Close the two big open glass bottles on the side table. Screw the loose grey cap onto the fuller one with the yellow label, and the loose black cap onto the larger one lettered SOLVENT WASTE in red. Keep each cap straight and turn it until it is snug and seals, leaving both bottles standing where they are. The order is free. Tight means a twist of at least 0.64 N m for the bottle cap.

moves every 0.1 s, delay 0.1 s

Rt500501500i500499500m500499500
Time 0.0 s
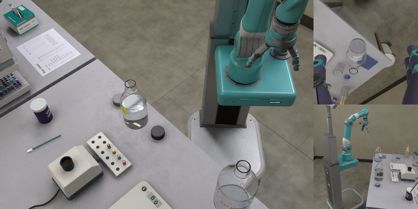C553 R571664406500600500600500494106t500437622i510562623m490562623e575636466

R491503501501508499500t500509500i500491500m500491500
R477509503502520499500t500512500i500488500m500488500
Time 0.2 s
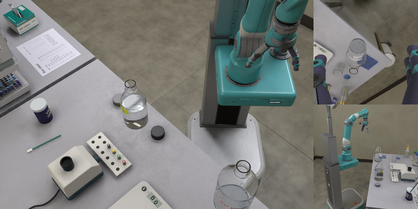C553 R571665406500600500600500493106t500437622i510562623m490562623e575636466

R460514505503534498500t500511500i500489500m500489500
R448518508504545497500t500508499i500491499m500491499
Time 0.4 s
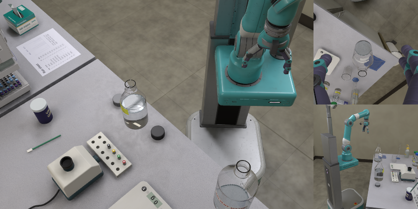C553 R563668407502600502595498469089t500448623i510551624m490551624e574636466

R442521510504550497500t500506499i500497499m500497499
R440523510503551498500t500501500i500501500m500501500
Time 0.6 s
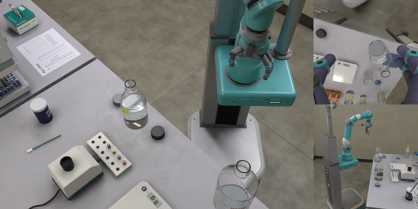C553 R551672409506600504578497437081t500452622i510547623m490547623e571636465

R439523511503551498500t500504502i500494501m500494501
R439523512503551498500t500499500i500498500m500498500
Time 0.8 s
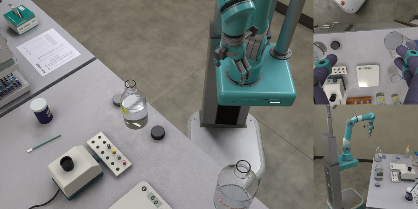C553 R542675411509600503558497419082t500452622i510548623m490548623e570636464

R439524512503550498500t500505500i500494500m500494500
R439524512502550498500t500518499i500486500m500486500
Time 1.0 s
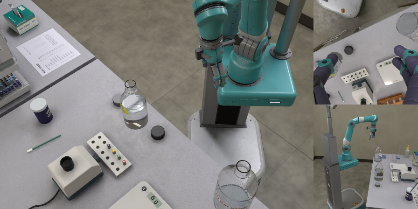C553 R529680413512599502526499403077t500453623i510545624m490545624e565637462

R439524513501551498500t500504500i500497500m500497500
R440525514501550499500t500495500i500505500m500505500
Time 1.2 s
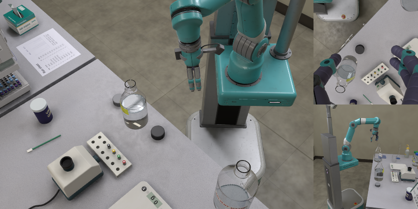C553 R517685416514599498490500400062t500462623i510538624m490538624e559639460

R441525514501550499500t500490499
R441525514501551498500
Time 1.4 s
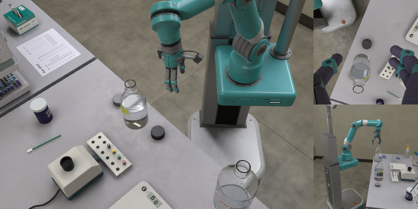C553 R505690418514599494456501410070t500457623i510542624m490542624e552641459

R441526515500551498500
R442527516500551499500
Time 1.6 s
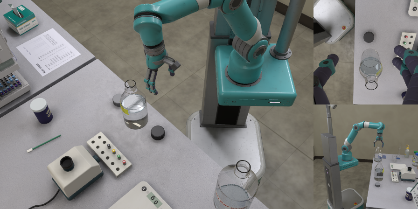C553 R490697422513599489421503438077t500454622i510545624m490545624e541647458

R443528518500551499500
R444529519500552499500
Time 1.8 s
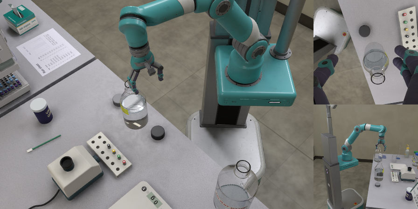C553 R481701425510598486408504462077t500454622i510546624m490546624e537649459

R445530520500552499500
R448532522500553499500
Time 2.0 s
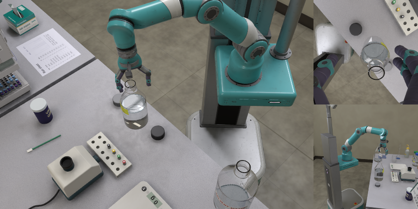C553 R469707429506598483400506498078t500454622i510546624m490546624e530654460

R452534526500552499500
R455536530500552498500
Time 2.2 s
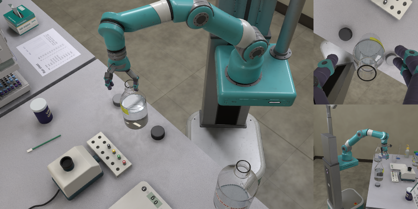C553 R459714433501598482406507534078t500454622i510546624m490546624e523659461

R461539533501550498500
R469543537503548497500
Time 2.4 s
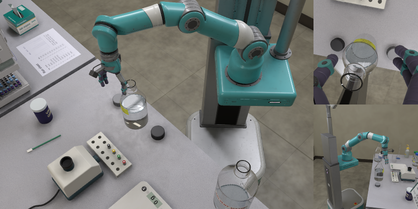C553 R448724442496598483431509572078t500454622i510546624m490546624e515668464

R479546539504544497500
R488548540505541496500
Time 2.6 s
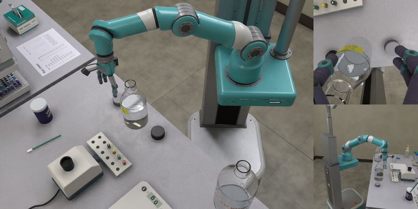C553 R444730448494599486451509587078t500454622i510546624m490546624e513671466

R499551538505537495500
R507553536506533494500
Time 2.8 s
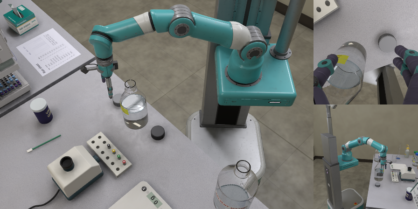C553 R442741456494599491477507597078t500454622i510546624m490546624e511674468

R511549529506527495500
R512540521505521496500
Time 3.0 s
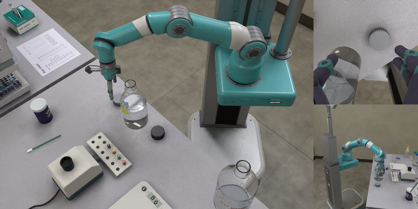C553 R444752464497600496500504600078t500454622i510546624m490546624e509677471

R509526513503513497500
R504512506502506499500
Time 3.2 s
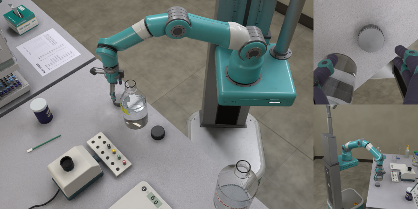C553 R447759467500600499513501599078t500454622i510546624m490546624e509679472

hold
hold
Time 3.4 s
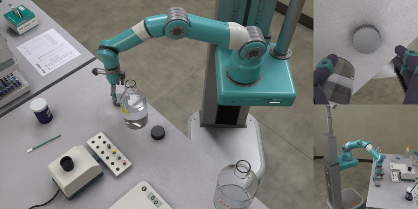C553 R447761468500600500516500599078t500454622i510546624m490546624e508680472

hold
hold
R499516501t500507500i500496499m500496499
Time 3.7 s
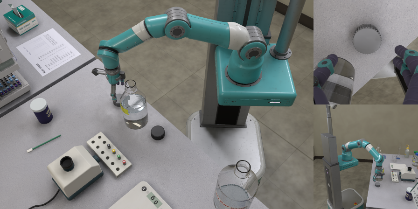C553 R447761468500600500516500599078t500454622i510546624m490546624e508680472

R498531502t500514500i500489499m500489499
R498534502i500489500m500489500
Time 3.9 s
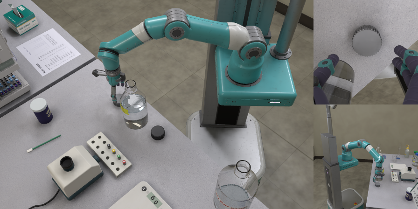C553 R447767469500600500516500599068t500459622i510542623m490542623e507683472

R499525501t500508500i500488500m500488500
R500516500i500488500m500488500
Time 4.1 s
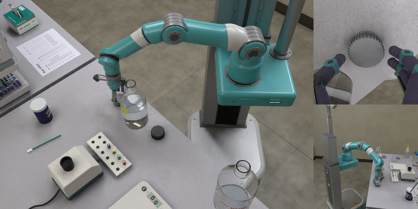C553 R446772469500600500516500599054t500466622i510535623m490535623e505687472

R500509500t500502500i500489500m500489500
Rt500506500i500495500m500495500
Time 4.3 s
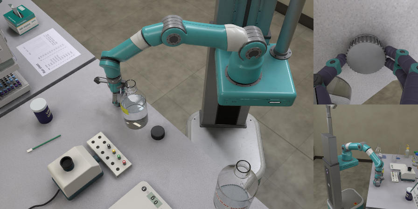C553 R446774469500600500516500599049t500467622i510530623m490530623e505688472

Rt500505500
Rt500518497i500490498m500490498
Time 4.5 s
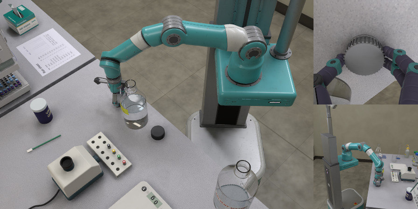C553 R446775469500600500516500599047t500467622i510528623m490528623e505688472

Rt500527492i500480495m500481495
Rt500530489i500477493m500477493
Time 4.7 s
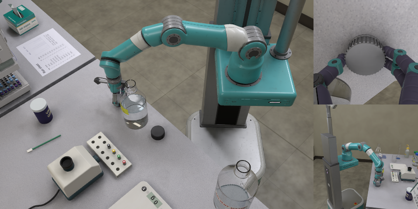C553 R446775469500600500516500599045t500469622i510528623m490528623e505688472

Rt500530489i500474492m500475492
R500498500500499500500
R500488500499494500500
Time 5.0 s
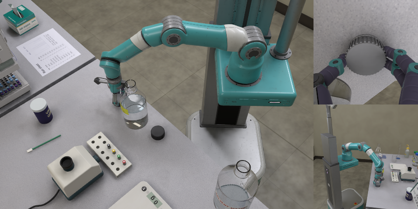C553 R446775469500600500516500599043t500470622i510528623m490528623e505688472

R499476501499485500500
R498468503499470499500
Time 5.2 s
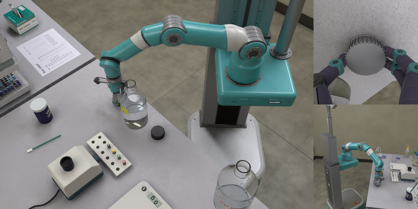C553 R446773469500600500513500599043t500470622i510528623m490528623e505687472

R496464504499457499500
R497463504499450500500
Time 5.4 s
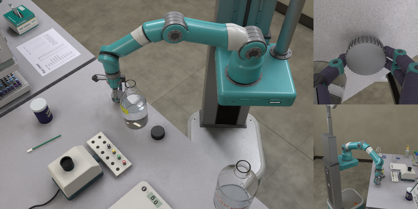C553 R446765469501600499486501599043t500470622i510528623m490528623e507683473

R498462503499448501500
R500461500500446500500
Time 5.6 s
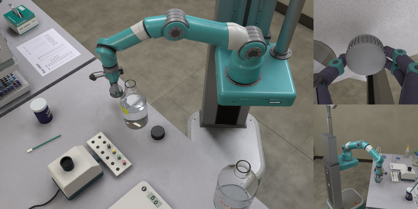C553 R445757470500600499452501587043t500470622i510528623m490528623e508679474

R502461496500445500500
R504461493500444500500
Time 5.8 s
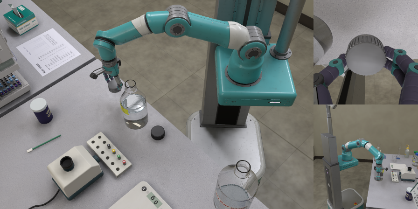C553 R445749470501600499422501563043t500470622i510528623m490528623e509677473

R506461491500443501500
R507462490501443501500
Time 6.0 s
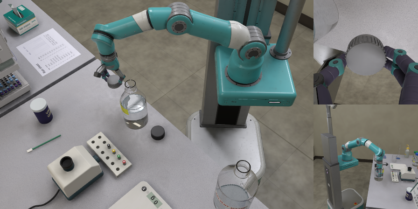C553 R446743469501600499407501537043t500470622i510528623m490528623e510675473

R508462488501443501500
R509463486501443500500
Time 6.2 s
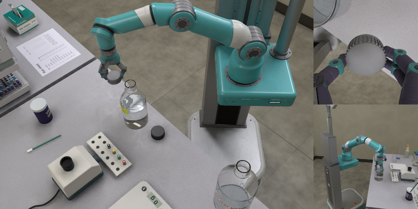C553 R447735467500600499400500497043t500470622i510528623m490528623e513671472

R511464485500442500500
R513466483500442500500
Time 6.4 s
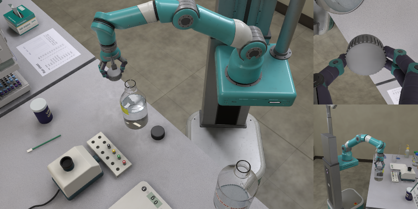C553 R450725463499600500414499449043t500470622i510528623m490528623e516666470

R514469481500441500500
R516474477500441500500
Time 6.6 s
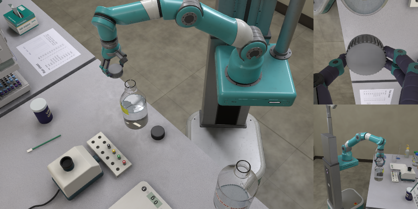C553 R452718460499600500441499419043t500470622i510528623m490528623e519663468

R517479475501443500500
R517485477501451499500
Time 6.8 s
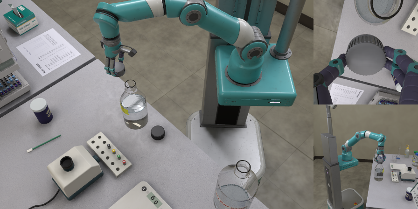C553 R455714456499600499470499405043t500470622i510528623m490528623e520661467

R514491481501461499500
R508496489500477499500
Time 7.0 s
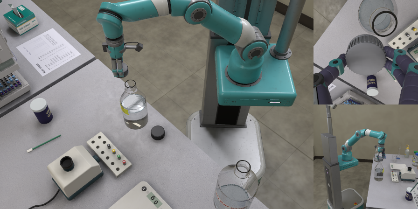C553 R459710450499600500512500401043t500470622i510528623m490528623e524658464

hold
hold
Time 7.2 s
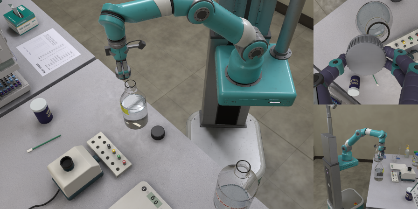C553 R461709449500600500526500403043t500470622i510528623m490528623e525657464

hold
hold
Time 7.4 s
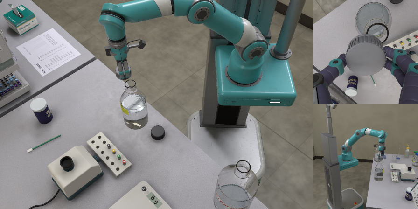C553 R461709449500600500526500403043t500470622i510528623m490528623e524657464

R506503495
R511506490
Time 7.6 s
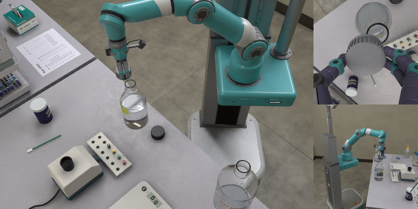C553 R461710449500600500525500403043t500470622i510528623m490528623e524657464

R512509488
R510512490
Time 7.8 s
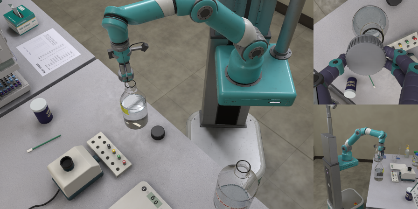C553 R463711446500600500525500403043t500470622i510528623m490528623e526656464

R505515494
R502515498
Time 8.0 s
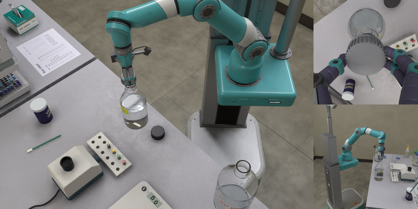C553 R465714444500600500525500403043t500470622i510528623m490528623e528654463

R501515500
R500514500
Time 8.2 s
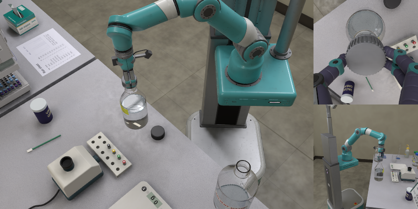C553 R465718444500600500525500403043t500470622i510528623m490528623e528654463

R500512500
R500511500
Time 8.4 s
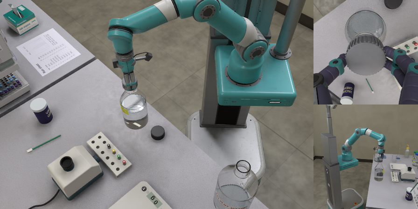C553 R465721444500600500525500403043t500470622i510528623m490528623e528655462

R500509500
R500508500
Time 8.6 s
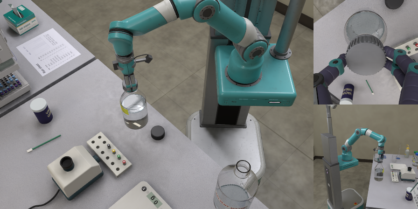C553 R465722444500600500525500403043t500470622i510528623m490527623e528655462

R500507500
R500509500
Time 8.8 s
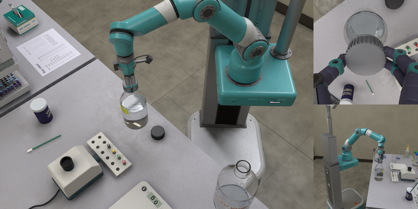C553 R466723444500600500525500403043t500470622i510528623m490527622e528655462

hold
hold
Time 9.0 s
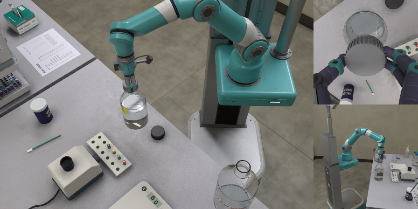C553 R466723444499600499525500403043t500470621i510528623m490527622e528654462

R499508500501513499500
R499508500500527499500
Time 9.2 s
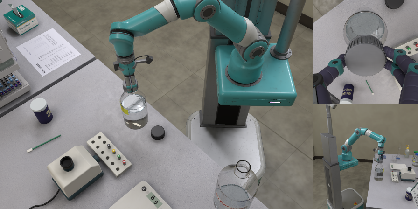C553 R466723444499600500524500403043t500469621i510528622m490527622e528654462

R499508500500541499500
R499508501500550499500
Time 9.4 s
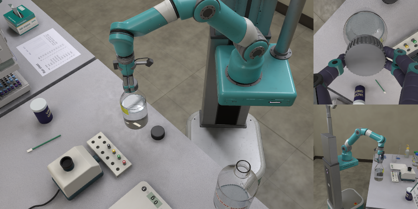C553 R465723444499600499493499400043t500469621i510528622m490527622e528655463

R499508501501555499500
R499508501500556499500
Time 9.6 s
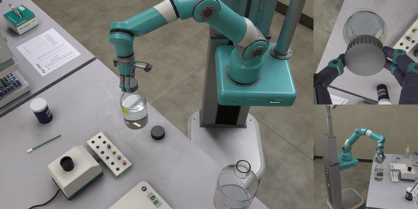C553 R465723444500600499465499406043t500469621i510528622m490527622e528655463

R500508501500556499500
R500508501500556499500
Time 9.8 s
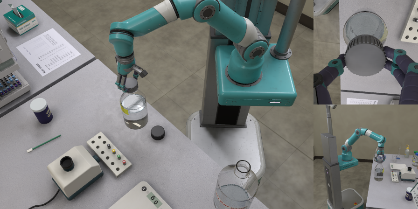C553 R465723444500600499432499427043t500469621i510528622m490527622e528655463

R500508500501556499500
R500508500501556499500
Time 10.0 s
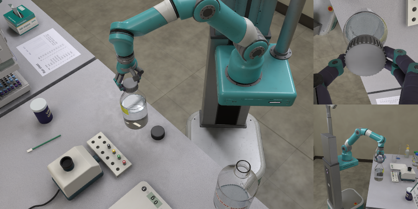C553 R466723445500600499409499458043t500470621i510528622m490527622e528655463

R500508500500556499500
R500508500500555500500
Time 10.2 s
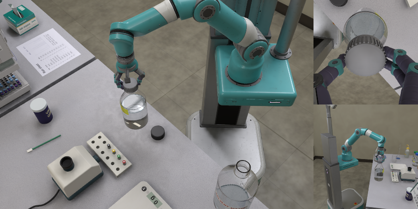C553 R466723445500600500400500506043t500469621i510528622m490527622e528655463

R500508500500556500500
R500508500500556499500
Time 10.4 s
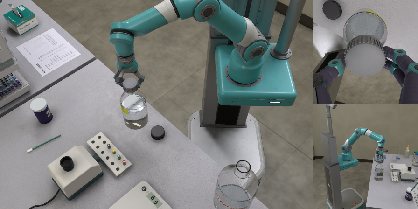C553 R466723445499600500406499534043t500469621i510527622m490527622e528654463

R500508500500556499500
R500508500500555499500
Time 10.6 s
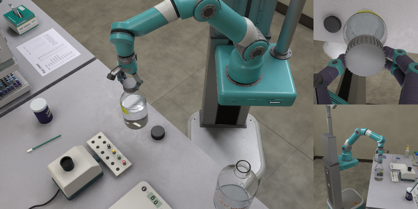C553 R466723445499600500426500568043t500469621i510527622m490527622e528654463

R500508500500555499500
R500508500500555499500
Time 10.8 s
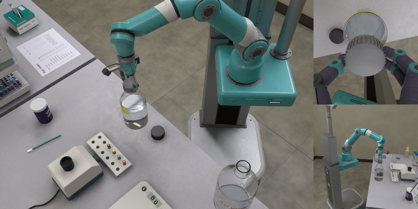C553 R466723445499600500466500594043t500469621i510527622m490527622e528654463

R500508499500556499500
R500508499500554499500
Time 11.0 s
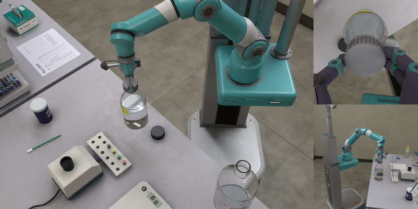C553 R466723445499600500494500600043t500469621i510527622m490527622e528654463

R500508499500547499500
R500508499500537499500
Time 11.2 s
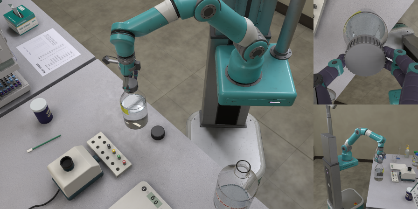C553 R466723444499600500538500593043t500469621i510527622m490527622e528654463

R500508499500522499500
R499507500500509499500
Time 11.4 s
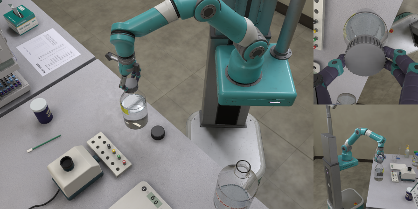C553 R466723444499600500552500586043t500469621i510527622m490527622e528654462

hold
hold
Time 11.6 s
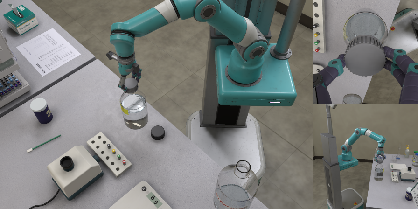C553 R466723444500600500555500584043t500469621i510527622m490527622e528654462

R500503500t500524494i500482496m500482496
R500499500t500508499i500494499m500494499
R500499499t500499500i500501500m500501500
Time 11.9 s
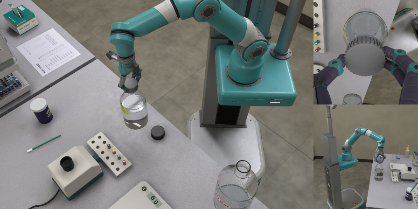C553 R466723444500600500555500584043t500469621i510527622m490527622e528654462

R500499499500499500500t500498500i500502500m500502500
R500499499501490503500t500497500i500503500m500503500
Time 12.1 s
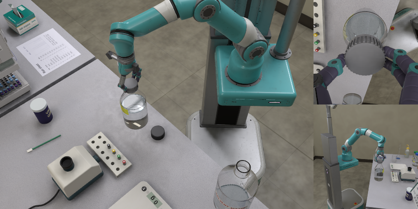C553 R466723444500600500555500584047t500467622i510529623m490528622e528654462

R500499500502478506500t500496500i500503500m500503500
R501498500503464510500t500494500i500508500m500509500
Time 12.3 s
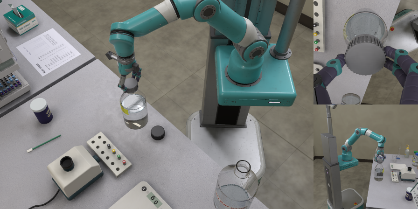C553 R466723444499600501550500586049t500466622i510530623m490530622e529654462

R502496500503454512500t500496500
R502496501500450513500m500506500
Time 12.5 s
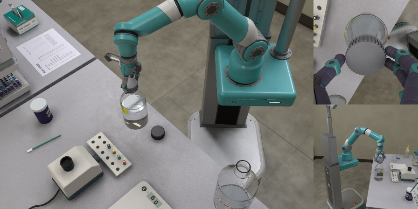C553 R466723444492600501528501596054t500463622i510533623m490532622e532651463

R502496501498450513500i500502500
R501497503496455512500m500500501
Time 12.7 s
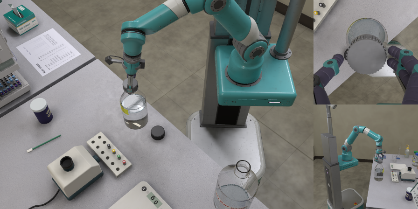C553 R466721444481598495484502599061t500461622i510538623m490537622e538646466

R500497502494460510500
R500498502493464507500
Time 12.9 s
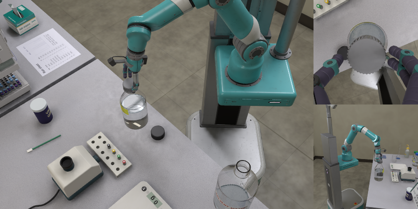C553 R466721444477597488461502592062t500461622i510538623m490538623e540645467

R499498502493467506500
R499499502493467505500
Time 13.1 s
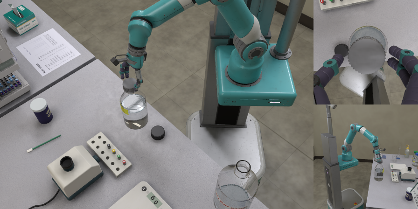C553 R466720445477594475434504575062t500461622i510538623m490537623e540644471

R499500502492467504500
R499501501493471503500
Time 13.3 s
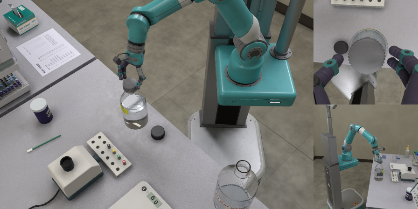C553 R466720445480592465418505558062t500461622i510538623m490537623e538646473

R499501501494476502500
R500500500496486501500
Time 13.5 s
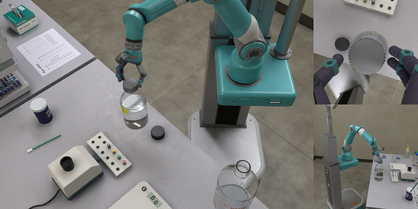C553 R466720445485590459410505544061t500461622i510538623m490537623e536647473

R500500500
R500500500500499500500
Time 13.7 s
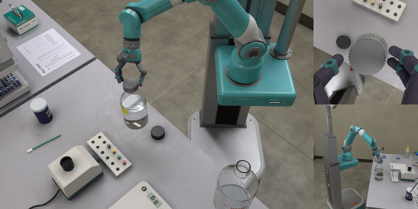C553 R466720445489588454406506533061t500461622i510538623m490537623e534648474

hold
hold
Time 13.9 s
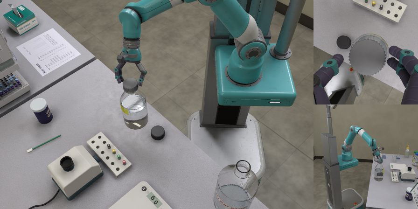C553 R466720445490588454406506532061t500461622i510538623m490537623e534648474

R500501500t500505501i500495501m500496500
Rt500513501i500487501m500488500
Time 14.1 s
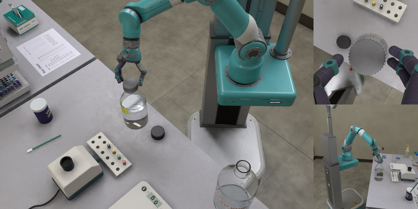C553 R466720445490588454405506532061t500461622i510538623m490537623e534648474

R501501500i500488500
Rt500502500i500498500m500498500
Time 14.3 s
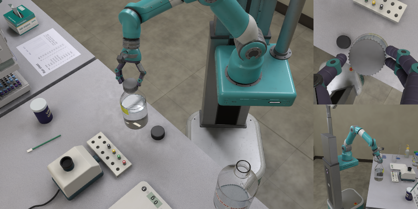C553 R466720445490588454405506532045t500470623i510529624m490531624e534648474

Rt500510497i500493498m500491498
Rt500521493i500484496m500482495
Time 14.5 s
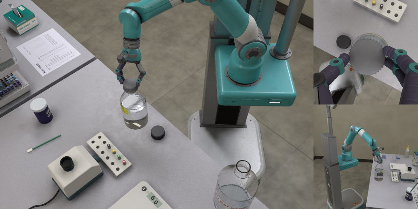C553 R466720445490588454405506532045t500471622i510530623m490532624e534648474

Rt500528490i500478494m500475493
Rt500524491m500477494
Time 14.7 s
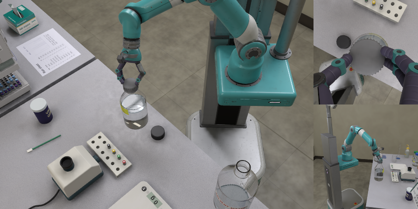C553 R466720445490588454406506532036t500476621i510525622m490529623e534648474

Rt500520492i500484495m500480495
R500502499t500518493i500486496m500482495
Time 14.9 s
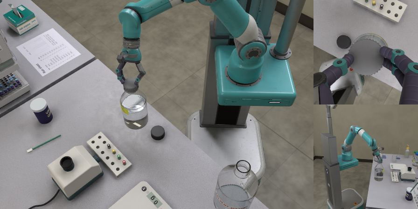C553 R466720445490588454406506532036t500476621i510525622m490529623e534648474

R499505499500503500500t500516494i500487497m500483496
R499508500500506500500m500484496
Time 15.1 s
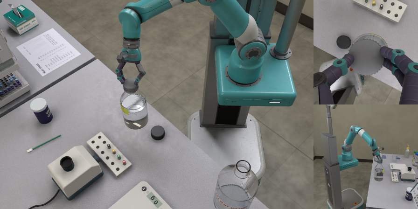C553 R466720445490588454406506532036t500477621i510525622m490529623e534648474

R499511499501508500500t500515495i500488497
R498514499501510500500t500516495i500487497m500483496
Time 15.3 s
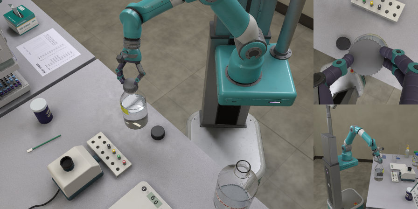C553 R466720445487588454407506537036t500476620i510525622m490529623e534648474

R498514499501511499500t500518495i500486497m500482496
R498514499501511499500t500520494i500485497m500481496
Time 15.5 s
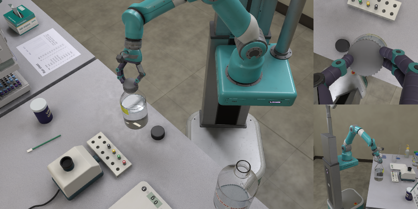C553 R466720445484588455410506544036t500476620i510525621m490528623e535647474

hold
R499513499502503500500i500486497
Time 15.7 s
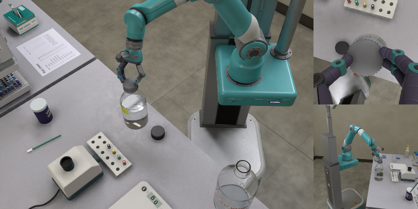C553 R466720445481588456414506550036t500475620i510524621m490527623e536646474

hold
hold
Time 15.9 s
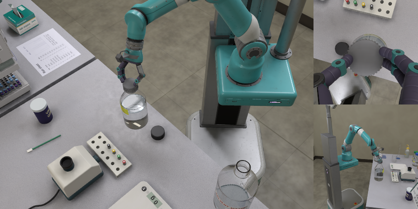C553 R466720445480588456414506551036t500475620i510524621m490528623e537646474

R499516499501509499500t500519494i500487497m500483496
R499519498501519499500
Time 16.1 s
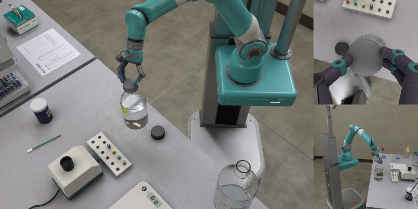C553 R466720445480588456415506552036t500475620i510524621m490527623e537646474

R500519498502527499500
R500519498502530499500
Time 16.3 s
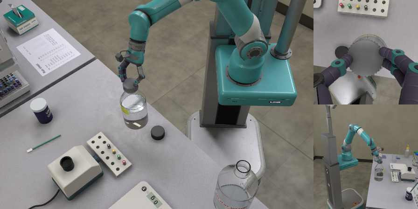C553 R466721445471587461428506569036t500475620i510524621m490527623e541644473

R500519498502531498500t500521494i500486497m500482495
R500518498502530498500t500522493i500485497
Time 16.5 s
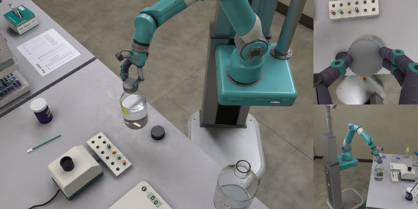C553 R466721445465587466439506579036t500475619i510524621m490527623e543643472

R499518498501527498500m500481495
R499518498501522498500
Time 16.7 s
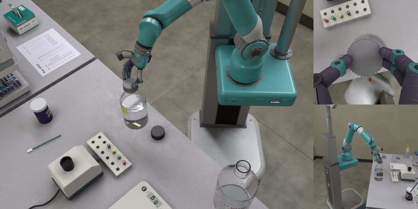C553 R466721445459587474456506589036t500475619i510524621m490527623e546642471

R499518499501514497500
hold
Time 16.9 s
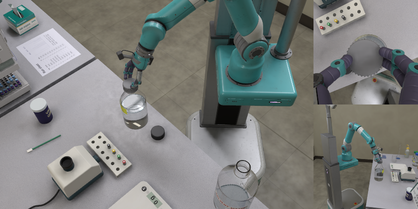C553 R466721445456587479467506594036t500475619i510524621m490527623e547641470

hold
hold
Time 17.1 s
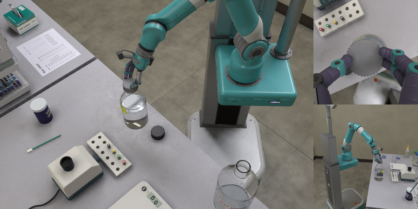C553 R466721445455587479468506595036t500475619i510524621m490527623e547641470

R498518499501493498500
R497518500501485498500
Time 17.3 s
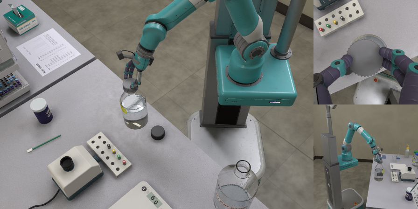C553 R466721445456587479467506594036t500475619i510524621m490527623e547641470

R497518500502487497500
R499519499502496497500
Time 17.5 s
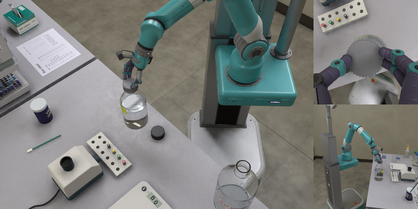C553 R466721445458587474457507590036t500474620i510523620m490526622e547641471

R500519498502513498500
R500519498502526498500
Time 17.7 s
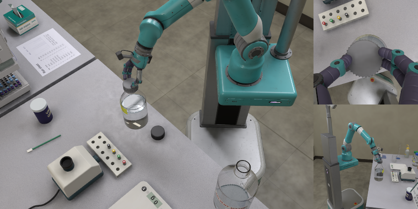C553 R466721445458587474458507591036t500474619i510523620m490526622e546642471

R500519498501530497500
R499519498501526497500
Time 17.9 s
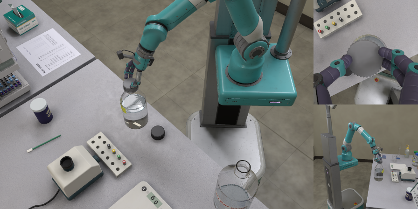C553 R466721445454587483477506597036t500474619i510523621m490527622e548641470

R498519498501517497500
R498519499
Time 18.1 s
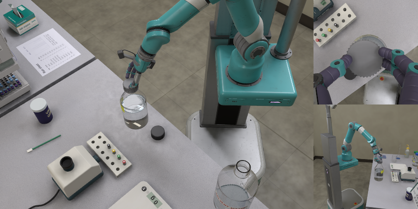C553 R466721445452587491493506600036t500474619i510524621m490527622e548641468

hold
hold
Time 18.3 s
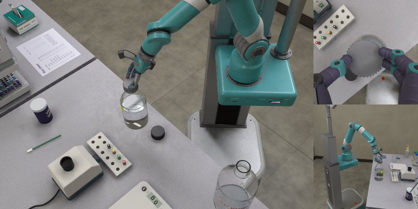C553 R466721445451587491493506600036t500474619i510524621m490527622e548641468

R499509500t500520495i500488498m500485496
R499500499t500504501i500501502m500498500
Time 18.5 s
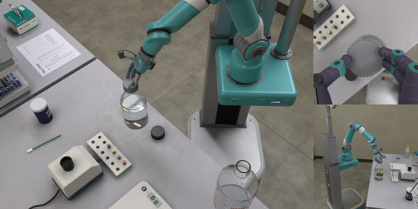C553 R466721445452587492494506600036t500474619i510523621m490527622e549641468

R500497499t500487503i500517503m500513501
R499497500t500481502i500522502m500518501
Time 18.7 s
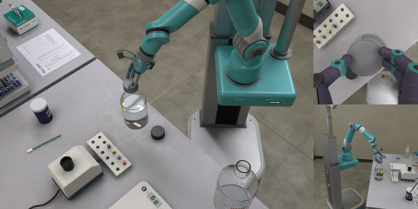C553 R466720445454588492495506600037t500475620i510524622m490529623e549641468

R499498500t500476501i500521500m500518499
R501498500t500485500i500511499m500510499
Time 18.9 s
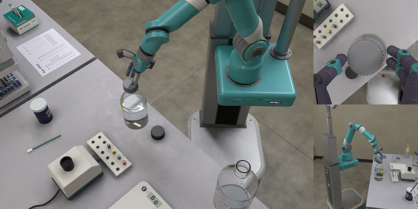C553 R466720445454588493496506600069t500459622i510542624m490542624e549641468

R507487501t500494500
R515477500501497500500i500501500
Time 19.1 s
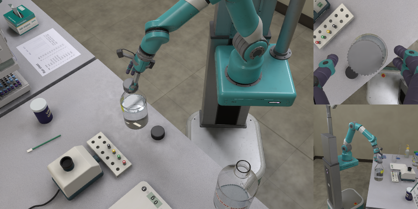C553 R467719445454588493496506600078t500453622i510545623m490546623e549641468

R526480490509481499500t500501500
R534491478517462497500
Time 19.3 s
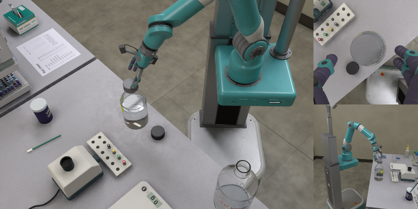C553 R471713445454588492492504600079t500453622i510546623m490546623e553639469

R537506468520452495500
R537519464518449493500
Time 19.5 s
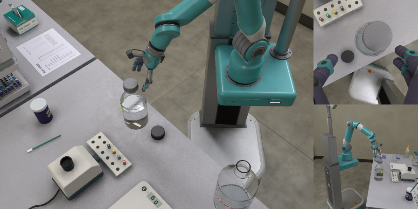C553 R478712439458590492462491592078t500453622i510546623m490546623e557638469

R530535467515450491500
R522549472513452490500
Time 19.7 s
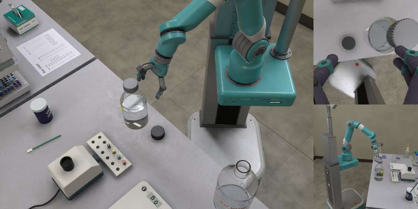C553 R486717432466594490432483571078t500453622i510546623m490546623e558638467

R512558479512455489500
R506560485510458489500
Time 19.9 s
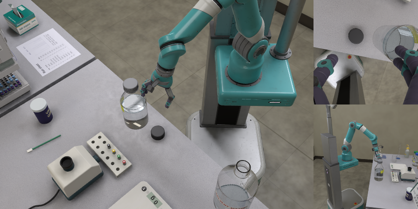C553 R490731426479597490408484536078t500453622i510546623m490546623e550642461

R500561492508460490500
R496561499506463490500
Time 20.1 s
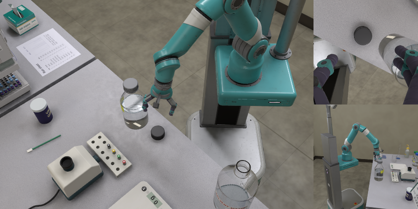C553 R491740424487599491402489515078t500453622i510546623m490546623e546644458

R493552504504471492500
R493540506502478494500
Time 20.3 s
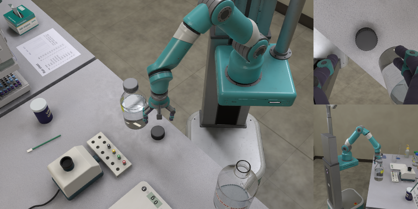C553 R490753424496600493401496489078t500453622i510546623m490546623e537651454

R496522505500488497500
R499508502
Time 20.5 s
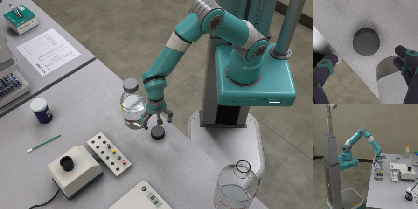C553 R489760426501600494403500476078t500453622i510546623m490546623e530656451

R500501500500499500500
hold
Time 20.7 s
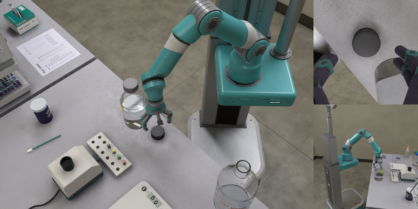C553 R489761426501600494403500475078t500453622i510546623m490546623e529658451

hold
R499516500t500504500i500496500m500495500
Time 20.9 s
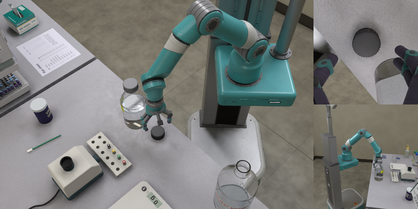C553 R489761426502600494403500474078t500453622i510546623m490546623e529658451

R499530501t500512500i500488500m500487500
R499533501i500488500m500487500
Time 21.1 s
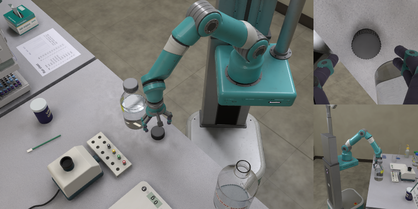C553 R488765426502600494403500474074t500455622i510544623m490544623e528659451

R500525500t500509500i500488500m500487500
R500516500i500488500m500488500
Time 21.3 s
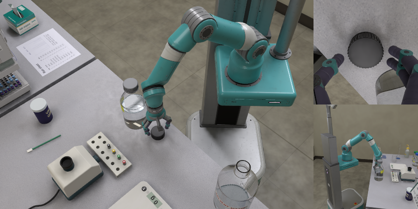C553 R488772426502600494403500474055t500464622i510534623m490533623e524664449

R500508500t500504500i500489500m500495500
R500503500t500505500i500495500m500495500
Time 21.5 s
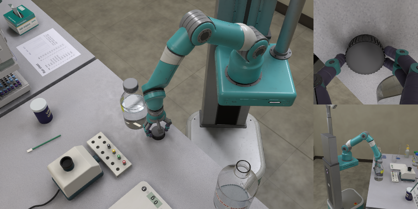C553 R488774426502600494403500474049t500466622i510529623m490529623e523665448

Rt500501500i500499500m500499500
R500501500t500511498i500492498m500492498
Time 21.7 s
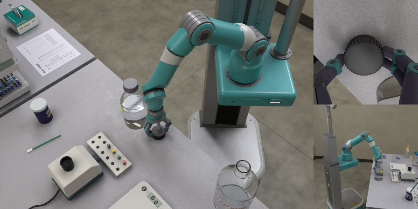C553 R488774426501600494403500474047t500466622i510528623m490528623e523666448

Rt500523494i500483495m500483496
Rt500530490i500476492m500477493
Ri500477493m500478494
R500498500t500530490i500476493m500477493
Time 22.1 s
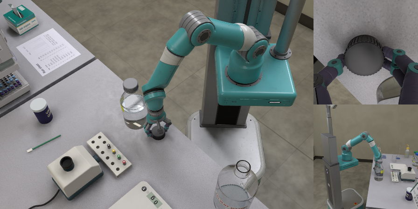C553 R488775426501600494403500474043t500469621i510527623m490526622e523666448

R501485499500498500500
R503468496500494500500
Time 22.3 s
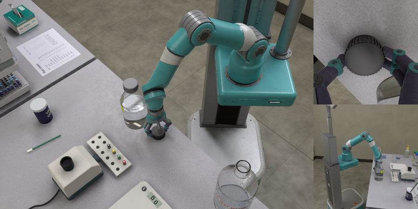C553 R488774426502600494403500474043t500469621i510527623m490526622e523666448

R508452490501488500500
R513444483501484500500
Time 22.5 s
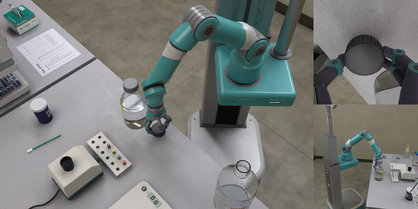C553 R489766425502600494405500469043t500469621i510526623m490526622e526662449

R519444476501481500500
R523448471501481499500
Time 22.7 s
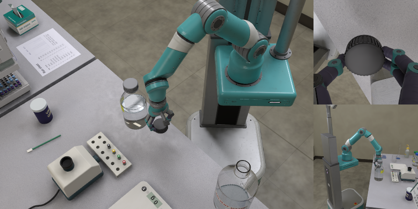C553 R492754421502600495409500458043t500469621i510526623m490526622e532656450

R527453465501481499500
R531458461501482499500
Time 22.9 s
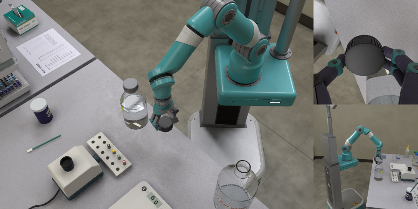C553 R497743415503600496416500445043t500469621i510526623m490526622e538651450

R534461459500483498500
R535464458500483498500
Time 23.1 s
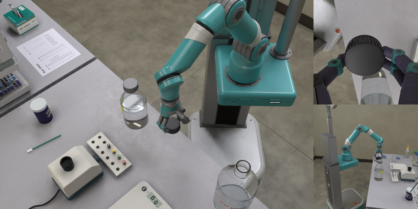C553 R506733405504600498426501433043t500469621i510526623m490526622e546648447

R535466457500483499500
R536467456500483499500
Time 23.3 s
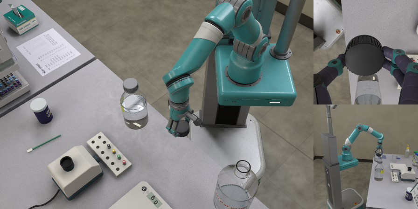C553 R511728398504600498433502426043t500469621i510526623m490526622e548647446

R538468457500483498500
R538469457501483498500
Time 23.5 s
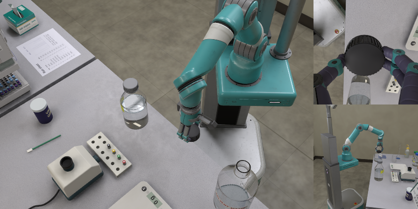C553 R521719387505600499445502417043t500469621i510526623m490526622e553648441

R539470457500484499500
R539471458499484500500
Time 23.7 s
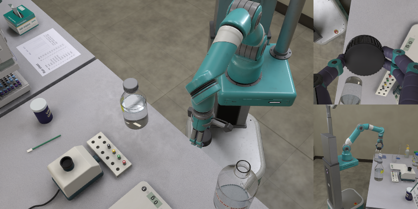C553 R527714380506600501452503412043t500469621i510526623m490526622e554649439

R539472460499484500500
R538474462499485500500
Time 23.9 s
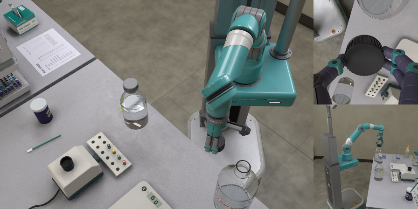C553 R535708372505600501463502407043t500469621i510526623m490526622e557652434

R532479469498488500500
R523486478497491500500
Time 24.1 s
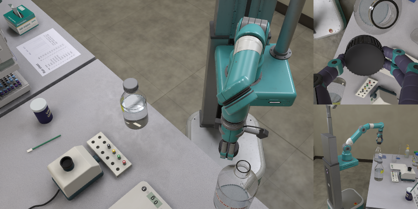C553 R543703364505600501473502404043t500469621i510526623m490526622e560656428

R512492489498495499500
R504498496
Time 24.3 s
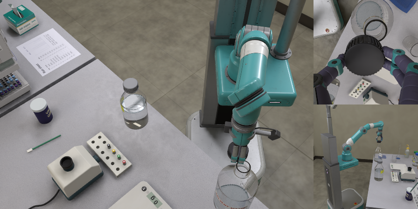C553 R548700361505600499478500402043t500469621i510526623m490526622e561659423

R500500499
hold
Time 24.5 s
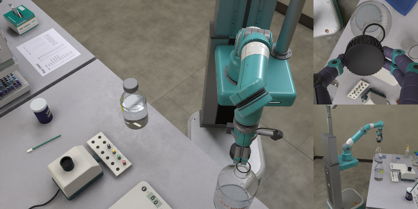C553 R548700360505600499479500402043t500469621i510526623m490526622e562661422

hold
R504503494
R508505488
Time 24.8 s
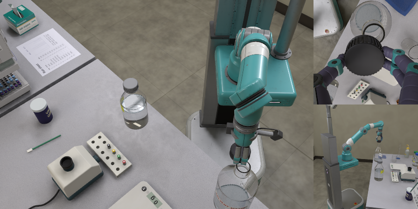C553 R548700360505600499479500402043t500469621i510526623m490526622e562661422

R510509486
R508512488
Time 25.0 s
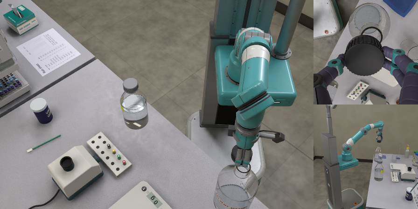C553 R550701357505600499479500402043t500469621i510526623m490526622e562666418

R504514494
R501515498
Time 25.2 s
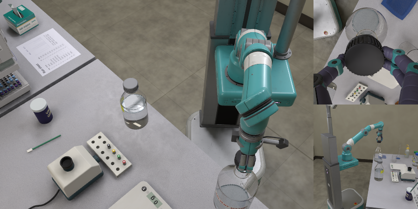C553 R552703355505600499479500402043t500469621i510526623m490526622e562667417

R500514500
R500514500
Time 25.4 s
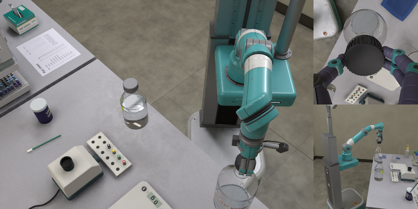C553 R552707355505600499479500402043t500469621i510526623m490526622e563666418

R500513500
R500511500
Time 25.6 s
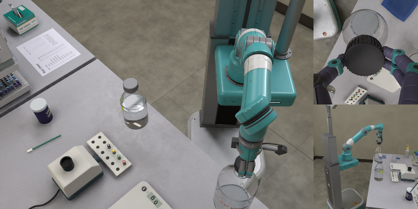C553 R552709355505600499479500402043t500469621i510526623m490526622e563665419

R500509500
R500507500
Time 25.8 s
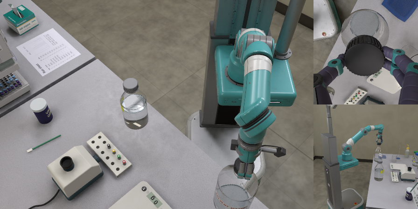C553 R552712355505600499479500402043t500469621i510526623m490526622e563664419

R500506500
R501507500
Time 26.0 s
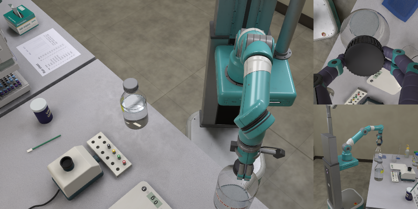C553 R552713355505600499479500402043t500468621i510526623m490526622e563663420

R501507499
hold
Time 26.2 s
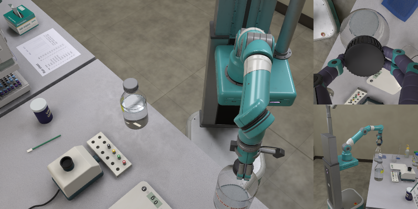C553 R552713355505600498479499402043t500469621i510526623m490526622e563663420

hold
R501507499501512500500
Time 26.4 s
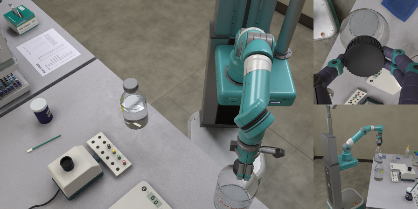C553 R552713355505600498479499402043t500469621i510526623m490526622e563663420

R500508499501526500500
R500509499501539500500
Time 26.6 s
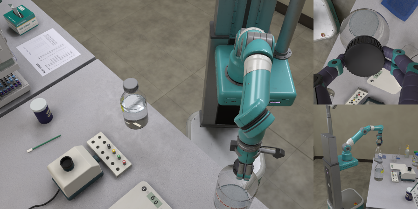C553 R552713355505600497468499405043t500469621i510526623m490526622e563662421

R500509499501547499500
R500509499501552499500
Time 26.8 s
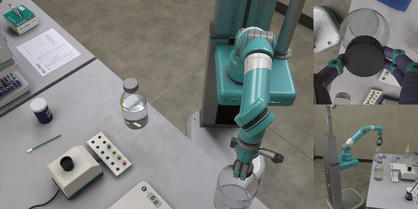C553 R551714355504600496449499414043t500469621i510526622m490526622e564662421

R499509499501553499500
R499509499501554499500
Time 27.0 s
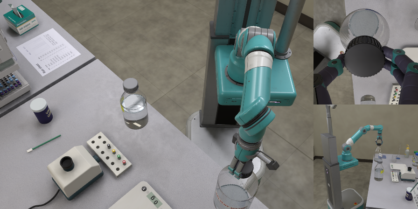C553 R551714355503600495422499437043t500469621i510526622m490526622e564660422

R499509499501554499500
R499509499501554499500
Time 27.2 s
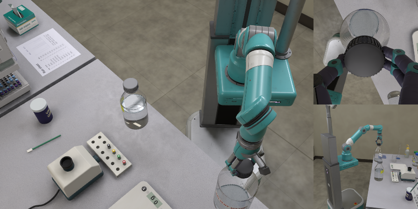C553 R551714355501600494402500479043t500468621i510526622m490526622e565659423

R500509499501554499500
R499509499501555499500
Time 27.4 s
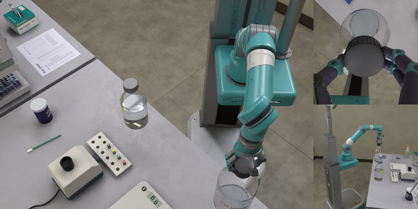C553 R551714356499600494400500507043t500468621i510526622m490526622e565659423

R499509499501554499500
R499509499501554499500
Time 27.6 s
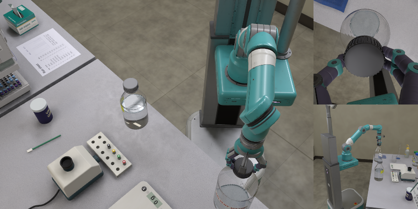C553 R551714356498600494410500544043t500468621i510526622m490526622e565659423

R500508499501555499500
R500508499501555500500
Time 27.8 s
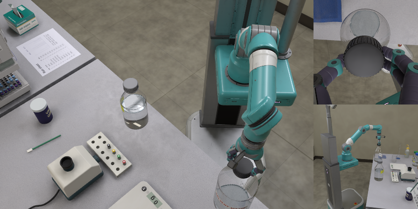C553 R551714356496600496433501574043t500468621i510525622m490525622e566659423

R500508499501555500500
R499508500500554499500
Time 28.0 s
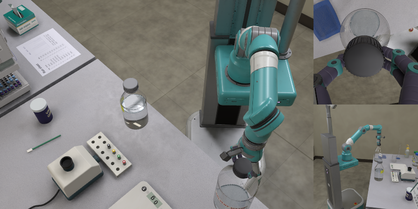C553 R552714356494600498474500597043t500468621i510525622m490525622e566661421

R499508500500553499500
R499509499500547500500
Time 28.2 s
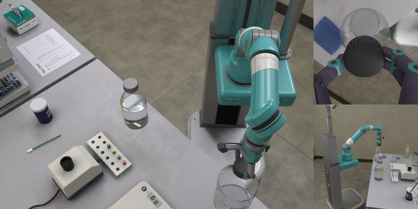C553 R552714356495600500512501599043t500468621i510525622m490525622e566662420

R499509499501537500500
R499509500501521500500
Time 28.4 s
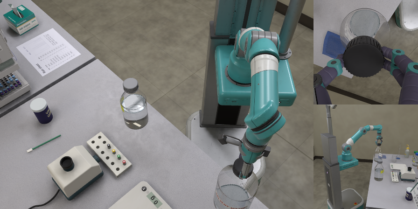C553 R552714356495600501536501593043t500468621i510525622m490525622e566662420

R498509500501509500500
hold
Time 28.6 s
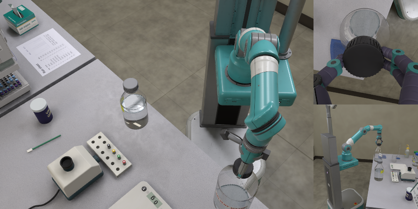C553 R552714356495600502551500586043t500467621i510525622m490525621e566663419

hold
R499504499t500524494i500483496m500483496
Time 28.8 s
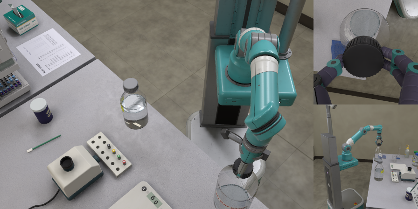C553 R552714356495600502553501585043t500467621i510525622m490525621e566663419

R499499500t500508499i500494499m500494499
R499499500t500499500i500501500m500501500
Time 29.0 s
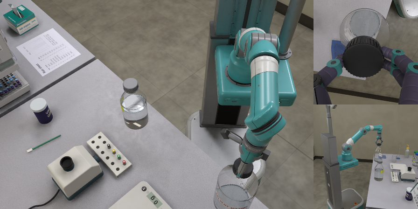C553 R552714356495600502553500585043t500467621i510525622m490525621e566663419

R499499500500498500500t500498500i500502500m500502500
R500499500500489501500t500497500i500503500m500503500
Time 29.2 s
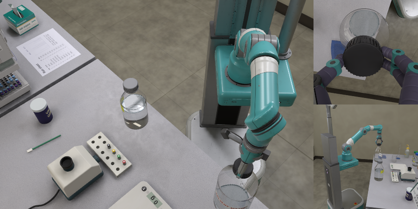C553 R552714356495600503553500585046t500465621i510526622m490526622e566663419

R500499500501478503500t500497500i500504500m500504500
R501499500501464506500t500494501i500510501m500511501
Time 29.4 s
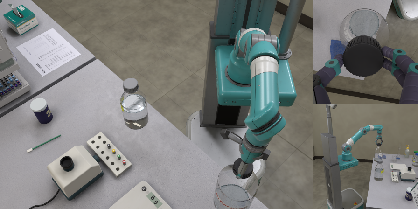C553 R552714356495600503548500588049t500464621i510527622m490528622e566663419

R501499500501454507500t500496501m500509501
R501498501500449508500t500500501
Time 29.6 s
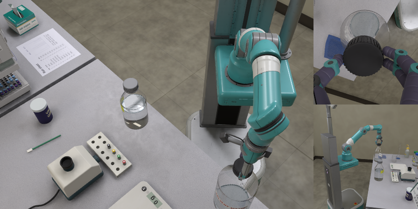C553 R552713356491600502526501597054t500462622i510531622m490531622e567662420

R501497501499448508500
R501497501497447507500
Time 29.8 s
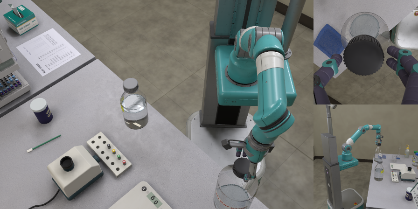C553 R552713356484599496481501598062t500460622i510536623m490537623e570656425

R501498501495447507500i500501500
R499498502494448505500
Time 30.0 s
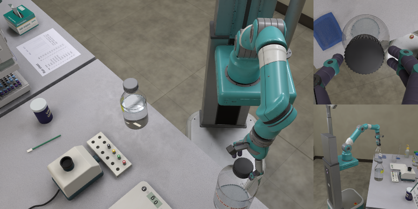C553 R552713356483598490454501589061t500461623i510537623m490537623e570654427

R499497502493449504500
R498497501493453503500
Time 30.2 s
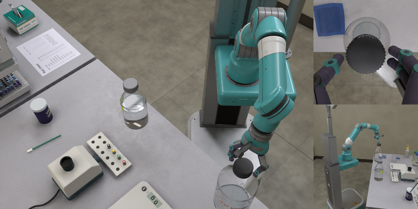C553 R552712356484597480424502565061t500462623i510537623m490537623e570650433

R498498500493457501500
R498498500494460500500
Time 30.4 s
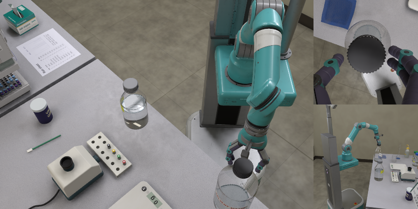C553 R552712356491595470407502536061t500462623i510537623m490537623e569647437

R498499500495463499500
R498499500495464499500
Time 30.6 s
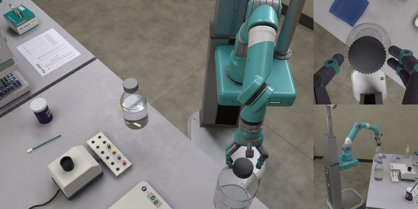C553 R552711356500594465400503508061t500462623i510537623m490537623e567646439

R498500500495465498500
R498500500495464497500
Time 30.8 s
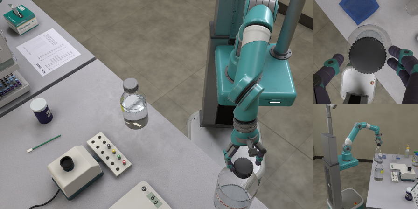C553 R552711356513592463403504476061t500462623i510537623m490537623e564647439

R498501499496464496500
R498501498496467497500
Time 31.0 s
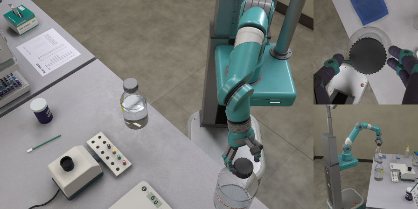C553 R552711356521591464409505459061t500462623i510537623m490537623e562648438

R499501499497474497500
R500500500498485498500
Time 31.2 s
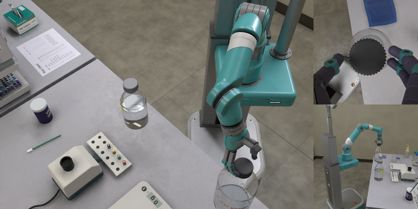C553 R552711356532589468422506438061t500462623i510537623m490537623e559651434

hold
R500500500500499500500
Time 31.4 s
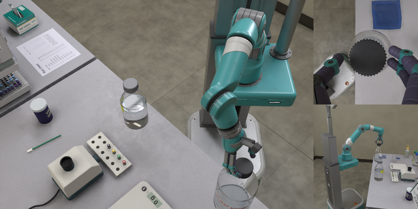C553 R552711356537588471430506429061t500462623i510537623m490537623e557653433

hold
hold
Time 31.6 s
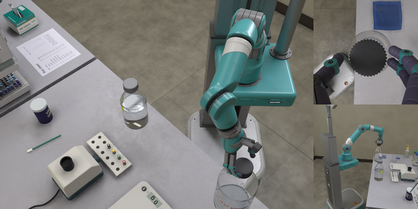C553 R552711356537588471431506428061t500462623i510537623m490537623e557653432

R499500500t500503500i500496500m500495501
Rt500511500i500488500m500488501
R499500500i500488500m500488500
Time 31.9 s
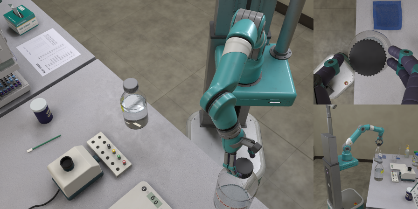C553 R552711356537588471431506428058t500463623i510536623m490535623e557653432

Ri500493500m500497500
Rt500503499i500499500m500496499
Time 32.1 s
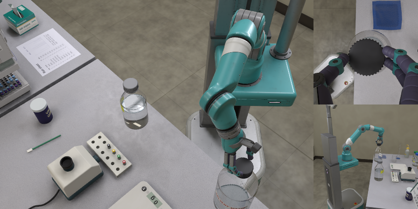C553 R551711356537588471431506428045t500470623i510528623m490531624e557653432

Rt500514496i500491498m500487497
Rt500524491i500482495m500477494
Rt500524491i500481494m500477493
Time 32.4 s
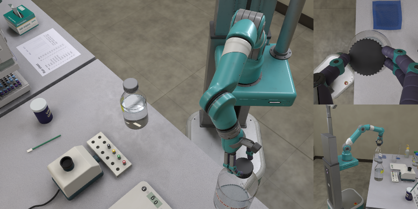C553 R551711356537588471431506428040t500474622i510526623m490530623e557653432

Rt500525490i500479494m500474493
R500501500t500523492i500481495m500476494
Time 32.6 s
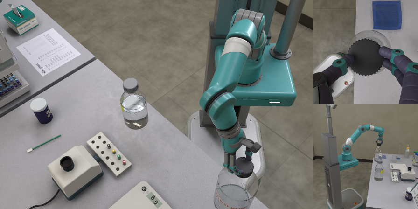C553 R551711356537588471431506428036t500476621i510524622m490528623e557653432

R500504500500506500500t500522492i500482495m500477494
R500508499500512500500t500520493i500483495m500479495
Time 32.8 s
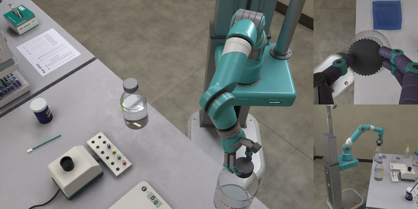C553 R551711356537588471430506429036t500476621i510524623m490528623e557653433

R500512499500519500500t500519494i500485496m500480495
R500514499501524501500t500517494m500481495
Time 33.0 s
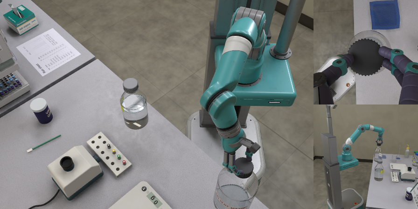C553 R551711356534588467423506436036t500476621i510524622m490528623e558651435

R501515499501526501500t500517495i500486497m500482496
R501515499502525501500
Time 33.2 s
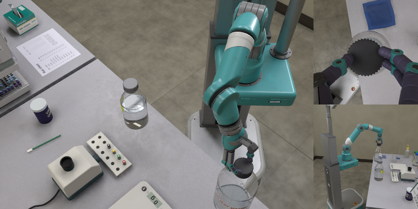C553 R551711356528588461413506451036t500475621i510524622m490527623e560648438

R501514499502522501500t500519495i500486497m500481496
R501514499502518501500
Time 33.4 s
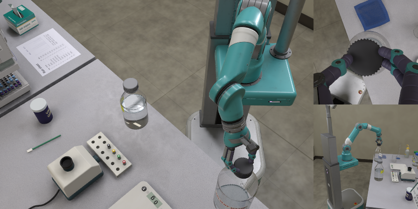C553 R551711356523587457407506463036t500475621i510523622m490527623e561647439

hold
R500514498502504501500
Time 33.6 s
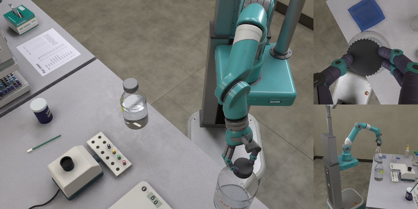C553 R551711356517588455403506476036t500475621i510523622m490527623e563645441

hold
Rt500518495i500487497m500483495
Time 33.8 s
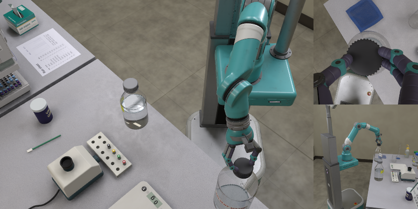C553 R551711356516587454403506479036t500474621i510523622m490527623e563645441

R500515498502501501500
R501517498502509501500
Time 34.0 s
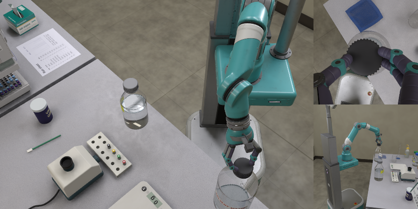C553 R551711356516587454402506479036t500474621i510523622m490526623e563645441

R501520498502518501500t500517496i500489498m500484496
R502520498502525501500t500519495i500488497m500484496
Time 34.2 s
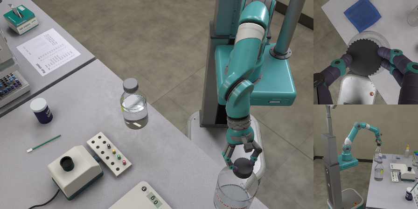C553 R551711356512587453401507487036t500474621i510523622m490526623e564645442

R502520498503528501500t500520495i500487498m500483496
R502520498503530500500t500521494i500486497m500482495
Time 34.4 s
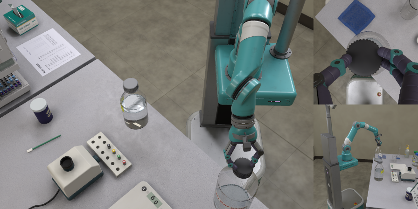C553 R551711356503587451400507505036t500474620i510522621m490526623e566644443

R502520498503530500500t500522494
R501520498503527500500
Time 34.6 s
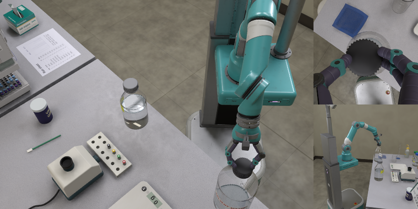C553 R551711356494587451403507524036t500474620i510522621m490526623e568643444

R501520498503524499500
R500520497503516499500
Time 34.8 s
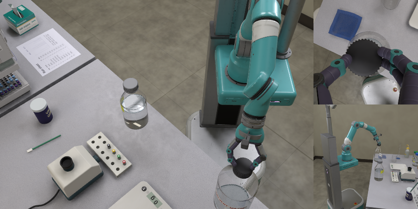C553 R551711357484587453410507543036t500474620i510522621m490526623e571643444

hold
hold
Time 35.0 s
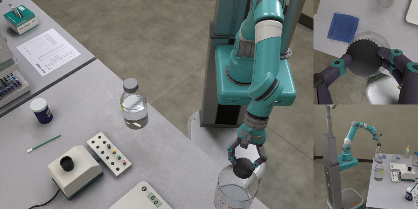C553 R551711357482587454412507547036t500474620i510522621m490526623e571643444

hold
R499509498t500518496i500490498m500485496
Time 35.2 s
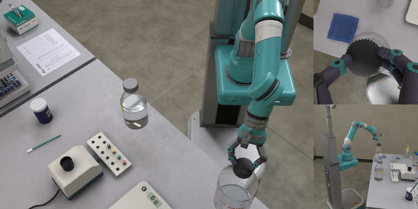C553 R551711357482587453412507546036t500474620i510522621m490526623e571643444

R500500499t500502501i500504502m500500501
R500497499t500485502i500520502m500517501
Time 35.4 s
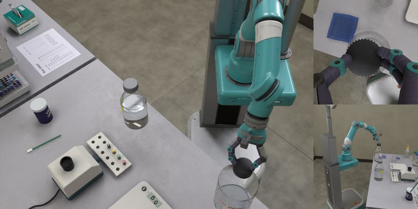C553 R551711357482588455412507547036t500474621i510522621m490526623e571643444

R499497499t500478501i500525501m500523500
Rt500475500i500523500m500521499
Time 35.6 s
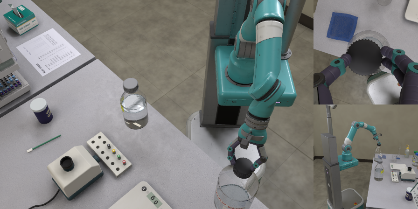C553 R551711356482588456413506549059t500464623i510536624m490538625e571643444

R501498501m500512498
R503490505t500494500m500504499
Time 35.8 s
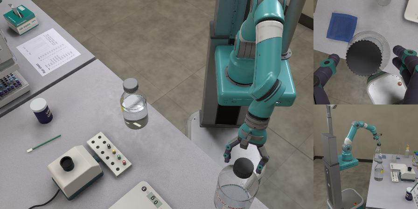C553 R551710356482588457413506549079t500453622i510546623m490547624e571643444

R504479511i500502500
R505468517501500501500
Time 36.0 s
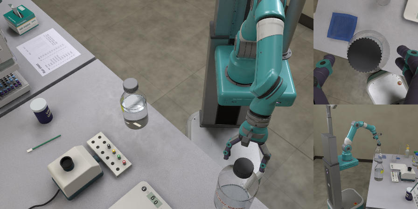C553 R552706358482588457413506549085t500449622i510549623m490549623e572641447

R506462521
R505465520
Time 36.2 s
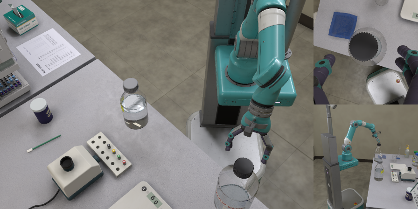C553 R553700362481588457413505549085t500450622i510549623m490549623e572640449

R504474516500501499500
R502486509
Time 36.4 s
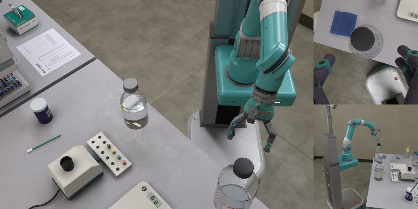C553 R554692366481588457413506550085t500449622i510549623m490549623e573638456

R500495503
hold
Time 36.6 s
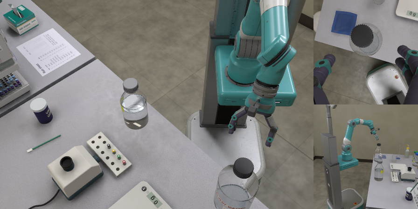C553 R554691367481588457414506550085t500449622i510549623m490549623e574638457

hold
hold
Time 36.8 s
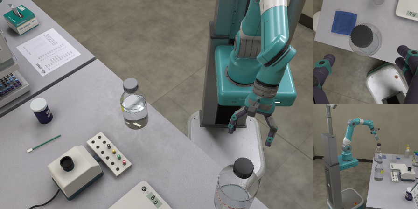C553 R554691367481588457414506550085t500449622i510549623m490549623e574638457

hold
hold
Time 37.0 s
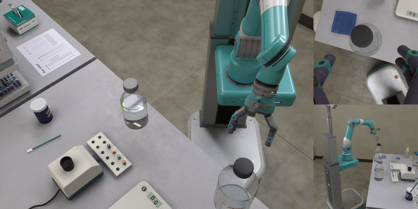C553 R554691367481588457414506550085t500449622i510549623m490549623e573638457

hold
hold
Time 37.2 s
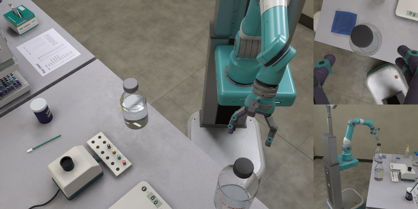C553 R554691367481588457414506550085t500449622i510549623m490549623e574638457

hold
hold
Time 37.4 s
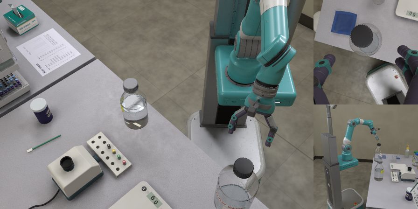C553 R554691367481588457414506550085t500449622i510549623m490549623e573638457

done
